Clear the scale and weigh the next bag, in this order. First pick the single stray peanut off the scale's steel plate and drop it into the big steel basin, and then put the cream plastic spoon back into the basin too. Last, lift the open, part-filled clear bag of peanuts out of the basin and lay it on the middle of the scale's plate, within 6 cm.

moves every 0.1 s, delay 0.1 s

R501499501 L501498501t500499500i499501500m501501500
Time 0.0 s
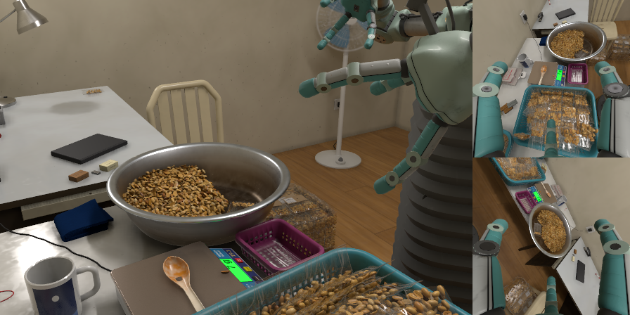C523 R560537531441554440420469552142t500418647i571541647m429541647e617545619 L536543377439558554549475583142t500582647i571459647m429459647e640527344

L499503503499499498500t500491500i492505500m508505500
L494510507497497495500t500488500i490506500m510506500
L488520512495495492500t500489500i490505500m510505500
L483526517494494489500t500492500i490505500m510505500
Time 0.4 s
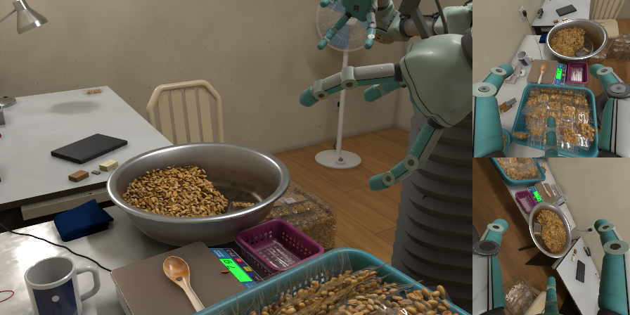C523 R560537531441554440420469551142t500418647i571541647m429541647e617545619 L534546379440562551546475585125t500571647i561465647m439465647e638525344

L480532520493493487500t500494500i490505500m510505500
L478536522492492485500t500495500i490506500m510506500
L476538522491491484500t500495500i491506500m509506500
L476539523491491483500t500493500i490506500m510506500
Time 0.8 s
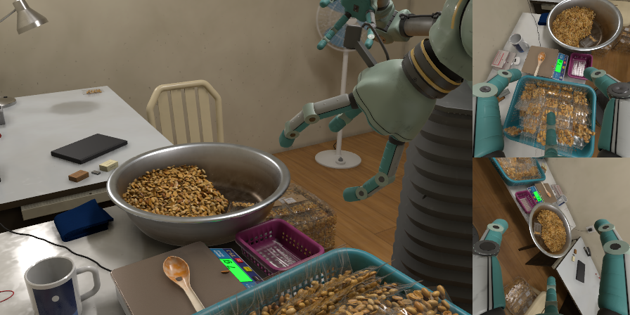C523 R560537531441554440420469552142t500418647i571541647m429541647e617545619 L526559385448576539533475591103t500563647i550471647m450471647e624520344

L475540523491491484500t500492500i490506500m510506500
L475540523491491484500t500491500i490506500m510506500
L475540523491490484500t500492500i490506500m510506500
L475539523491490484500t500492500i490506500m510506500
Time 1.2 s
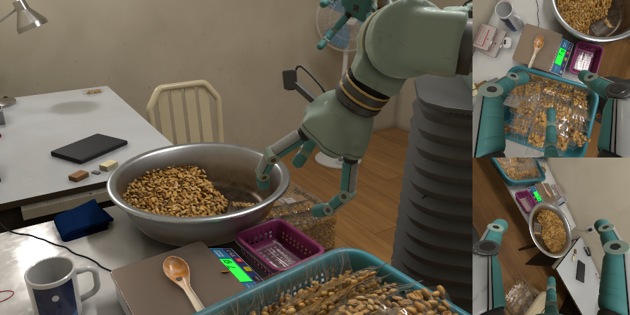C523 R560537531441554440420469552142t500418647i571541647m429541647e617545619 L517574392462589526519480596079t500553647i538478647m462478647e603526346

L474540524491491484500t500492500i489506500m511506500
L473541525491491484500t500489500i489506500m511506500e431544533
L472543526491491483500t500488500i489506500m511506500e433541540
L470543527490491484500t500488500i489506500m511506500
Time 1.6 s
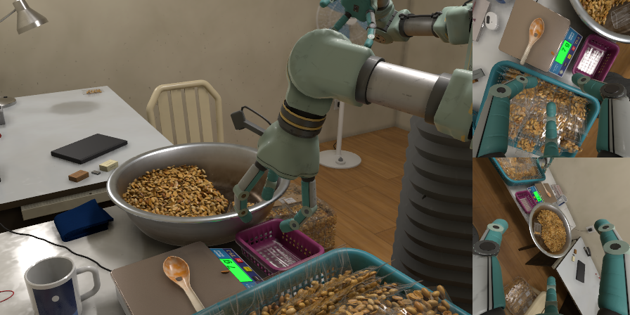C523 R560537531441554440420469551142t500418647i571541647m429541647e617545619 L507589400479597513504487599052t500541647i526485647m474485647e580541356

L471542527491492485500t500487500i495503500m505503500
L472539526492493487500t500487499i495503499m505503499
L476533523493494490500t500487500i496502500m504502500
L479527519495495492500t500497499i494503498m506503498
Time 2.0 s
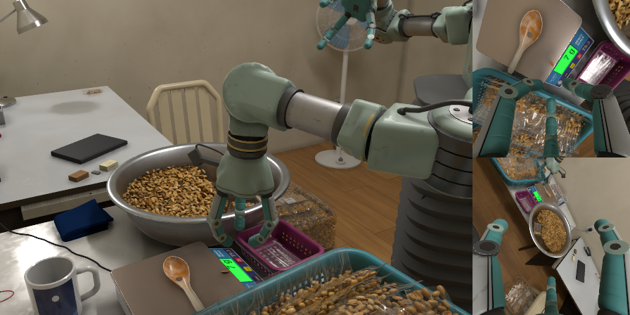C523 R560537531441554440420469552142t500418647i571541647m429541647e617545619 L497604409496600503494497600030t500526647i519489647m481489647e561550371

L486518514496497495500t500491496i484509493m516509493
L493509507t500498499i498502499m502502499
Lt500489497i491506495m509506495
L501499500t500501502i507496503m493496503
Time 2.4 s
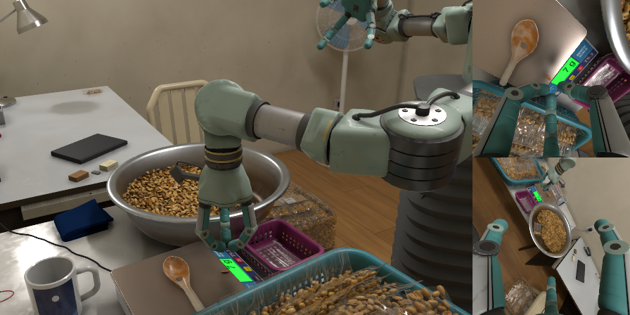C523 R560537531441554440420469552142t500418647i571541647m429541647e617545619 L494609412500600500491500600013t500519645i511494644m489494644e556552378

Lt500500501i500500501m500500501
R502499500 Lt500503502i508495504m492495504
Lt500501501
hold
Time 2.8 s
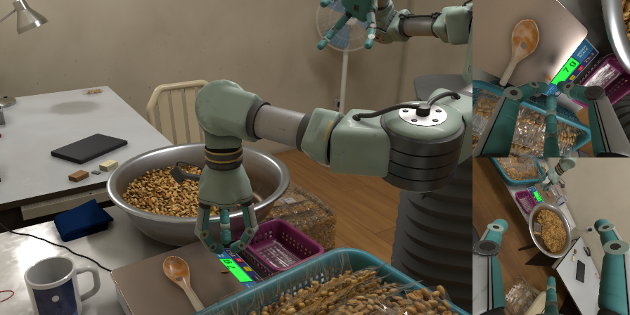C523 R560537531441554440420469551142t500418647i571541647m429541647e617545619 L494609412500600500491500600020t500519646i515491646m485491646e556552378

L502497501
hold
hold
hold
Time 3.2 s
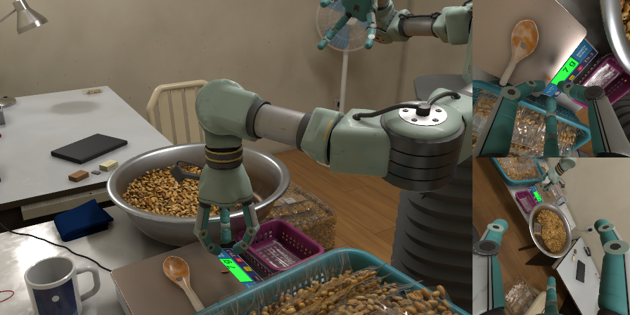C523 R560537531441554440420469551142t500418647i571541647m429541647e617545619 L494609412500600500491500600023t500520646i517490647m483490647e556552378

L501500500
L500509498500503500500
L499518497501507500500
L498525496501508500500
L498526497501507500500
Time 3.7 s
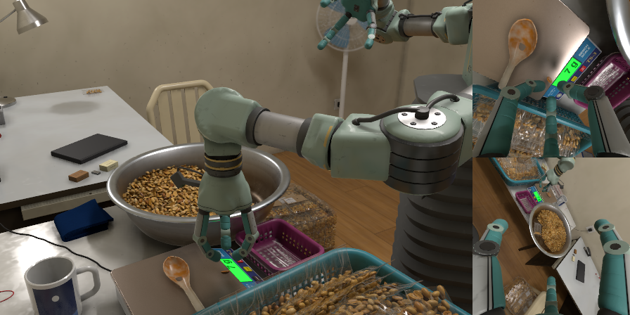C523 R560537531441554440420469551142t500418647i571541647m429541647e617545619 L493614411500600500497500600023t500520646i517490647m483490647e556554379

L499523498500505500500
L501518499
L502511500
hold
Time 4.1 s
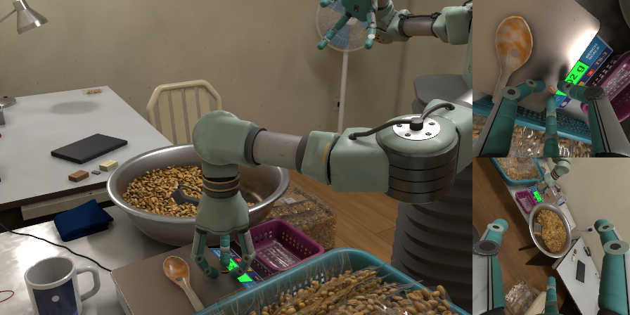C523 R561537531441554440420469552142t500418647i571541647m429541647e617545619 L492620411500600500502500600023t500520646i517490646m483490646e556557380

hold
Li500500501m500500501
Li500501500
Lt500497499i495503498m504503498
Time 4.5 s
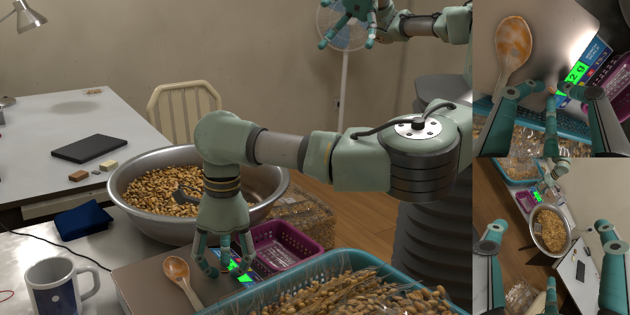C523 R561537531441554440420469552142t500418647i571541647m429541647e617545619 L493620411500600500502500600023t500519646i517490646m483490646e556557380

Lt500493497i492505496m508505496
Lt500494498i493504497
Lt500497499m504502498
Li499501500m501501500
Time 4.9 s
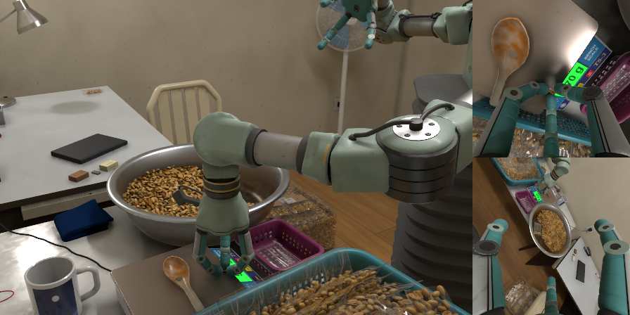C523 R561538532441554440420469552142t500418647i571541647m429541647e617545619 L492621411500600501502499600008t500513643i510494643m490494643e556557380

Lt500500501
hold
hold
hold
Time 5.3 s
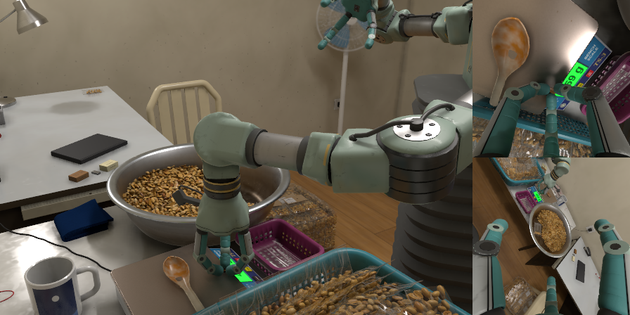C523 R561537532441554440420469552142t500418647i571541647m429541647e617545619 L493621411500600501502499600008t500513644i510495643m490495643e556557380

Li499500500
Lt500500501
hold
Lm501500500
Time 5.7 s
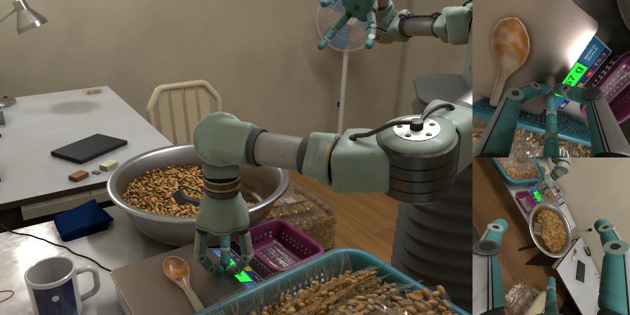C523 R561537532441554440420469552142t500418647i571541647m429541647e617545619 L493621411500600501502499600007t500513644i509495643m490495643e556557380

hold
Lt500499500
hold
hold
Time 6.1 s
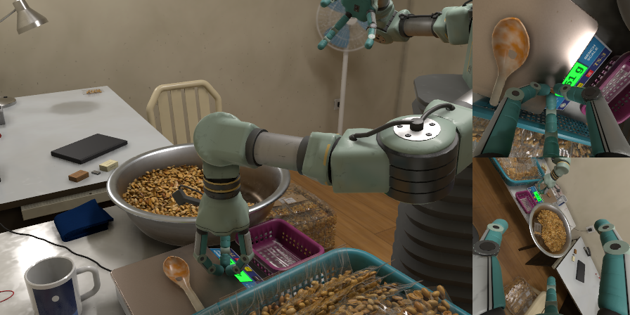C523 R561537532441554440420469552142t500418647i571541647m429541647e617545619 L493621411500600501502499600006t500512643i509495643m491495643e556557380

Lt500500501
L502500497
L502495497
L501489498
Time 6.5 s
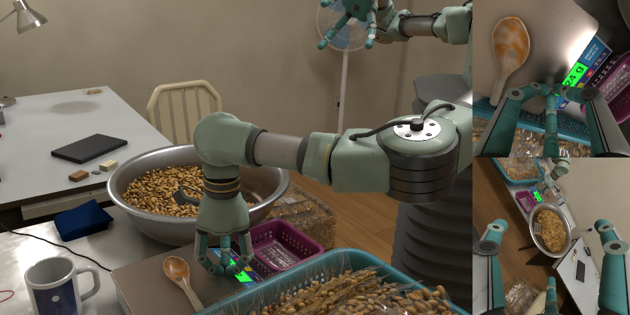C523 R561537531441554440420469552142t500418647i571541647m429541647e617545619 L493621411500600501502499600006t500512644i509495643m491495643e556557380

L501484499i499501500m501501500
L501479500t500499500
L502476500t500502502i504498503m496498503
L502477501t500499502i501499503m498499503
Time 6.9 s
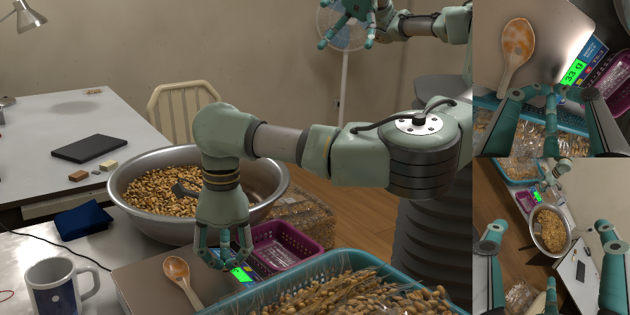C523 R560537531441554440420469551142t500418647i571541647m429541647e617545619 L493615410500600500502500600006t500512645i509495644m491495644e556554379

Lm499499503
L501493500t500496500i498501501m502501501
Lt500496500i497502500m503502500
L501498500t500496500i496502500m504502500
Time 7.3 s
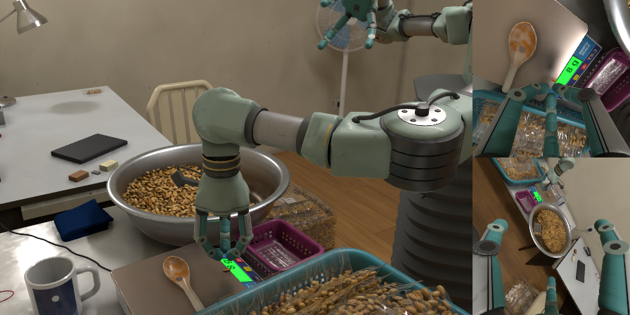C523 R560537531441554440420469552142t500418647i571541647m429541647e617545619 L493612410500600500502500600005t500510646i509494646m491495646e556552378

Lt500496500i496502500m504502500
L501496501t500496500i496502500m504502500
L502490501500498500500t500499500i499501500m501501500
L502484502500496500500t500496498i495504497m505503497
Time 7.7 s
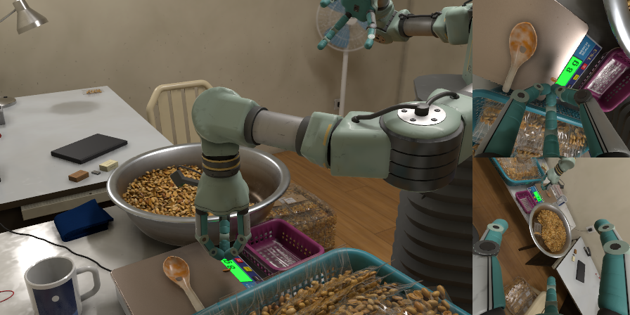C523 R560537531441554440420469552142t500418647i571541647m429541647e617545619 L493611411500600500501500600000t500507647i507495647m493495647e556552378

L502480503500494501500t500495498i494504497m506504497
L501481503499495501500
L502487502
L501493501500498500500
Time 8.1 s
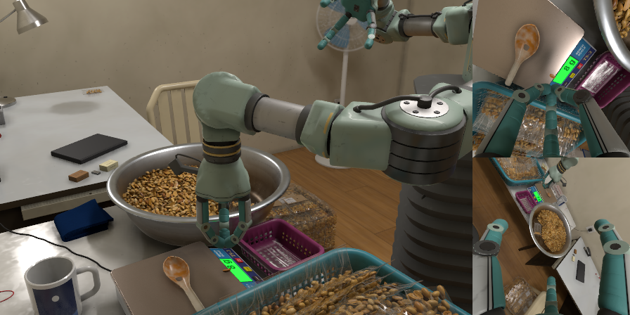C523 R560537531441554440420469551142t500418647i571541647m429541647e617545619 L493605411500600500495500600000t500507647i507496647m493496647e555549378

hold
hold
hold
Lt500502501i500501500m500500499
Lt500519506i518490506m482490506
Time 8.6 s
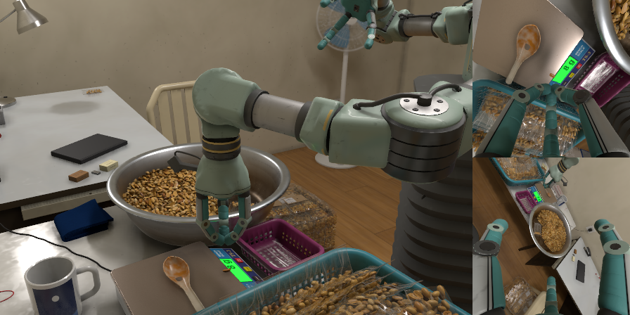C523 R560537531441554440420469551142t500418647i571541647m429541647e617545619 L493605411500600500494500600000t500507648i507496648m493496647e555549378

Lt500544507i537479507m461477507
Lt500560502i553469502m447469502
Lt500549496i550471494m451472494
Lt500531494i533481492
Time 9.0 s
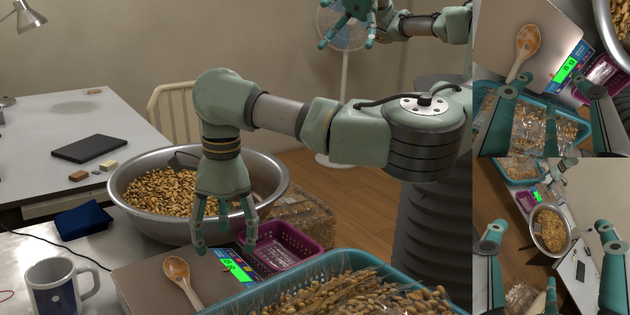C523 R560537531441554440420469551142t500418647i571541647m429541647e617545619 L493605411500600500494500600111t500564653i554469653m445468653e555549378

Lt500519494m484491494
hold
hold
L501499500499501500500t500490499i495503499m506503499
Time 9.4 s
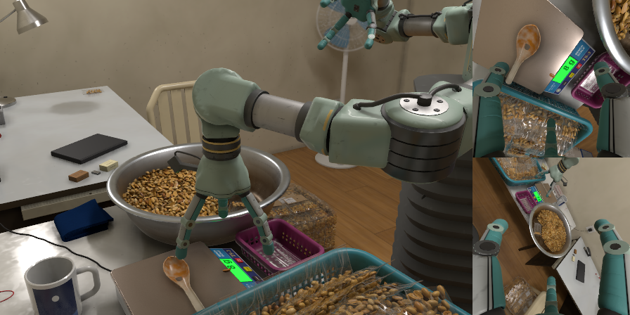C523 R560537531441554440420469551142t500418647i571541647m429541647e617545619 L493605411500600500494500600142t500583647i570460647m430460647e555549378

L502500500t500487500i491505500m510506500
L502502500t500488499i491505499m510506499
L502503500t500492499i491505499m509506499
L501505500t500494500i491505500m510506500
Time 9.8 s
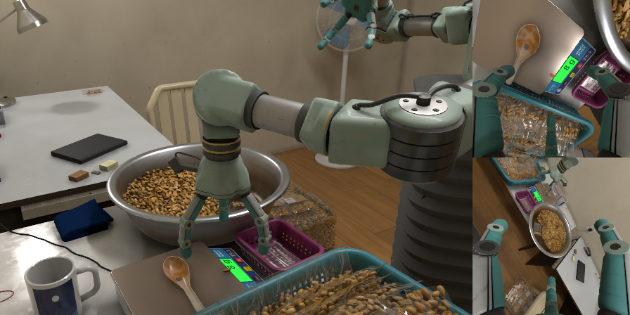C523 R560537531441554440420469551142t500418647i571541647m429541647e617545619 L493606411500600499495501600120t500568647i559466647m442466646e555549378

L501506501t500495500i490506500m511506500
L501508501t500495500i490506500m511506500
L501509501t500494500i490506500m511506500
L501510500t500493500i490506500m511506500
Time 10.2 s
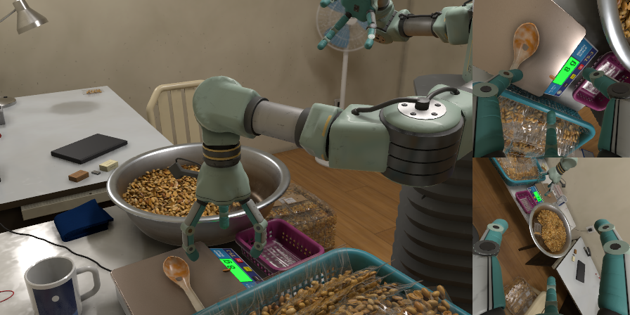C523 R560537531441554440420469551142t500418647i571541647m429541647e617545619 L493609411500600499495501600097t500561647i548472647m454474646e555551378

L501510500t500492500i490506499m511506496
L501511500t500491499i490506495m510506492
L501511500t500491500i490506491m511506488
L502511501t500491500i488507487m510506490
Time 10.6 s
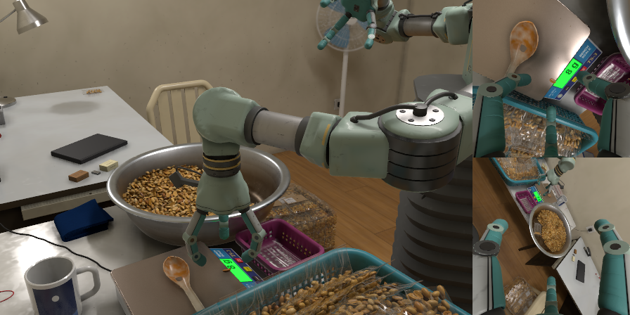C523 R560537531441554440420469551142t500418647i571541647m429541647e617545619 L493613411500600499495501600069t500551646i535480642m468481639e556553379

L502510501t500488495i490506491m510506494
L501509501t500488491i490505494m509506497
L501507500t500489488i491505498m508505499
L501506500t500488490i490506499
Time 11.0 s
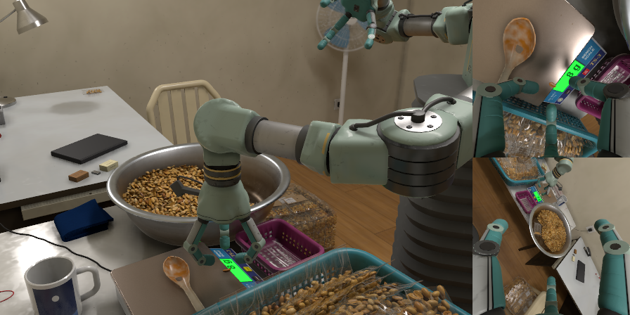C523 R560537531441554440420469551142t500418647i571541647m429541647e617545619 L493617411500600499495501600042t500536638i523487633m479488633e556555379

L501504500t500490495i495503500m505502500
Lt500492498i496503500m504502500
Lt500495500i497501500
Lt500495500i498501500
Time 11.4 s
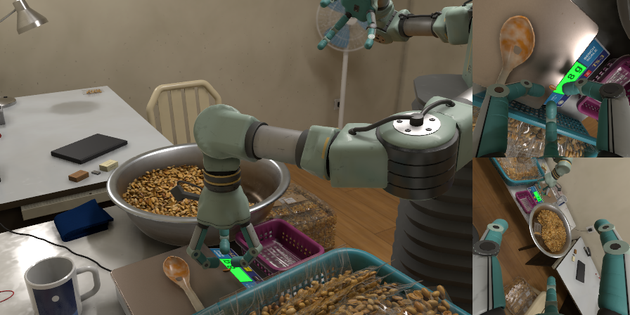C523 R560537531441554440420469551142t500418647i571541647m429541647e617545619 L493618411500600499495501600026t500526633i517491633m484491633e556555379

Lt500493500
hold
L501499500t500499499i498501499m502501499
L501505501t500497497i494504496m506504496
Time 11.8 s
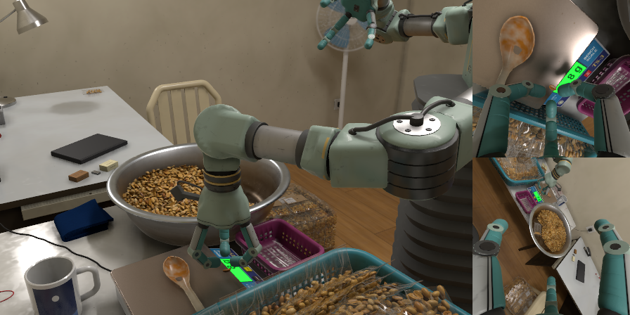C523 R560537531441554440420469551142t500418647i571541647m429541647e617545619 L493618411500600499495501600020t500519633i515491633m485491633e556555379

L500512501501499500500t500499499i498501499m502501499
L500516501t500496498i496503497m504503497
L500515500t500499501i503498502m497498502
L501509500
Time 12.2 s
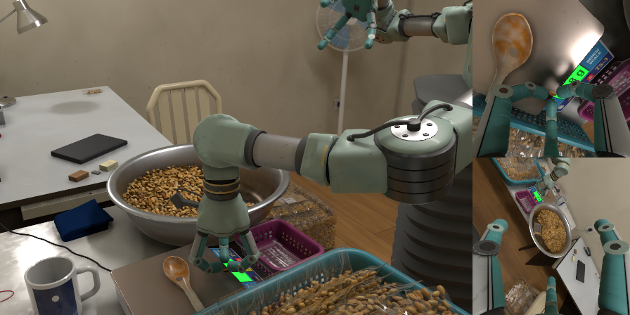C523 R560537531441554440420469551142t500418647i571541647m429541647e617545619 L492623412500600500494500600013t500517631i512493630m488494630e556558381

Lt500501502
hold
Li502499501m498499501
Li502499501
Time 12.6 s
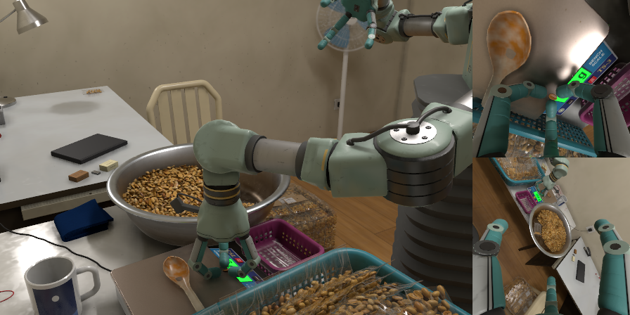C523 R561537531441554440420469551142t500418647i571541647m429541647e617545619 L492624412500600500494500600017t500517632i514492632m486492632e556558381

Lt500496501i498502501m502501501
Li497502501m503502501
Lt500496501i496502501
Lt500496500i496502500m504502500
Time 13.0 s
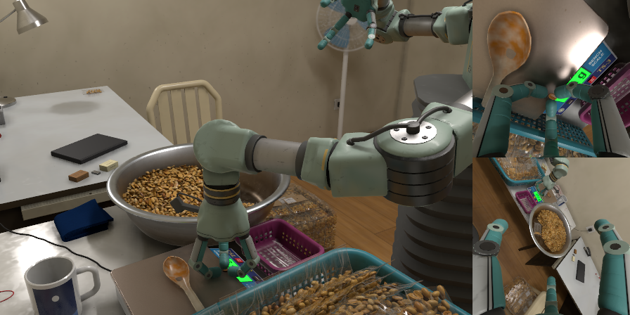C523 R561537531441554440420469552142t500418647i571541647m429541647e617545619 L492624412500600501494499600011t500513633i512493632m488493632e556558381

Lt500496500i496502500m504502500
Lt500496500i496502500m504502500
Lt500501500i496502500m499500500
Lt500500499i500501500m500501500
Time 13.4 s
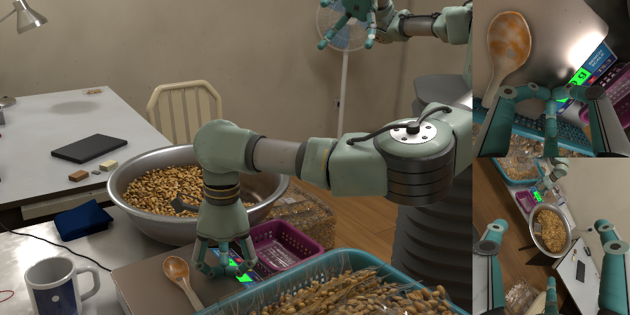C523 R561537531441554440420469552142t500418647i571541647m429541647e617545619 L492624412500600501494499600003t500510632i508495632m491494632e556558381

Lt500498498i498501498m503502498
Lt500496498i498501498m504503497
hold
Lm503502498
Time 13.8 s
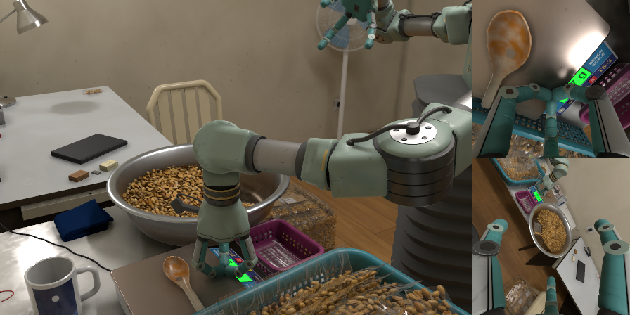C523 R560537531441554440420469551142t500418647i571541647m429541647e617545619 L492624412500600500494500600001t500509631i507496631m492495631e556558381

hold
Lm503503499
hold
hold
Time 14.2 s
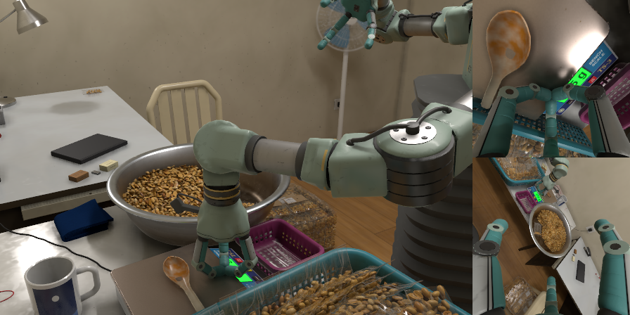C523 R561537531441554440420469551142t500418647i571541647m429541647e617545619 L492624412500600500494500600001t500509631i507496631m492495631e556558381

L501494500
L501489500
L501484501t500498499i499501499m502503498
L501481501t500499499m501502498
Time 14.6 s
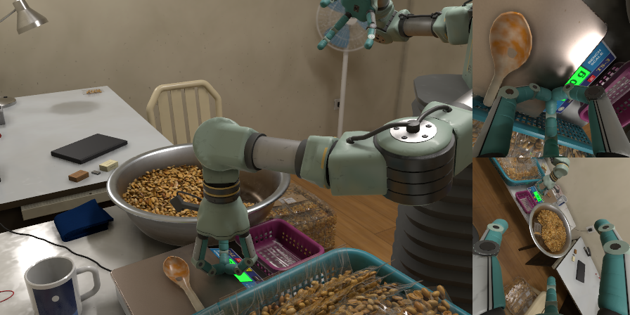C523 R560537531441554440420469551142t500418647i571541647m429541647e617545619 L492622412500600500494500600001t500509632i507496631m492495632e556557380

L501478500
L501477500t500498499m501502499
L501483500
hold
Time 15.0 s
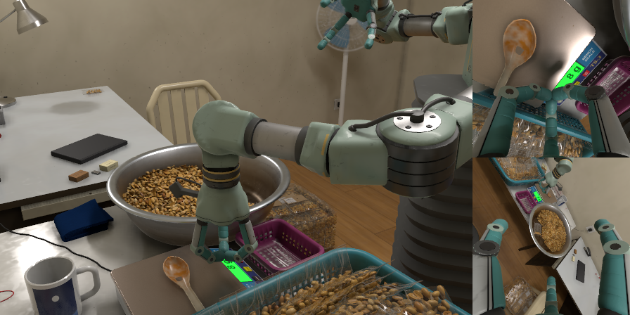C523 R561537531441554440420469551142t500418647i571541647m429541647e617545619 L492615412500600500494500600001t500509632i507496631m492495632e556554379

hold
L501498500
hold
L501496501
L499489506500502502500
L497480513500504504500
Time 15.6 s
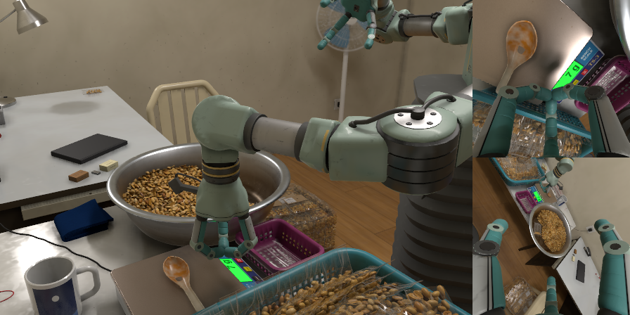C523 R560537531441554440420469552142t500418647i571541647m429541647e617545619 L492614412500600500494500600001t500509632i507496631m492495632e555553379

L493472522500507508500
L490468531500509510500
L485470541500511513500e488497516
L482476549500512514500e485502523
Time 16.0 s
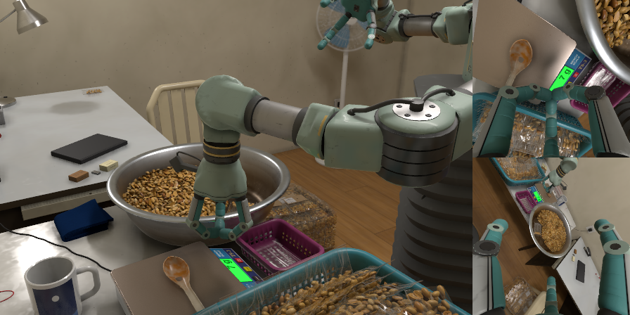C523 R560537531441554440420469551142t500418647i571541647m429541647e617545619 L489605420491600501503500600001t500509632i507496631m492495632e553550381

L479485554500513516500
L478491557500513516500
L477496558500514516500
L478497558500514516500e484504532
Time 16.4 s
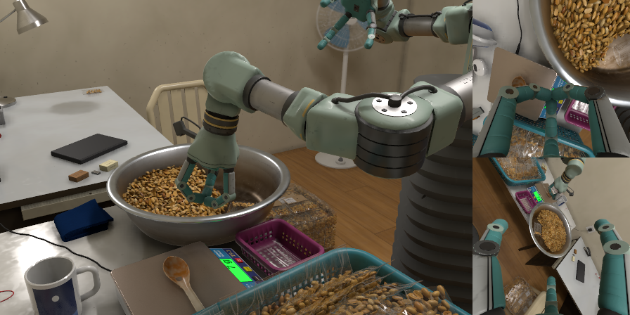C523 R560537531441554440420469551142t500418647i571541647m429541647e617545619 L480601438473596503518502598001t500509632i507496631m492495632e548552391

L478498557500514516500e485504533
L477498557500513517500e485499533
L477501557500513516500
L478505557500513515500
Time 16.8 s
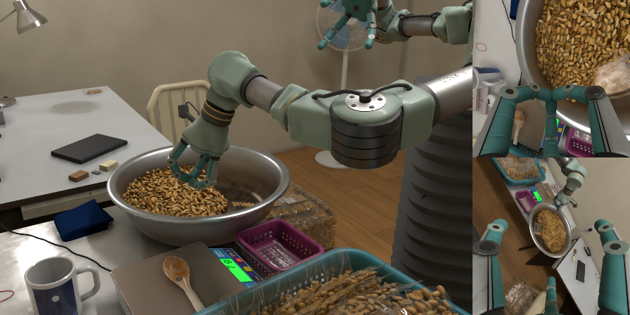C523 R560537531441554440420469552142t500418647i571541647m429541647e617545619 L471600458456590508533508594001t500509632i507496631m492495632e543553402

L479510554500512514500i498501499m502502499e489509540
L480514550500510512500e492510539
L483516542500508511500t500497498m503503498e493506535
L487515534501507508500i497501498e495507530
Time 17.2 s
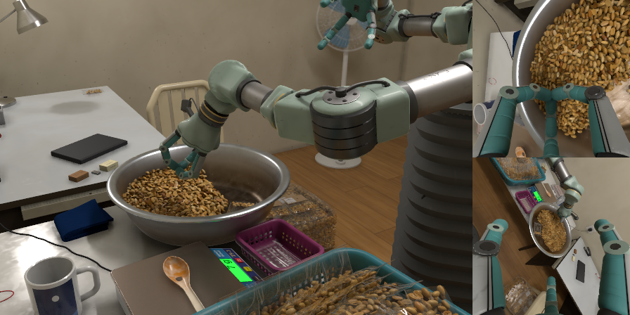C523 R560537532441554440420469552142t500418647i571541647m429541647e617545619 L463604477444582514544514589001t500509632i506496631m492495632e539555414

L493510521
L497503510
L500500502500500501500
L501498499500500501500
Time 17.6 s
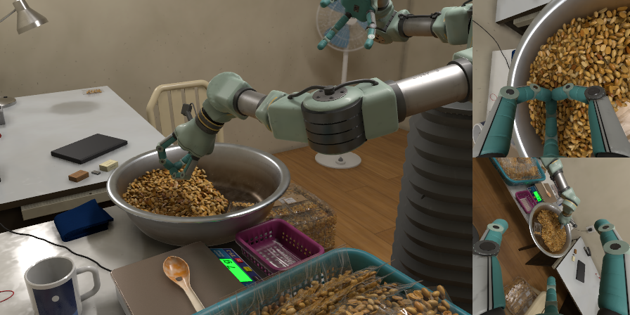C523 R561537532441554440420469552142t500418647i571541647m429541647e617545619 L460608485441579518548516586000t500509632i506496631m492496632e539556419

hold
hold
hold
hold
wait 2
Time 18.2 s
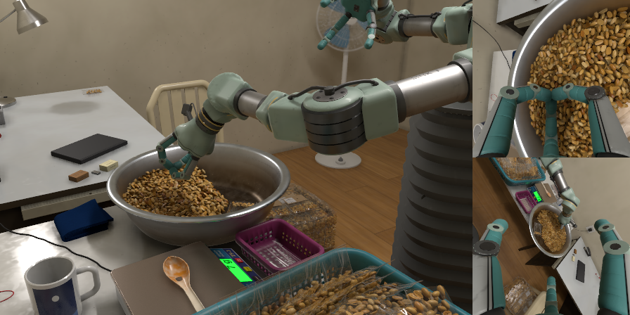C523 R561537532441554440420469552142t500418647i571541647m429541647e617545619 L460608485440578518548517586000t500509632i506496631m492496632e539557419

L501498498
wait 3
Lt500497499i498501499
Lt500505505i505497507m496499505
Lt500525516i526486518m475486517
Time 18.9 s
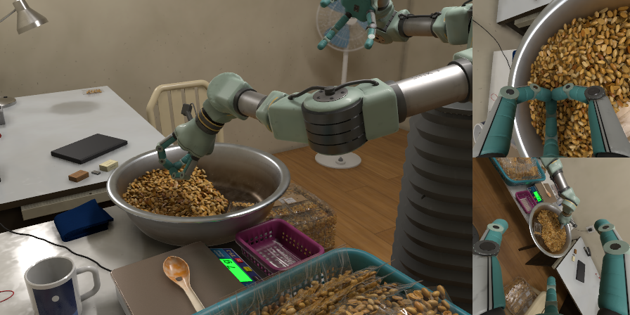C523 R561537531441554440420469552142t500418647i571541647m429541647e617545619 L460607484440578518548517586001t500509632i506496631m492495632e539556418

Lt500557517i546474518m459477519
Lt500555512i555468510m452472512
Lt500544501i540477500m458475500
Lt500525495i523487496m473484495
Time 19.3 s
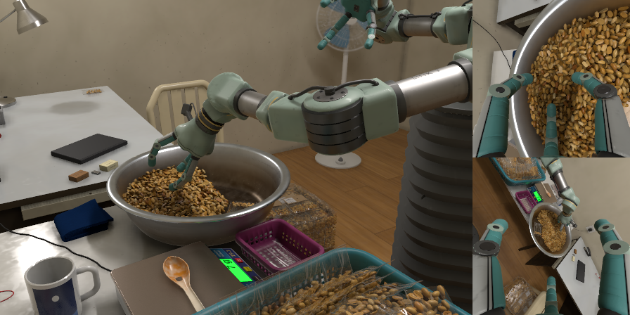C523 R561537531441554440420469552142t500418647i571541647m429541647e617545619 L459607484440578518547517586106t500563651i554469651m450472652e539556418

Lt500514496i511494496m485491495
hold
Lt500503499
hold
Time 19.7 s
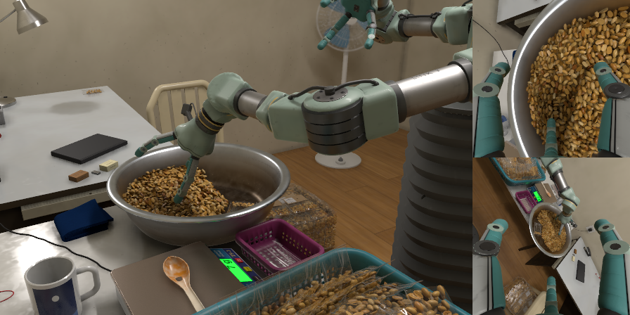C523 R561537531441554440420469552142t500418647i571541647m429541647e617545619 L459607484440578518547517586142t500582647i570460647m429460647e539556418

Li501499500
Lt500499500
hold
hold
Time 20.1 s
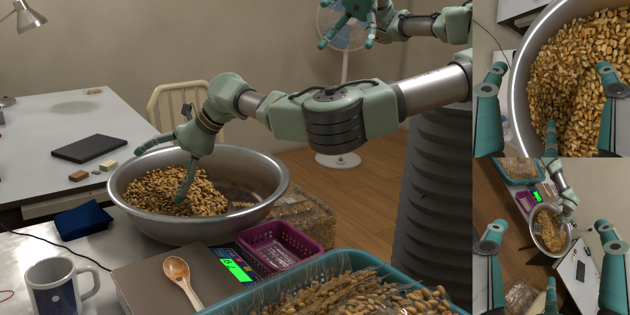C523 R561537531441554440420469552142t500418647i571541647m429541647e617545619 L460607484440578518547517586142t500582646i571459647m429459646e539556418

hold
hold
hold
hold
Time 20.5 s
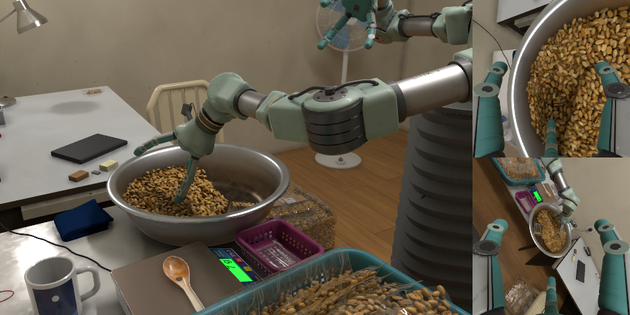C523 R561537531441554440420469552142t500418647i571541647m429541647e617545619 L460607484440578518547517586142t500582646i571459647m429459646e539556418

hold
hold
hold
hold
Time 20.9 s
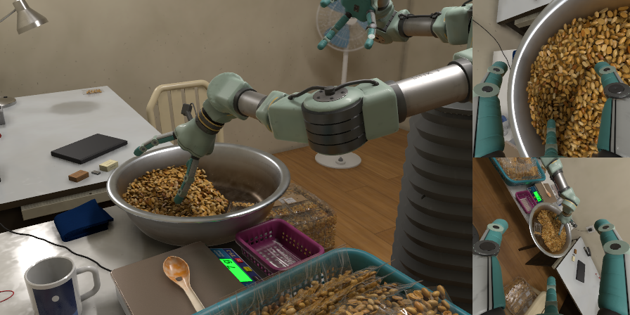C523 R561537531441554440420469552142t500418647i571541647m429541647e617545619 L460607484440578518547517586142t500582646i571459647m429459646e539556418

hold
hold
hold
hold
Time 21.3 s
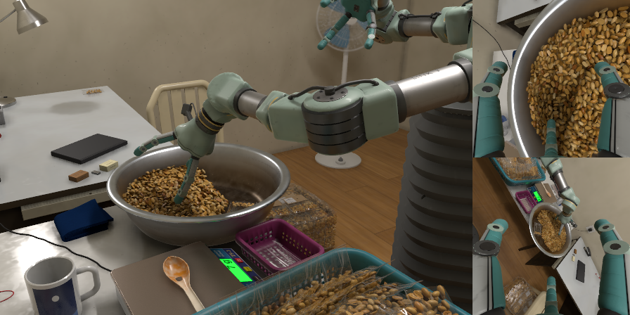C523 R561537531441554440420469552142t500418647i571541647m429541647e617545619 L460607484440578518547517586142t500582646i571459647m429459646e539556418

hold
hold
hold
hold
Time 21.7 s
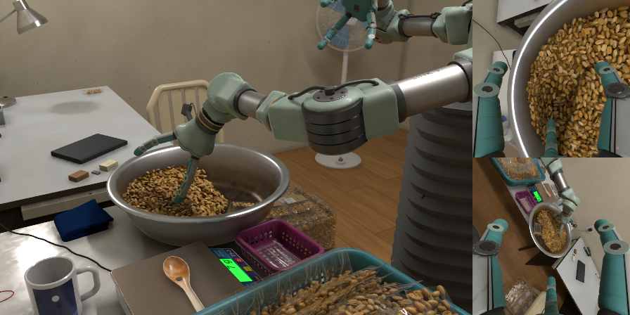C523 R561537531441554440420469552142t500418647i571541647m429541647e617545619 L460607484440578518547517586142t500582646i571459647m429459646e539556418

hold
hold
hold
hold
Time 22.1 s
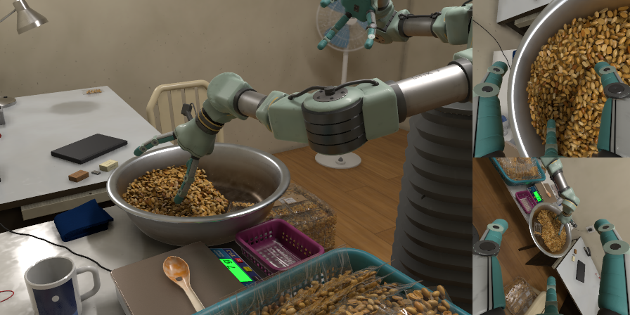C523 R561537531441554440420469552142t500418647i571541647m429541647e617545619 L460607484440578518547517586142t500582646i571459647m429459646e539556418

hold
hold
hold
hold
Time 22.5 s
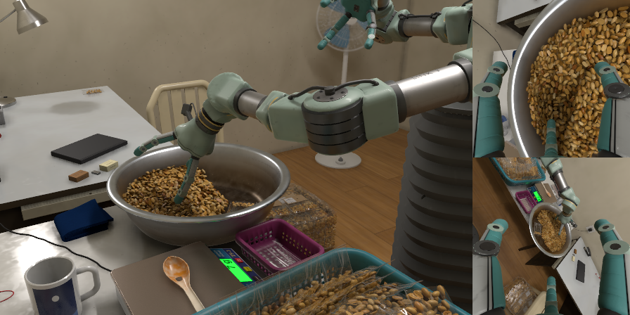C523 R561537531441554440420469552142t500418647i571541647m429541647e617545619 L460607484440578518547517586142t500582646i571459647m429459646e539556418

hold
hold
L503491492500498497500t500495500i496502500m504502500
L505483482500496494500t500487500i489506500m511506500
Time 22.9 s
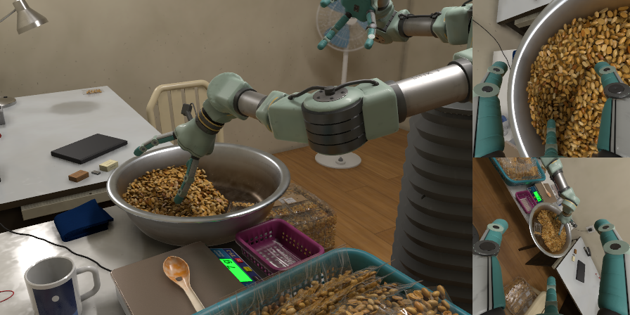C523 R561537531441554440420469552142t500418647i571541647m429541647e617545619 L460607484440578518547517586142t500582646i571459647m429459646e539556418

L507476469500493491500
L509475460500492489500t500490500i491505500m510506500
L511477452499491487500t500494500i491505500m510506500
L512482446499490486500t500495500i491506500m510506500
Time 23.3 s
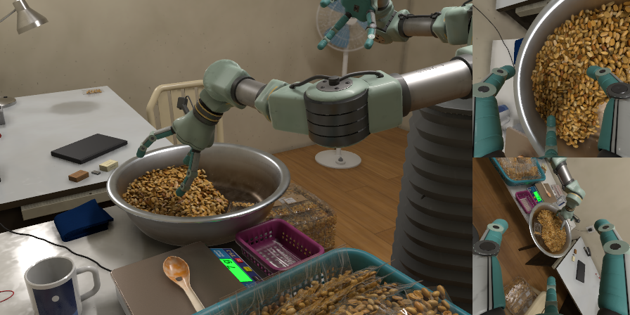C523 R561537531441554440420469552142t500418647i571541647m429541647e617545619 L462600474448584513542512590120t500567647i559466647m441466647e539549410

L513489442499490486500t500496500i491506500m510506500
L513494440500490487500t500494500i491505500m510506500
L513498439500490487500t500493500i490505500m510506500
L513498439499490487500t500492500i490505500m510506500
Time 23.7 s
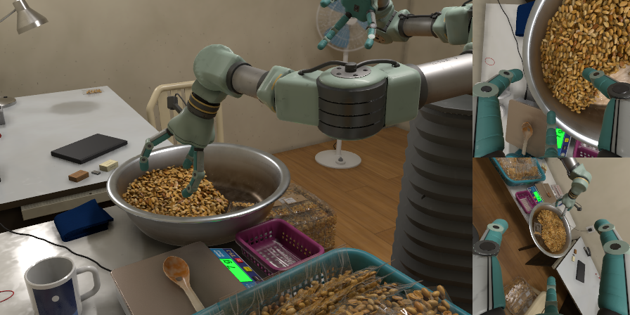C523 R561537531441554440420469552142t500418647i571541647m429541647e617545619 L467597453461592507532506594097t500561647i548472647m454473647e542544399

L513498439499490487500t500492500i490506500m510506500
L514498440499490487500t500491500i490506500m510506500
L514498440500490487500t500491500i490506500m511506500
L514500440500490487500t500491500i489506500m511506500
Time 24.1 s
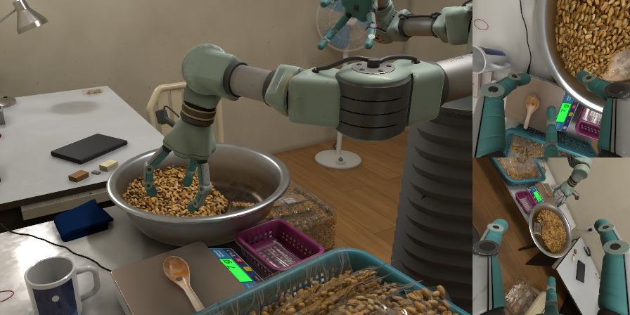C523 R560537531441554440420469552142t500418647i571541647m429541647e617545619 L472597432475597503521503598073t500551647i537479647m465480647e546540390

L513503440499491487500t500488500i489507500m511506500
L513508441499491488500t500488500i490506500m505503500
L512513446499492489500t500488500i495503500m504502500
L511517451499492490500t500487500i497502500
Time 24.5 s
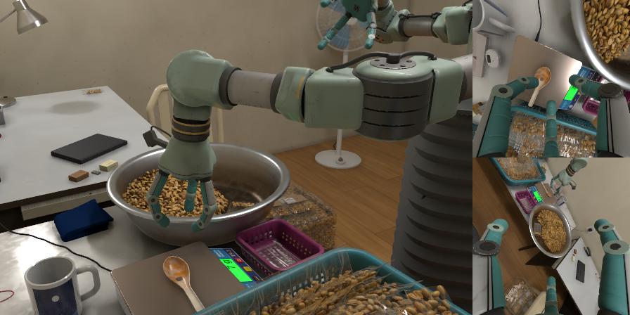C523 R560537531441554440420469552142t500418647i571541647m429541647e617545619 L476599411490599501511500599046t500537647i525486647m475486647e549539385

L510519459499494492500t500494498i491505497m509505497
L508516468500495494500t500497500i499501500m501501500
L506510480t500496499i495503498m505503498
Lt500488497i489506495m511506495
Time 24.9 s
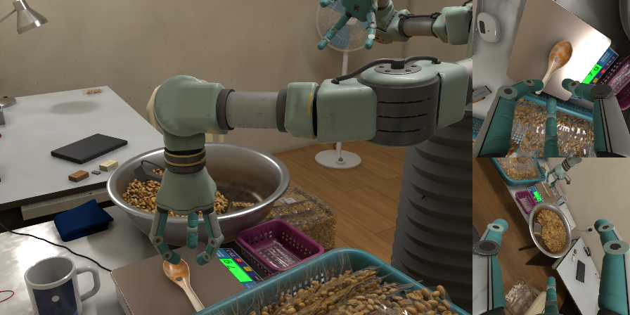C523 R560537531441554440420469551142t500418647i571541647m429541647e617545619 L480606397499600500503500600033t500528646i520489646m480489646e550541384

L502500498t500499500i500500499m500499500
Lt500502501i505497502m495497502
Li509495503
hold
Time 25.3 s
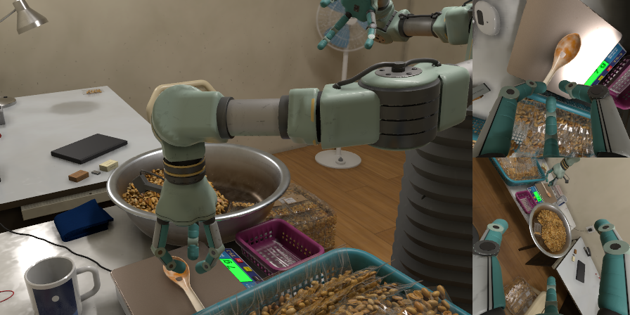C523 R560537531441554440420469551142t500418647i571541647m429541647e617545619 L480607396500600500503500600030t500525646i519489645m481489646e550541384

hold
L502498501
L502498502
hold
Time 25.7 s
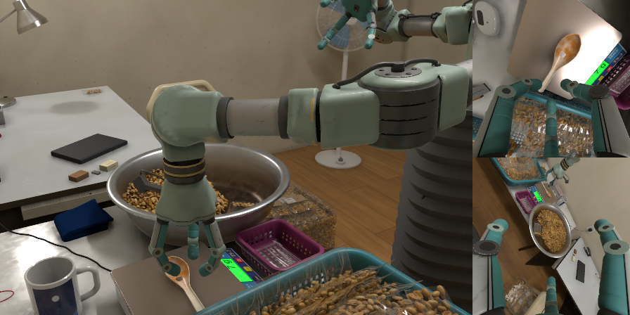C523 R560537531441554440420469551142t500418647i571541647m429541647e617545619 L480607396500600500503500600035t500526646i522487646m478487646e550541384

hold
hold
hold
hold
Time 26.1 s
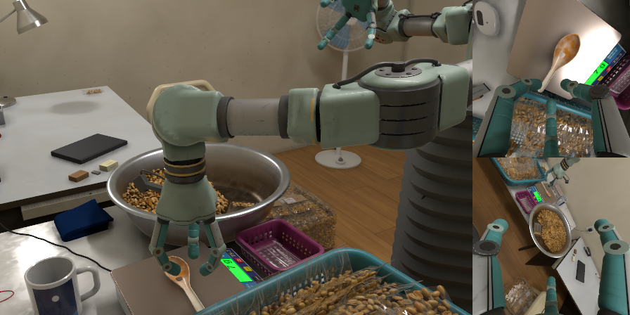C523 R560537531441554440420469551142t500418647i571541647m429541647e617545619 L480607396500600500503500600035t500526646i523487646m478487646e550541384

hold
hold
hold
hold
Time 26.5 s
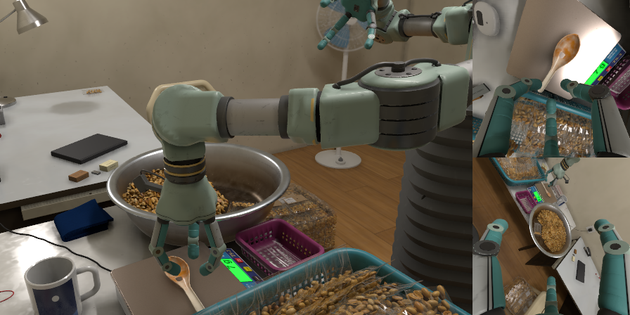C523 R560537531441554440420469551142t500418647i571541647m429541647e617545619 L480607396500600500503500600035t500526646i523487646m478487646e550541384

hold
hold
hold
hold
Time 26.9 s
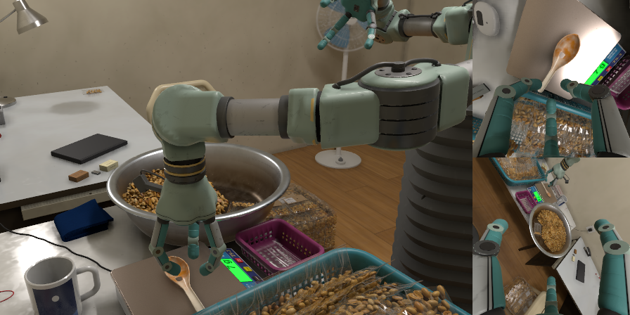C523 R560537531441554440420469551142t500418647i571541647m429541647e617545619 L480607396500600500503500600035t500526646i523487646m478487646e550541384

hold
hold
hold
hold
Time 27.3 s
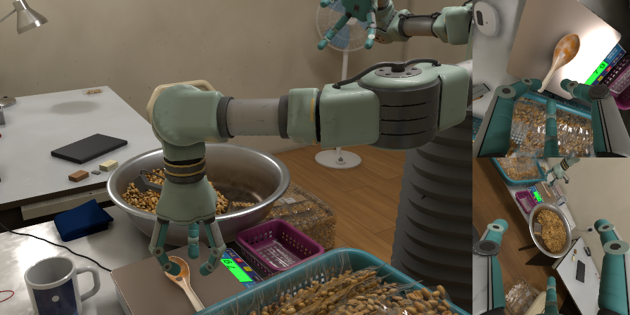C523 R560537531441554440420469551142t500418647i571541647m429541647e617545619 L480607396500600500503500600035t500526646i523487646m478487646e550541384

hold
hold
hold
hold
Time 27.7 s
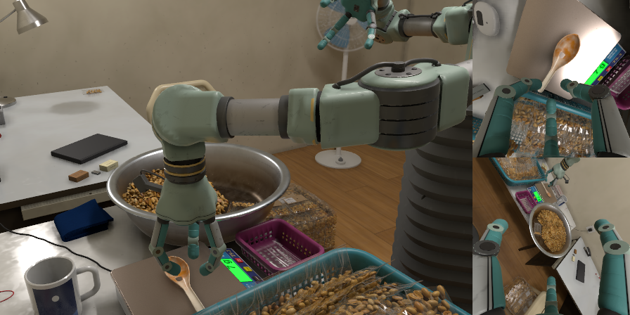C523 R560537531441554440420469551142t500418647i571541647m429541647e617545619 L480607396500600500503500600035t500526646i523487646m478487646e550541384

hold
hold
hold
L502509500
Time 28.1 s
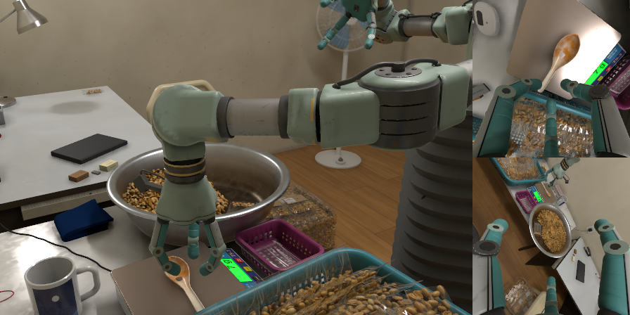C523 R560537531441554440420469551142t500418647i571541647m429541647e617545619 L480607396500600500503500600035t500526646i523487646m478487646e550541384

L502519500499500500500
L502528500
L501529500
L501525500500500500500
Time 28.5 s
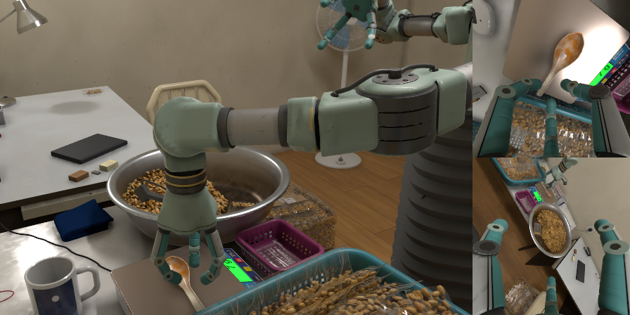C523 R560537531441554440420469551142t500418647i571541647m429541647e617545619 L480614396500600500503500600035t500526646i523487646m478487646e550545385

L502520501
L502511500
hold
hold
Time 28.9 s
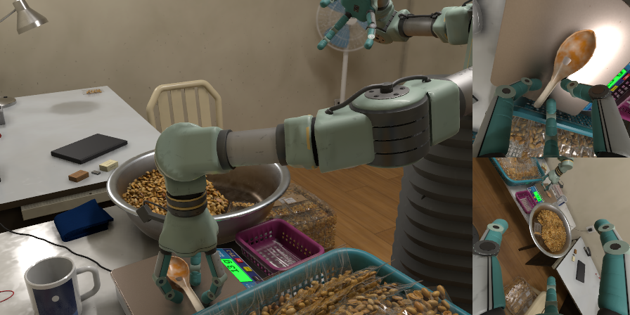C523 R560537531441554440420469552142t500418647i571541647m429541647e617545619 L480620396500600500503500600035t500526646i522487646m478487646e549548386

hold
hold
Li500500501
Lm499499501
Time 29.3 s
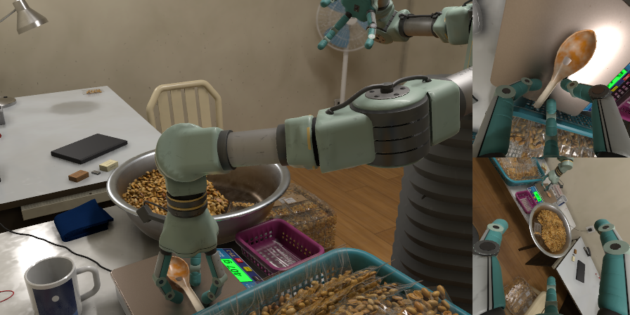C523 R561537531441554440420469552142t500418647i571541647m429541647e617545619 L480620396500600500503500600035t500526646i522487646m478487646e549548386

hold
hold
L502501500
Li501500500
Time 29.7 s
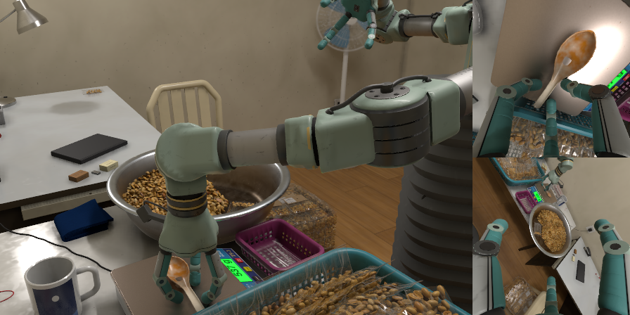C523 R561537531441554440420469552142t500418647i571541647m429541647e617545619 L480620396500600500503500600035t500526646i522487647m478487647e549548386

hold
hold
hold
hold
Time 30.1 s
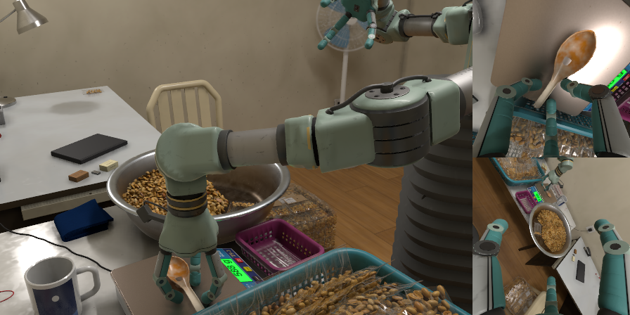C523 R561537531441554440420469552142t500418647i571541647m429541647e617545619 L480620396500600500503500600035t500526646i522487646m478487647e549548386

Li501499500m498499500
Li502499500
Li502499501
hold
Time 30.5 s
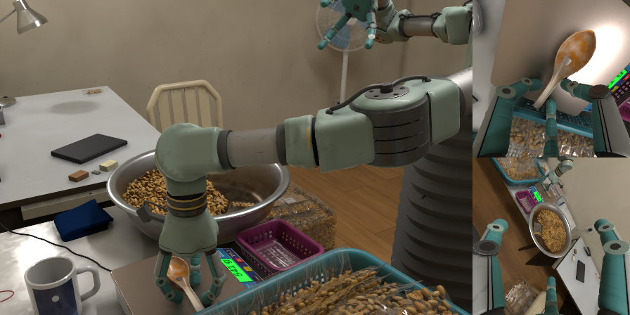C523 R561537531441554440420469552142t500418647i571541647m429541647e617545619 L480620396500600500503500600036t500526646i522487646m478487646e549548386

Lm499499501
Li502500501
hold
hold
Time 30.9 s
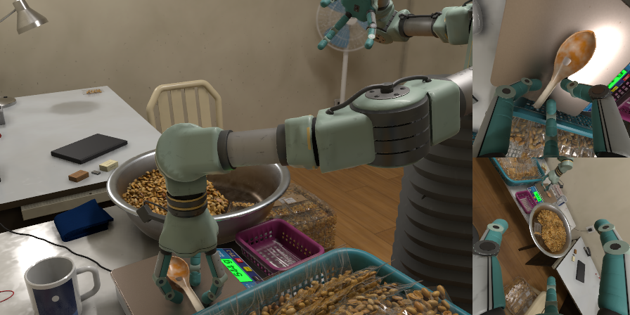C523 R561537531441554440420469552142t500418647i571541647m429541647e617545619 L480620396500600500503500600036t500526646i522487646m477487646e549548386

hold
hold
hold
hold
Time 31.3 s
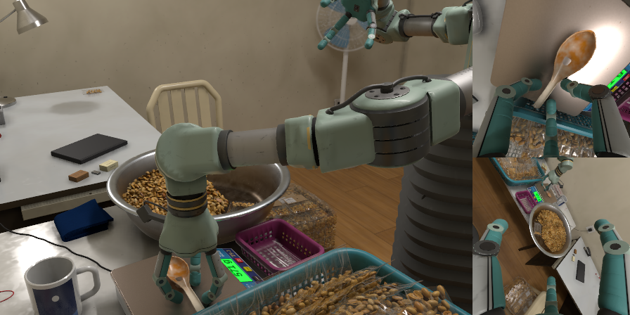C523 R561537531441554440420469552142t500418647i571541647m429541647e617545619 L480620396500600500503500600036t500526646i522487646m477487646e549548386

hold
Lt500500501i502500502
hold
hold
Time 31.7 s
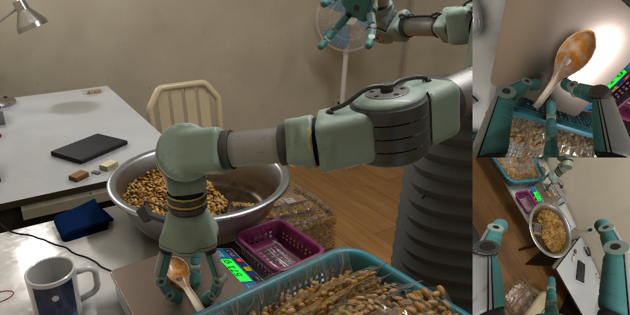C523 R561537531441554440420469552142t500418647i571541647m429541647e617545619 L480620396500600500503500600036t500526647i522487647m477487647e549548386

Lm499500501
Lt500501500i503500501m500501500
hold
hold
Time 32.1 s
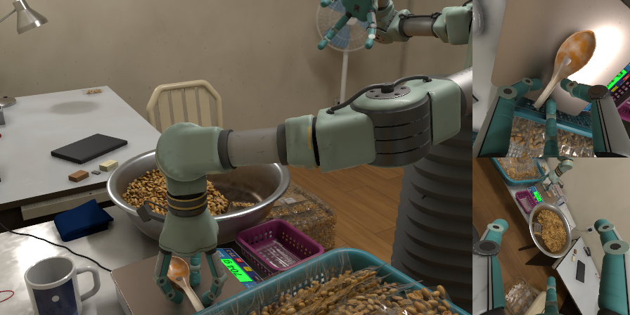C523 R561537531441554440420469552142t500418647i571541647m429541647e617545619 L480620396500600500503500600036t500526647i522487647m477487647e549548386

hold
Lt500498500i500501500m502501500
Lt500494500i495503500m505503500
hold
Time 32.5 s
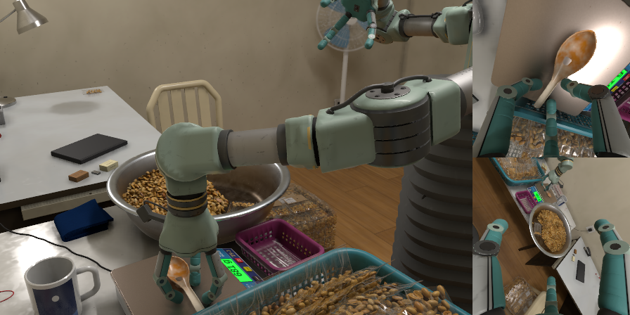C523 R561537531441554440420469552142t500418647i571541647m429541647e617545619 L480620396500600500503500600035t500526647i522488647m478487647e549548386

Lt500494500i495503500m505503500
Lt500494500i495503500m505503500
Lt500494500i495503500m505503500
Lt500494500i495503500m505503500
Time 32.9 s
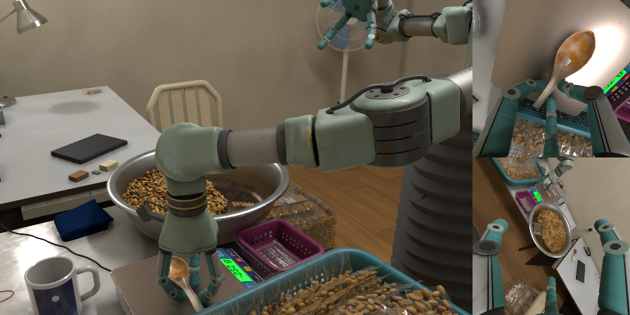C523 R561537531441554440420469552142t500418647i571541647m429541647e617545619 L480620396500600500503500600021t500518647i516491647m483491647e549548386

Lt500499500i499500500m505503500
Lm505503499
Lm506503499
Lm506502499
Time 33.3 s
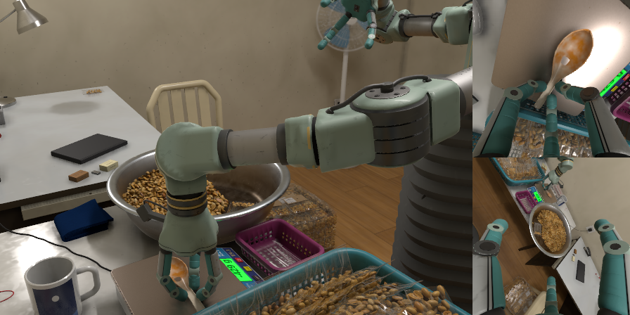C523 R561537531441554440420469552142t500418647i571541647m429541647e617545619 L480620396500600500503500600016t500516647i515492647m487494647e549548386

Lm506502500
Lm506502500
Lm506502499
Lt500499499i497500499
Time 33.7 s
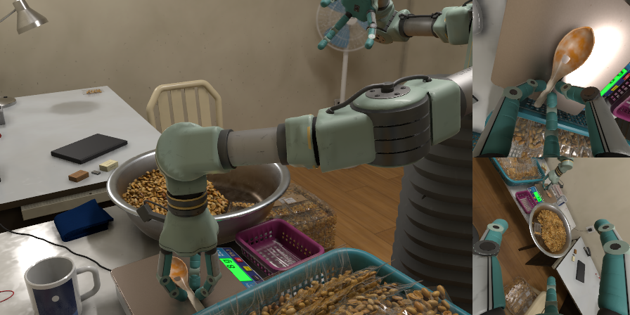C523 R561537531441554440420469551142t500418647i571541647m429541647e617545619 L480620396500600500503500600014t500516647i517492647m490496648e549548386

Lt500495498i493503497m506502496
Lt500493497i490504496m509503495
hold
hold
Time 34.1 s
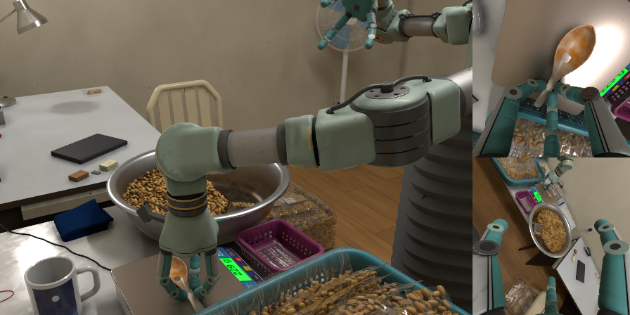C523 R560537531441554440420469552142t500418647i571541647m429541647e617545619 L480620396500600500503500600009t500512645i515492647m492498646e549548386

hold
Lm507501497
Lt500498499
L502496500
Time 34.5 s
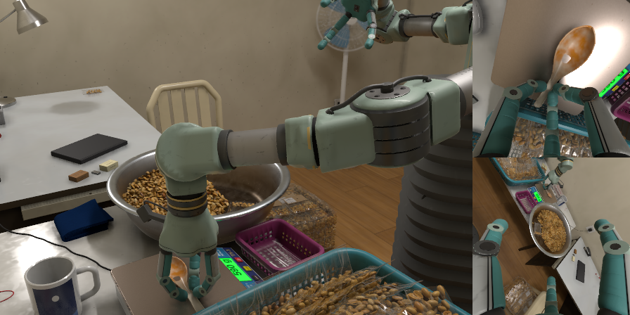C523 R561537531441554440420469552142t500418647i571541647m429541647e617545619 L480620396500600500503500600008t500512645i515492647m493499646e549548386

L502489500
L501480501
L501472504500501501500
L500463508500503503500t500497499i492504496m508501496
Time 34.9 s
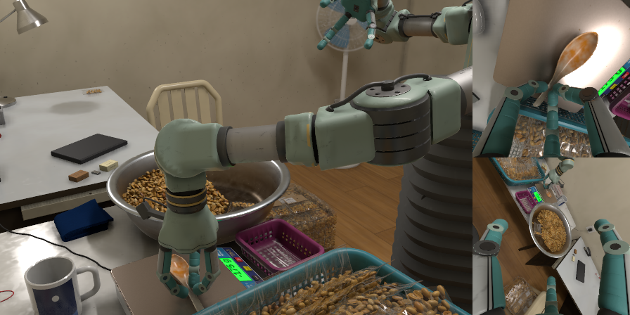C523 R560538531441554440420469551142t500418647i571541647m429541647e617545619 L480617396500600500503500600007t500511645i514493646m493499646e549545385

L499457513499505505500m509502496
L496454522499508506500i492504496
L493456533499510508500e498486503
L490466545499513510500t500498499i494503498m507500497
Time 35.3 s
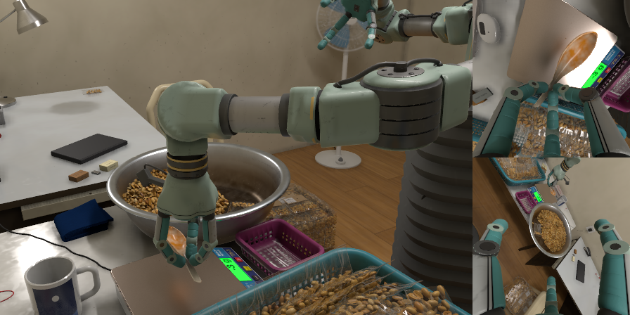C523 R561537531441554440420469551142t500418647i571541647m429541647e617545619 L479603401494600499510501600006t500511645i513493645m493500646e550539383

L487479554499514512500
L486490560499514512500
L485496562499514512500
L485499562499514512500i494503497m507500496
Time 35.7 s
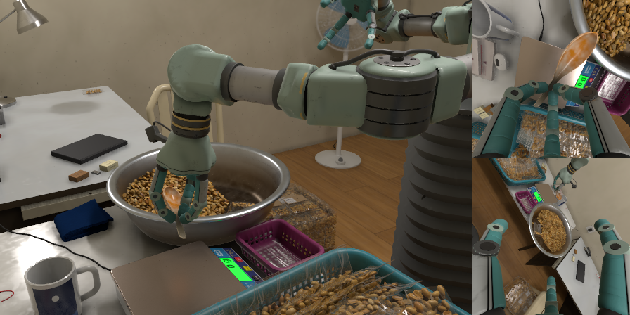C523 R560537531441554440420469552142t500418647i571541647m429541647e617545619 L473596420481598500525505597006t500511645i513493646m493500646e547539388

L485501561499515512500
L485501561499515512500
L485500561499515513500
L485500562499514513500
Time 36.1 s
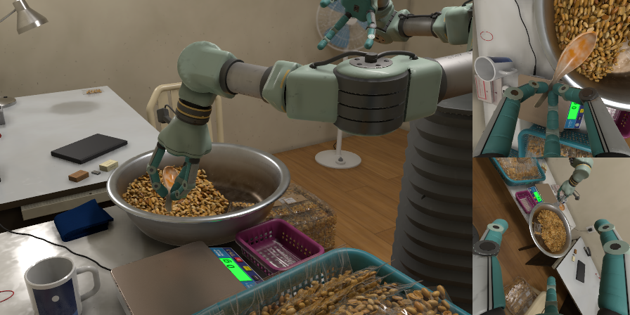C523 R560537531441554440420469552142t500418647i571541647m429541647e617545619 L467596441467594503541512590006t500511645i513493646m493499646e542541398

L485500561499514513500
L485504560499514512500
L485509559499514512500
L486520554499513511500
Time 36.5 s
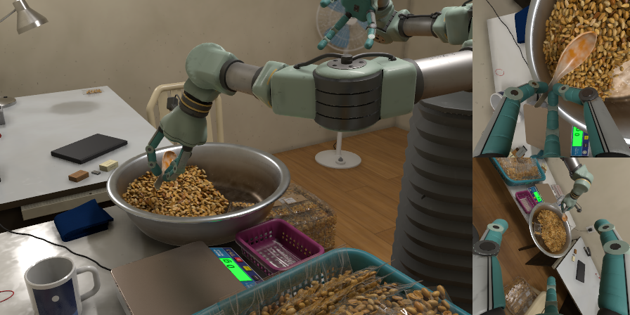C523 R561537531441554440420469552142t500418647i571541647m429541647e617545619 L460597462454589508553520582006t500511645i513493646m493499646e538544411

L488531547499512511500
L492539536499510509500
L495541526499508507500
L497536517500506505500e503529522
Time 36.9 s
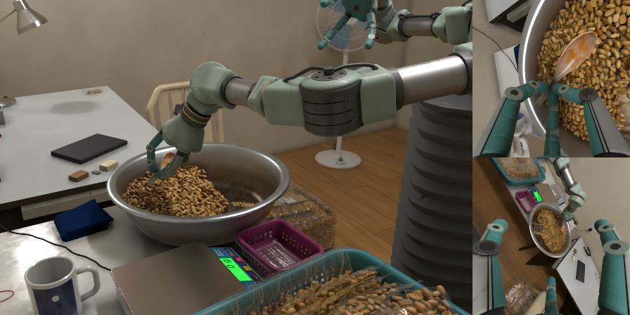C523 R560538532441554440420469552142t500418647i571541647m429541647e617545619 L455608479446583513561528574006t500511645i513493646m493499646e537553422

L498530512500504504500e505525518
L499519507
L500509503
L501502500500501501500
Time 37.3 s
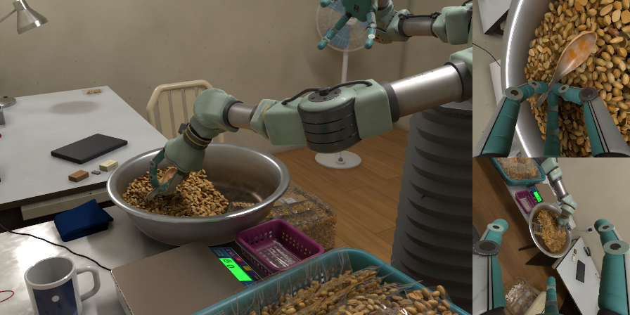C523 R561537531441554440420469552142t500418647i571541647m429541647e617545619 L454618483443581515564531571006t500511645i513493646m493499646e538559426

hold
hold
L501498499
hold
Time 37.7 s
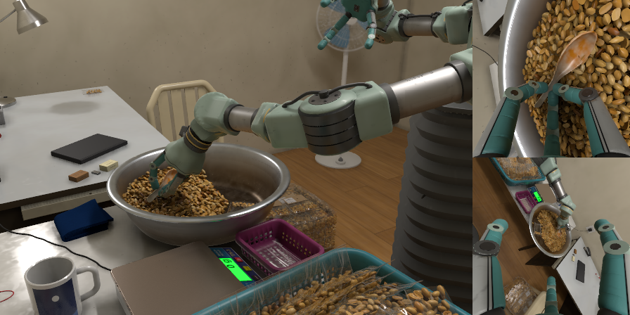C523 R561537531441554440420469552142t500418647i571541647m429541647e617545620 L454619483443581516564532570006t500511645i513493646m492499646e539560426

hold
L501498499
hold
L501498498
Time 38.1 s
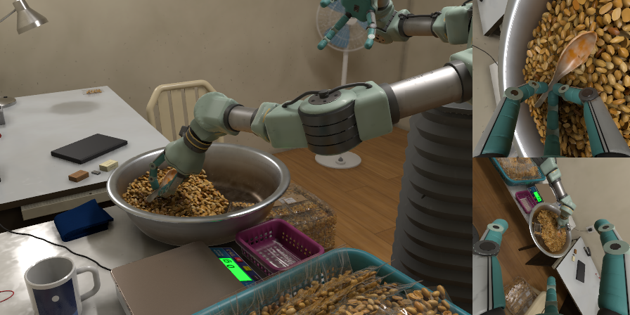C523 R561537532441554440420469552142t500418647i571541647m429541647e617545620 L454619483443581516564531570006t500511645i513493646m492499646e539560426

hold
hold
hold
hold
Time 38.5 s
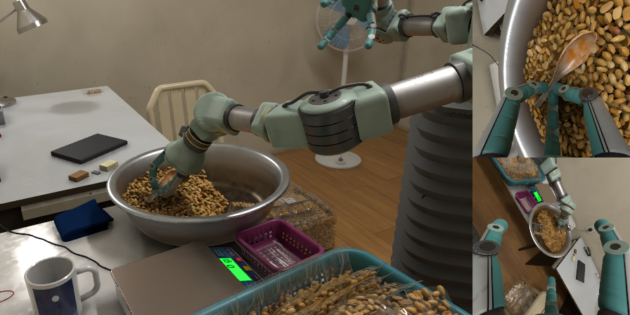C523 R561537532441554440420469552142t500418647i571541647m429541647e617545619 L454619483443581516564531570006t500511645i513493646m492499646e539560425

hold
hold
hold
hold
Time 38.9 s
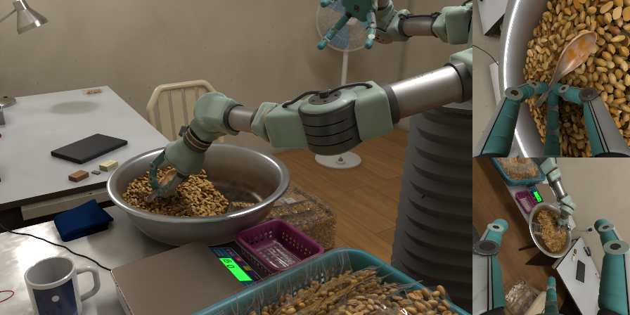C523 R561537532441554440420469552142t500418647i571541647m429541647e617545619 L454619483443581516564531570006t500511645i513493646m492499646e539560425

hold
hold
hold
hold
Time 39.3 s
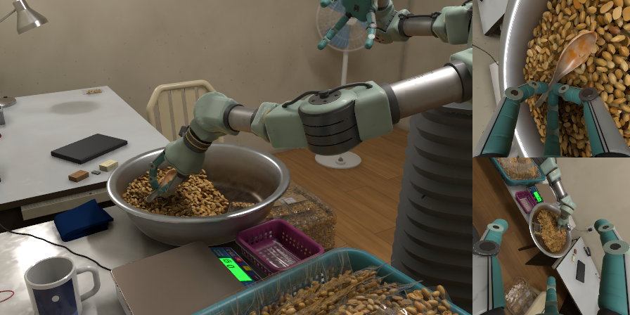C523 R561537532441554440420469552142t500418647i571541647m429541647e617545619 L454619483443581516564531570006t500511645i513493646m492499646e539560425

hold
hold
hold
hold
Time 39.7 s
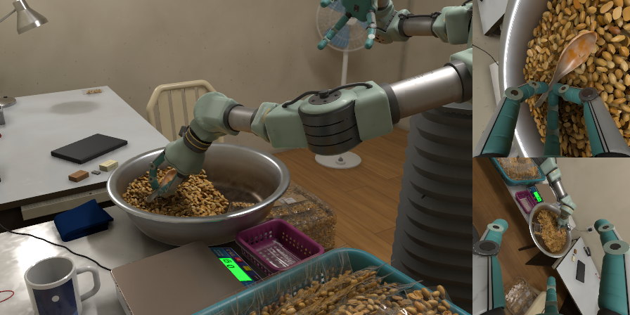C523 R561537532441554440420469552142t500418647i571541647m429541647e617545619 L454619483443581516564531570006t500511645i513493646m492499646e539560425

hold
hold
hold
hold
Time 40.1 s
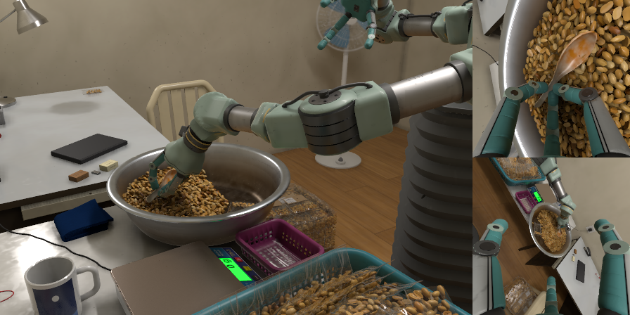C523 R561537532441554440420469552142t500418647i571541647m429541647e617545619 L454619483443581516564531570006t500511645i513493646m492499646e539560425

hold
hold
hold
hold
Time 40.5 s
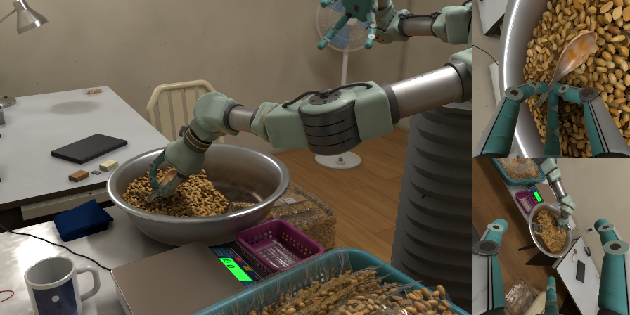C523 R561537532441554440420469552142t500418647i571541647m429541647e617545619 L454619483443581516564531570006t500511645i513493646m492499646e539560425

hold
hold
hold
hold
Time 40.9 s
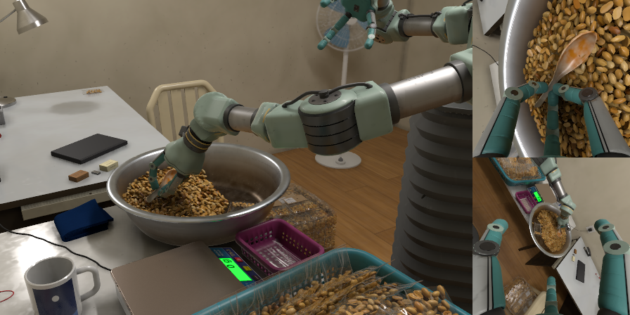C523 R561537532441554440420469552142t500418647i571541647m429541647e617545619 L454619483443581516564531570006t500511645i513493646m492499646e539560425

hold
hold
hold
hold
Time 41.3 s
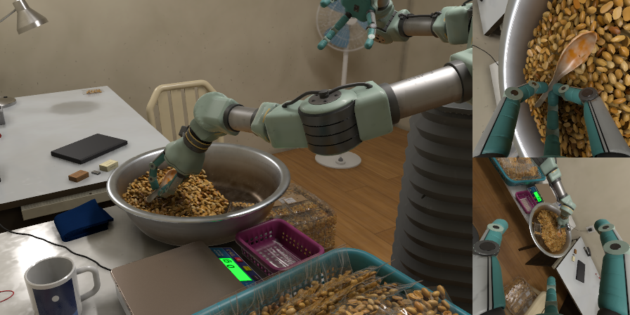C523 R561537532441554440420469552142t500418647i571541647m429541647e617545619 L454619483443581516564531570006t500511645i513493646m492499646e539560425

hold
hold
hold
hold
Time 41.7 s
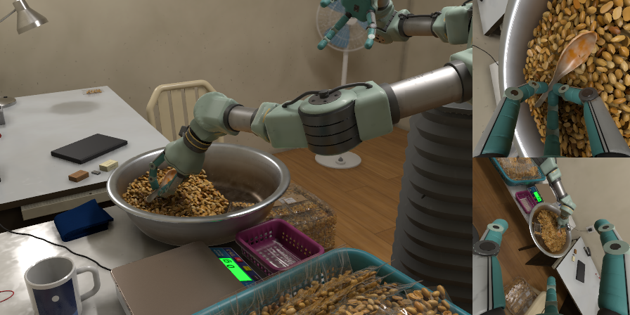C523 R561537532441554440420469552142t500418647i571541647m429541647e617545619 L454619483443581516564531570006t500511645i513493646m492499646e539560425

L501498500t500500499i496502498m505499497
L502496500t500509501i504498500m495493500
L504489500500500499500t500517501i512493501m483486501
L507482499t500520501i515491501m480485501
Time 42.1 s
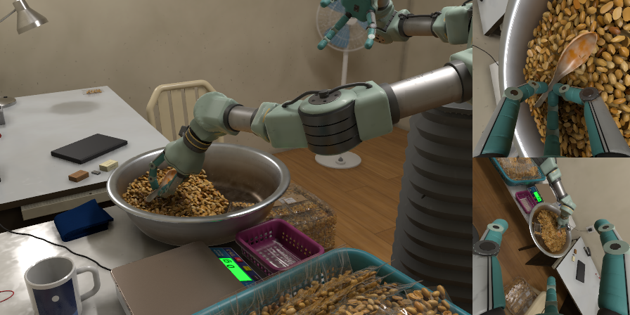C523 R561537532441554440420469552142t500418647i571541647m429541647e617545619 L454618483443581516564531570012t500516645i514492645m491497645e538559425

L513474500499501497500t500514501i513492501m482489501
L521471500498501494500m491494500
L534472500496502489500i503498500m496498500
L547479501495502485500
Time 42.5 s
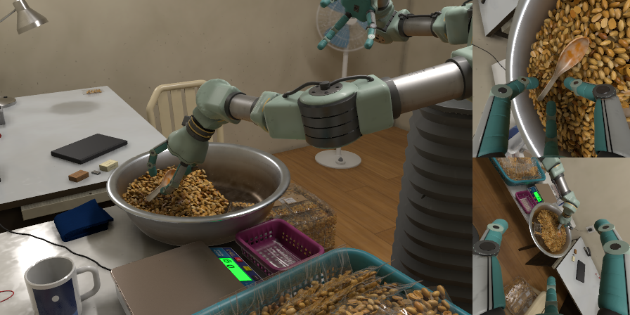C523 R561537531441554440420469552142t500418647i571541647m429541647e617545619 L459610483447583515566529569049t500533647i528483647m472484647e537552421

L556487501494503483500
L560494501494504481500
L562501501493504481500
L560507501493504481500
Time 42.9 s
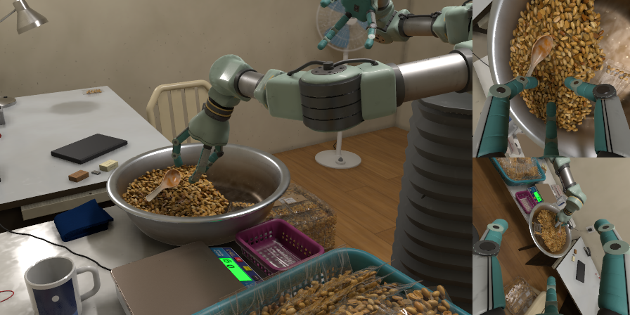C523 R561537532441554440420469552142t500418647i571541647m429541647e617545620 L478606484465593511573520565050t500533647i529483646m471484646e537546418

L554518502494503483500
L545527501495502485500e501516507
L534532501497502489500e502521506
L523530500498501493500
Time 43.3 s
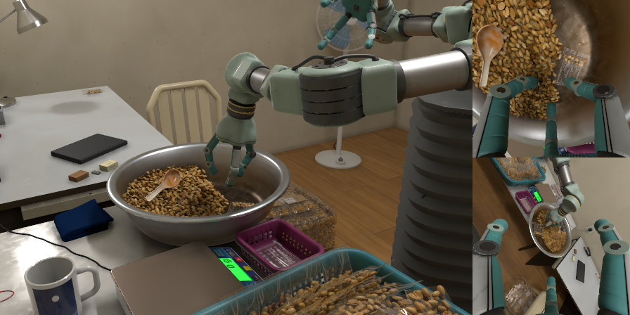C523 R561537532441554440420469552142t500418647i571541647m429541647e617545619 L496613484484599505578509561050t500533647i529483646m471484646e537549418

L513520500499501496500
hold
hold
hold
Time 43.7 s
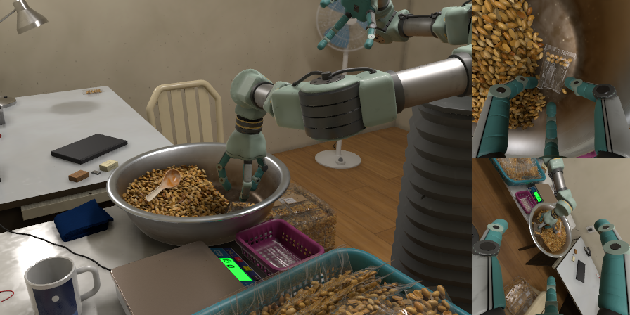C523 R560537532441554440420469552142t500418647i571541647m429541647e617545619 L501620485489599504580506560050t500533647i529483646m471484646e537552419

hold
hold
hold
hold
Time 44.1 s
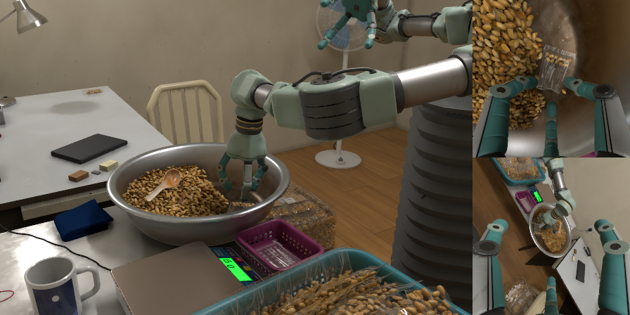C523 R561537532441554440420469552142t500418647i571541647m429541647e617545619 L501620485489599504580506560050t500533647i529483646m471484646e537552419

hold
hold
hold
hold
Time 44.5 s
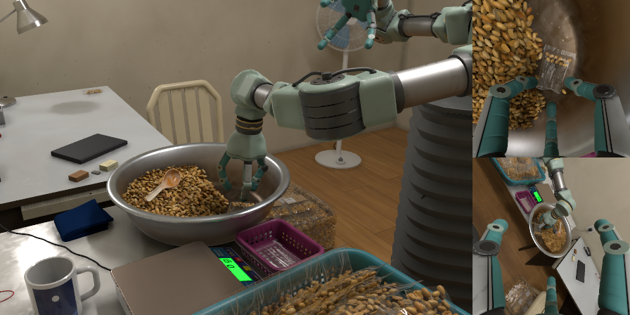C523 R561537532441554440420469552142t500418647i571541647m429541647e617545619 L500620485489599504580506560050t500533647i529483646m471484646e537552419

hold
hold
hold
hold
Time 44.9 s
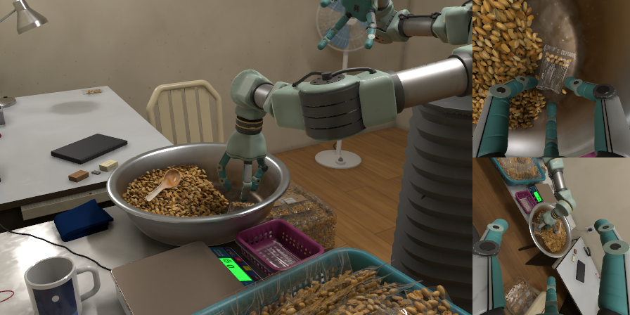C523 R561537532441554440420469552142t500418647i571541647m429541647e617545619 L500620485489599504580506560050t500533647i529483646m471484646e537552419

hold
hold
hold
hold
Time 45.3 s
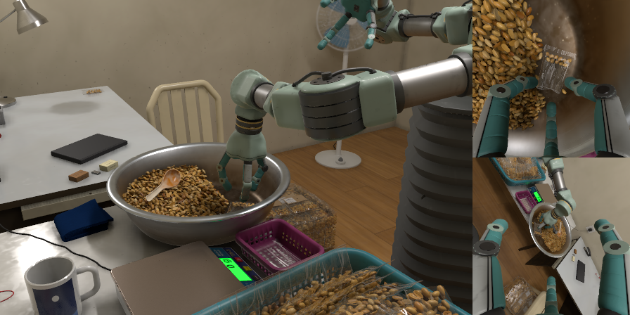C523 R561537532441554440420469552142t500418647i571541647m429541647e617545619 L500620485489599504580506560050t500533647i529483646m471484646e537552419

hold
hold
hold
hold
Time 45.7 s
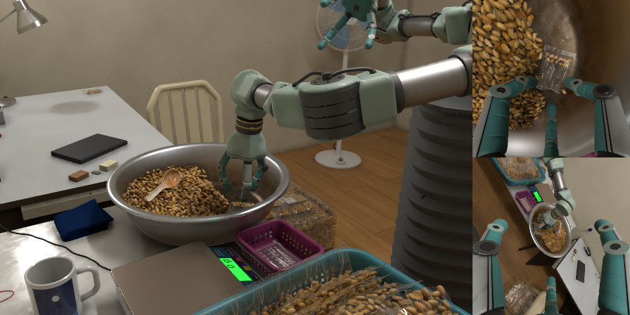C523 R561537532441554440420469552142t500418647i571541647m429541647e617545619 L500620485489599504580506560050t500533647i529483646m471484646e537552419

hold
hold
hold
hold
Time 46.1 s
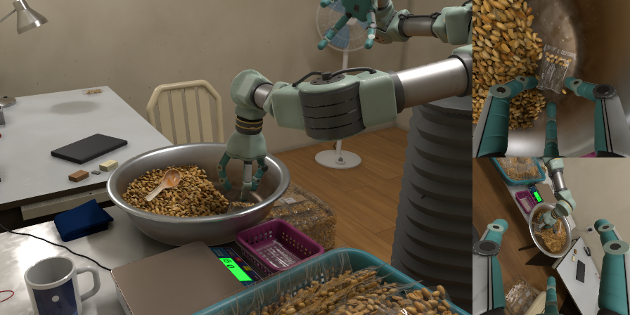C523 R561537532441554440420469552142t500418647i571541647m429541647e617545619 L500620485489599504580506560050t500533647i529483646m471484646e537552419

hold
hold
hold
hold
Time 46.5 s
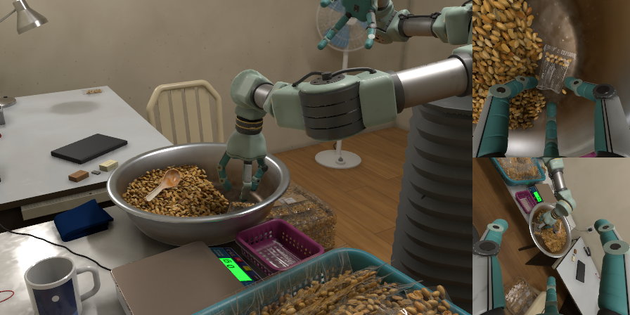C523 R561537532441554440420469552142t500418647i571541647m429541647e617545619 L500620485489599504580506560050t500533647i529483646m471484646e537552419

hold
hold
hold
hold
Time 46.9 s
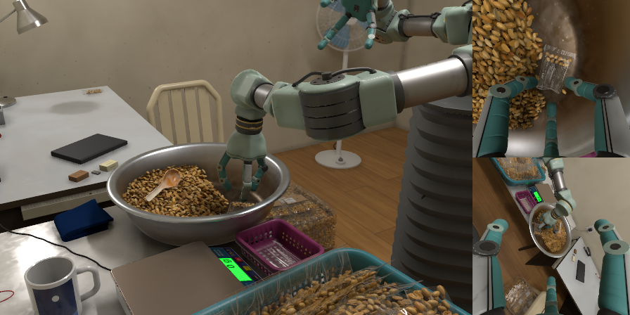C523 R561537532441554440420469552142t500418647i571541647m429541647e617545619 L500620485489599504580506560050t500533647i529483646m471484646e537552419

L501500499
L500509499
L500520499
L499529499
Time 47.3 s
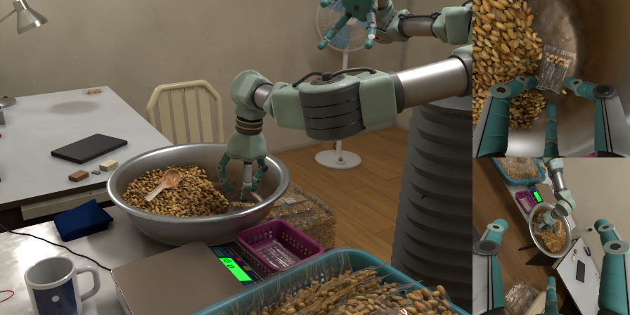C523 R561537532441554440420469552142t500418647i571541647m429541647e617545619 L500622485489599504580506560050t500533647i529483646m471484646e538553419

L499530499
L500527500
L501520500
L501512499
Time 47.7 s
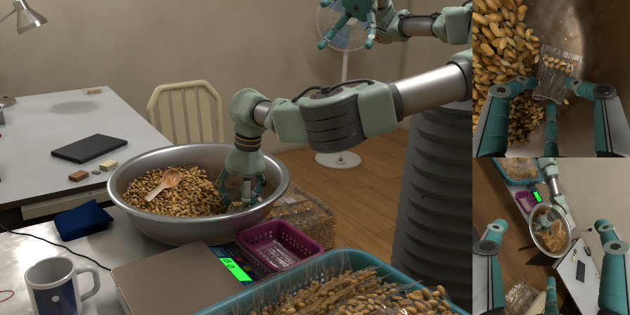C523 R560538532441554440420469552142t500418647i571541647m429541647e617545619 L500632485489599504580506560050t500533647i529483646m471484646e539559421

hold
hold
hold
hold
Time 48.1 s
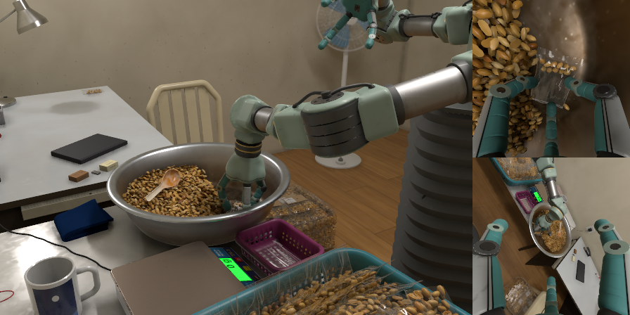C523 R561537532441554440420469552142t500418647i571541647m429541647e617545619 L500634485489599505580506560050t500533647i529483646m472484646e539559421

Lt500499500i499501500m501500501
Lt500495500i496503500m504502500
hold
Lt500496500i496502500m504502500
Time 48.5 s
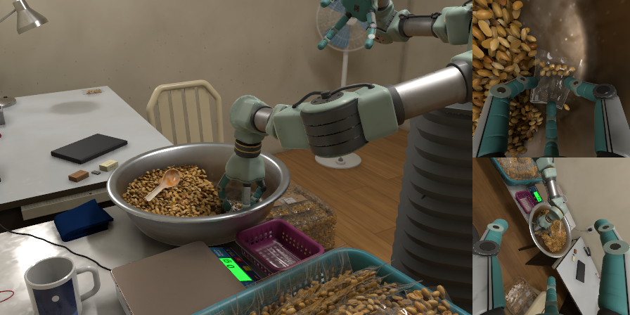C523 R561537532441554440420469552142t500418647i571541647m429541647e617545619 L500634485489599505580506560045t500530646i527485647m474485646e539560421

Lt500496500i496502500
Lt500496500i496502500m503502500
Lt500496501i496502500m503502501
Lt500497501i496502500
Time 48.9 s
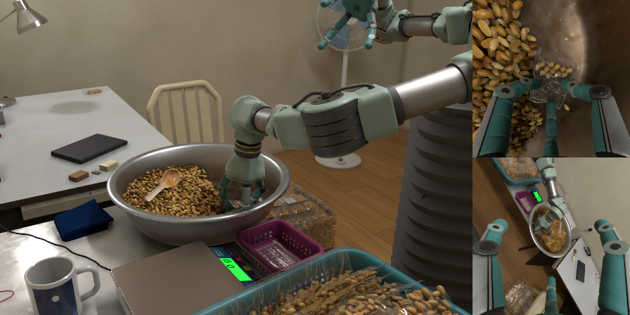C523 R561537532441554440420469552142t500418647i571541647m429541647e617545619 L500634485489599505580506560034t500524646i523487647m478487646e539560421

Lt500497501i496502500m503502501
Lt500496500i496503500m504502500
Lt500495500i496503500m504502500
Lt500495500i496503500m504502500
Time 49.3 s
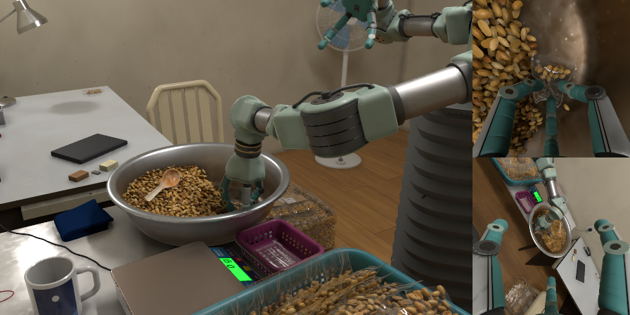C523 R561537532441554440420469552142t500418647i571541647m429541647e617545619 L500634485489599505580506560025t500519646i518490647m482489646e539560421

Li495502500m503502501
Lt500496501i495503500m503502501
Lt500496501i495503500m503502501
Lt500496500i495503499m504503500
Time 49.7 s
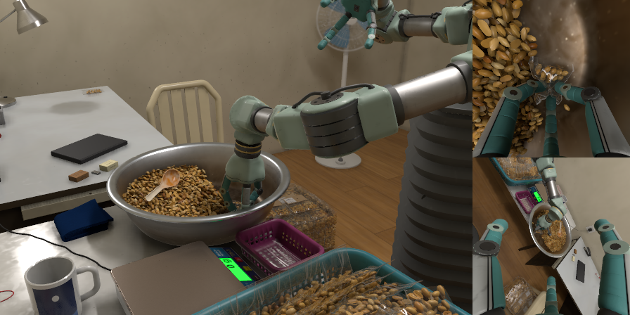C523 R561537532441554440420469552142t500418647i571541647m429541647e617545619 L500634485489599504580506560015t500514647i514492647m486492647e539560421

Lt500495500i494503499m505503500
Lt500494500i494503499m505503500
Lm505503500
Lt500500499i494505499m501502499
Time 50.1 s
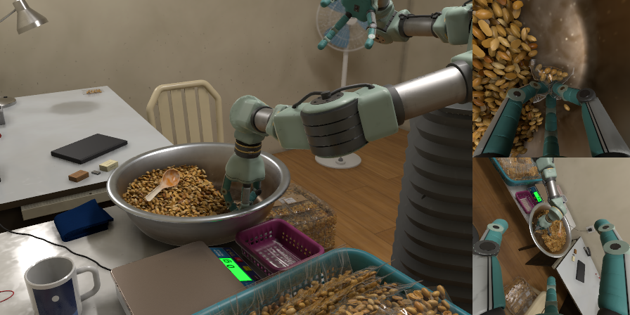C523 R561537532441554440420469552142t500418647i571541647m429541647e617545619 L500634485489599505580506560009t500510648i511493648m489493648e539559421

Lt500496498i496504498m504504498
L501502499500500500500t500492496i491506495m508507495
L502502499t500489496i489507493m511508494
hold
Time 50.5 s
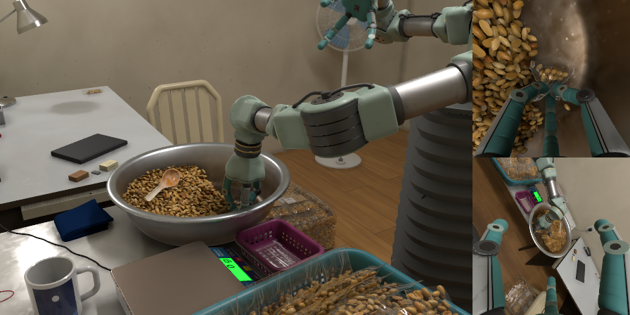C523 R561537532441554440420469552142t500418647i571541647m429541647e617545619 L500634485489599505580506560007t500510647i510493648m490492647e539560421

hold
hold
hold
L501494498
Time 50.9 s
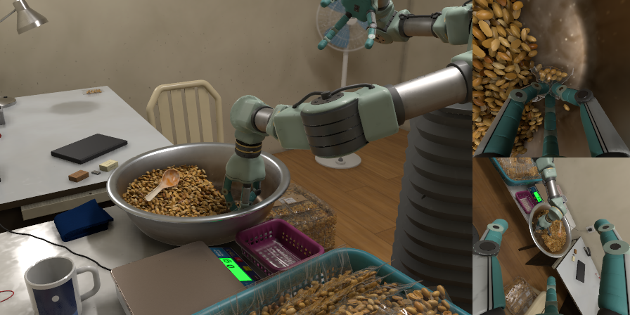C523 R561537532441554440420469552142t500418647i571541647m429541647e617545619 L500634485488599505580506560006t500509648i510493648m491492647e539560421

L501486498
L501475497500499501500
L501465496500499502500t500490495
L500455494500498503500
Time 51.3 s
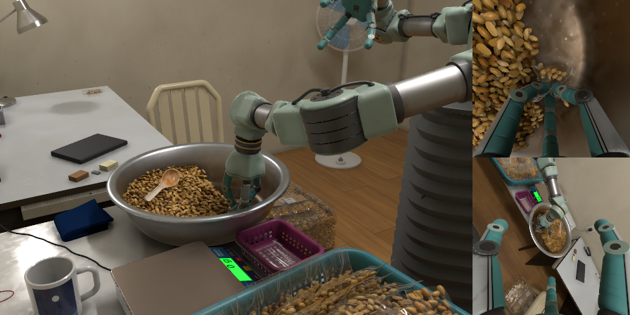C523 R560538532441554440420469552142t500418647i571541647m429541647e617545619 L500629484488599505579507561006t500510648i510494648m491492647e538555419

L499447492500497504500
L498441489499496505500e497469488
L496439484499495506500
L493445473499495507500
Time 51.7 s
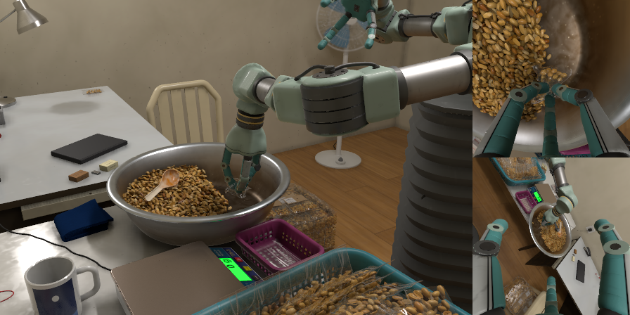C523 R561537531441554440420469551142t500418647i571541647m429541647e617545619 L499611481483598504577511563006t500510648i510494648m492492647e537545414

L489455461499494508500
L486472448499493508500
L483487441499493509500
L482497437499493509500
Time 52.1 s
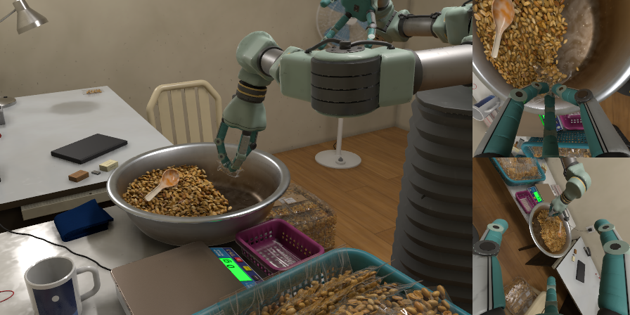C523 R561537532441554440420469552142t500418647i571541647m429541647e617545619 L495597468473596501570519569006t500509648i510494648m492492647e541537401

L482500437499493509500
L482501437499493509500
L482501437499493509500
L482501437499494509500
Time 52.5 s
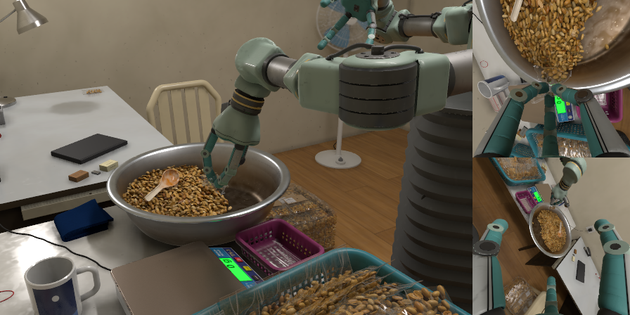C523 R560537531441554440420469552142t500418647i571541647m429541647e617545619 L488597445463593497562527574006t500509648i510494648m492492647e548538386

L481501437499494509500
L481504438499493509500
L482511440499493509500
L484522445499494509500
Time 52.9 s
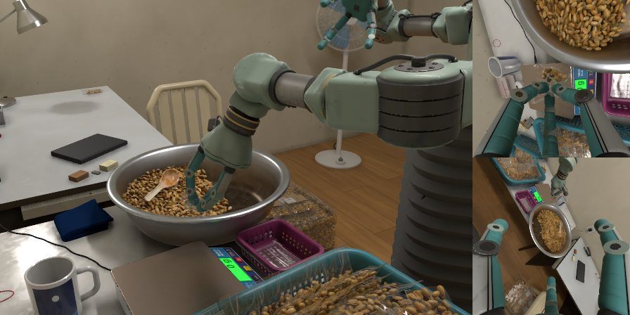C523 R561537531441554440420469551142t500418647i571541647m429541647e617545619 L481598423454589493553534578006t500509648i510494648m492492647e557540375

L486532451499495508500
L489538462500496506500
L492538471500497504500
L495533480
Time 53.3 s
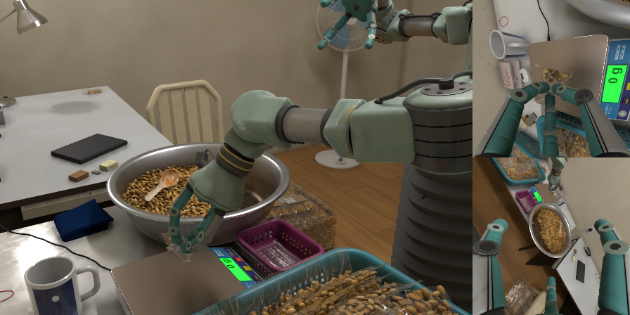C523 R560537531441554440420469551142t500418647i571541647m429541647e617545619 L476610407447584489545538581005t500509648i510495648m492492647e562546370

L497525486500499502500
L499515492
hold
hold
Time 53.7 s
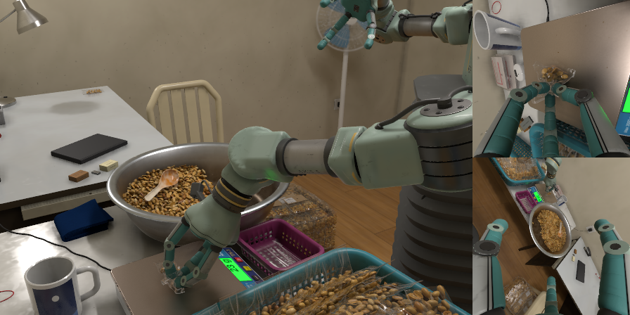C523 R560537531441554440420469552142t500418647i571541647m429541647e617545619 L474618402446583489543539581005t500509648i510495648m492492647e562549370

hold
hold
hold
L501498501
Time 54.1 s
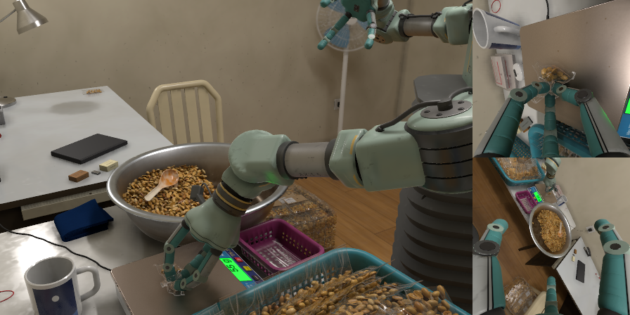C523 R560537531441554440420469551142t500418647i571541647m429541647e617545619 L474619402446583489543539582005t500509648i510495648m491492647e562549370

L501498502
hold
hold
hold
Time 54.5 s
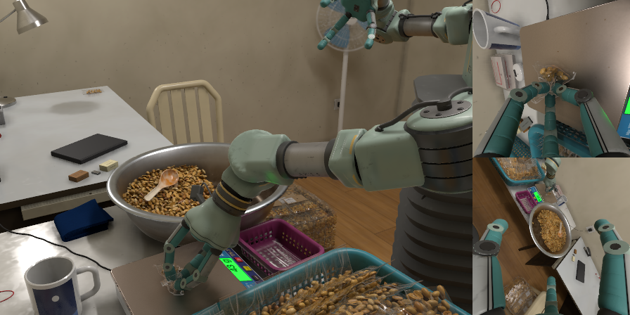C523 R560537531441554440420469551142t500418647i571541647m429541647e617545619 L474619402446583489543539581005t500509648i510494648m491493647e562549370

hold
hold
Lt500493496i491505495m507506495
Lt500504499i501499498m498501498
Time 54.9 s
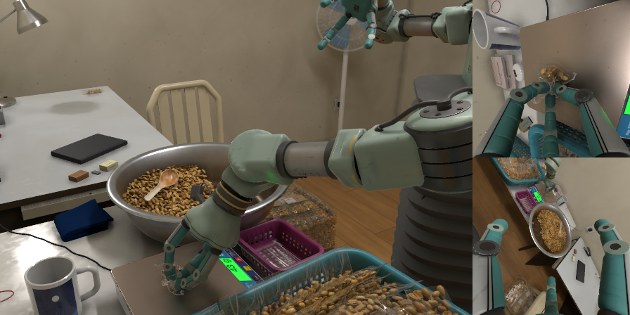C523 R560537531441554440420469551142t500418647i571541647m429541647e617545619 L474619402446583489543539581005t500509648i510494647m491493647e562549370

Lt500516499i511493499m488495499
Lt500518500i515491500m484492500
Lt500517499i515491500m484491500
Lt500514500i508495500m491495500
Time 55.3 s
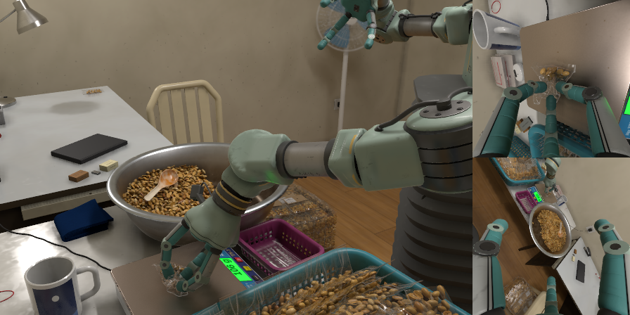C523 R561537531441554440420469551142t500418647i571541647m429541647e617545619 L474618402446583489543539581028t500521646i520488647m480488646e562549370

L501499501t500512501i503498500m497498500
Lt500510501
L503496501t500509502
L505491502t500508502
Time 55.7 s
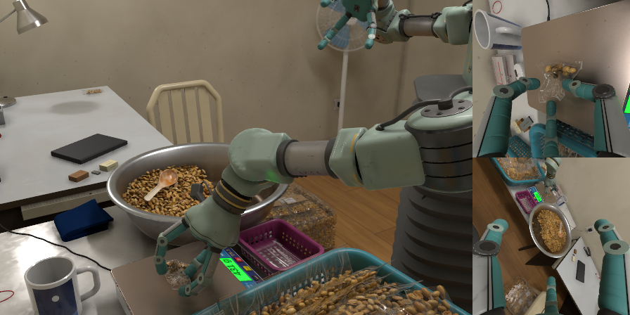C523 R561537531441554440420469551142t500418647i571541647m429541647e617545619 L474618402446583489543539581042t500529644i525485647m475485646e562548370

L508482502t500507503
L510472502t500504502
L513461503t500497501
L517453504t500493500
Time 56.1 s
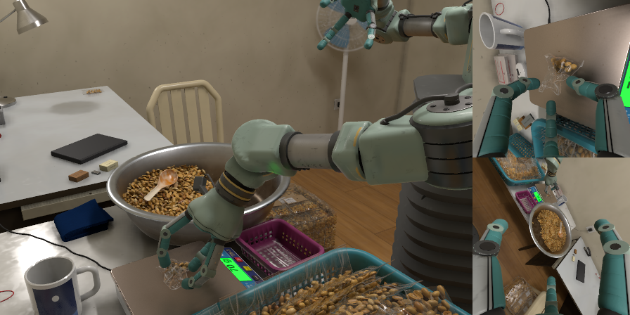C523 R560538531441554440420469552142t500418647i571541647m429541647e617545619 L477612403446583489543539581047t500536647i525485647m475485646e564545368

L519449504
L519449504t500496499
L518454503
L515460503
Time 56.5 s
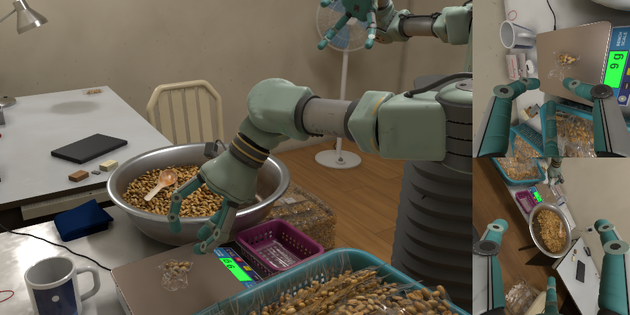C523 R561537531441554440420469551142t500418647i571541647m429541647e617545619 L483595404445583489543539581043t500529647i525485647m475485646e568539364

L511471503
L507483502
hold
hold
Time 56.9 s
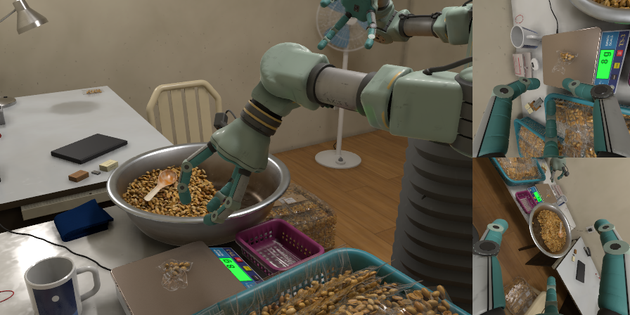C523 R560537531441554440420469551142t500418647i571541647m429541647e617545619 L486586405446583489543539581042t500529646i525485647m475485646e569536363

hold
hold
hold
hold
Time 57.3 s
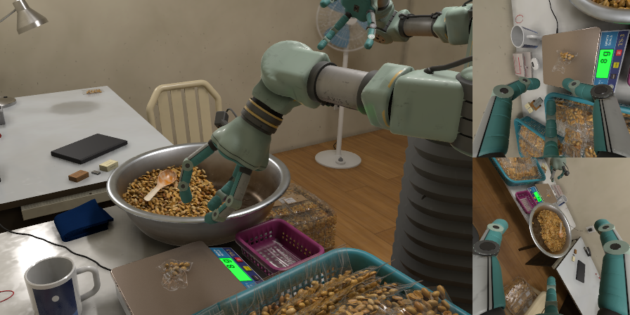C523 R560537531441554440420469551142t500418647i571541647m429541647e617545619 L486586405446583489543539581042t500529646i525485647m475485646e569536363

hold
hold
hold
hold
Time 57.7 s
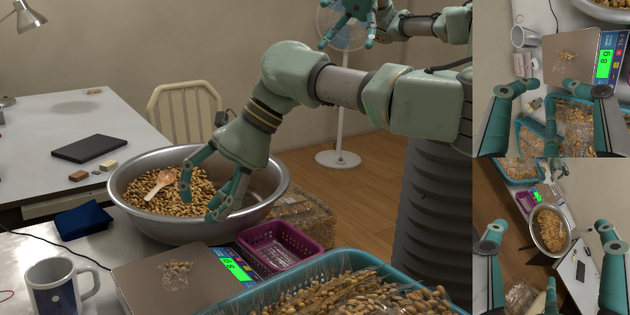C523 R560537531441554440420469551142t500418647i571541647m429541647e617545619 L486586405446583489543539581042t500529646i525485647m475485646e569536363

hold
hold
hold
hold
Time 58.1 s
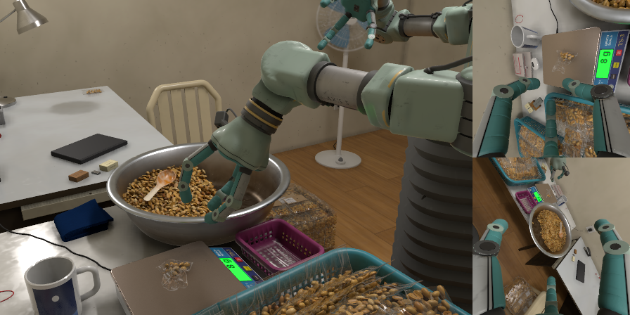C523 R560537531441554440420469551142t500418647i571541647m429541647e617545619 L486586405446583489543539581042t500529646i525485647m475485646e569536363

hold
hold
hold
hold
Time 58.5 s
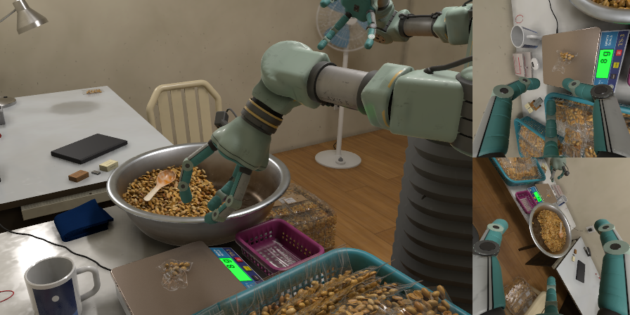C523 R560537531441554440420469551142t500418647i571541647m429541647e617545619 L486586405446583489543539581042t500529646i525485647m475485646e569536363

hold
hold
hold
hold
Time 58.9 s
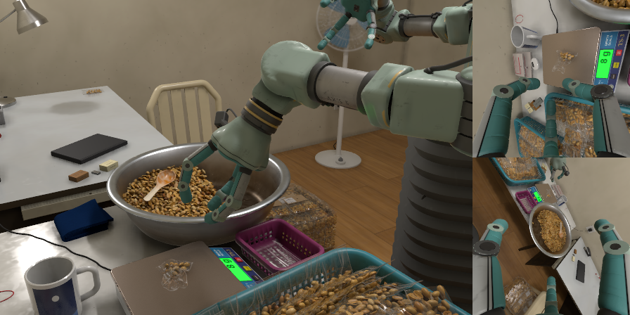C523 R560537531441554440420469551142t500418647i571541647m429541647e617545619 L486586405446583489543539581042t500529646i525485647m475485646e569536363

done
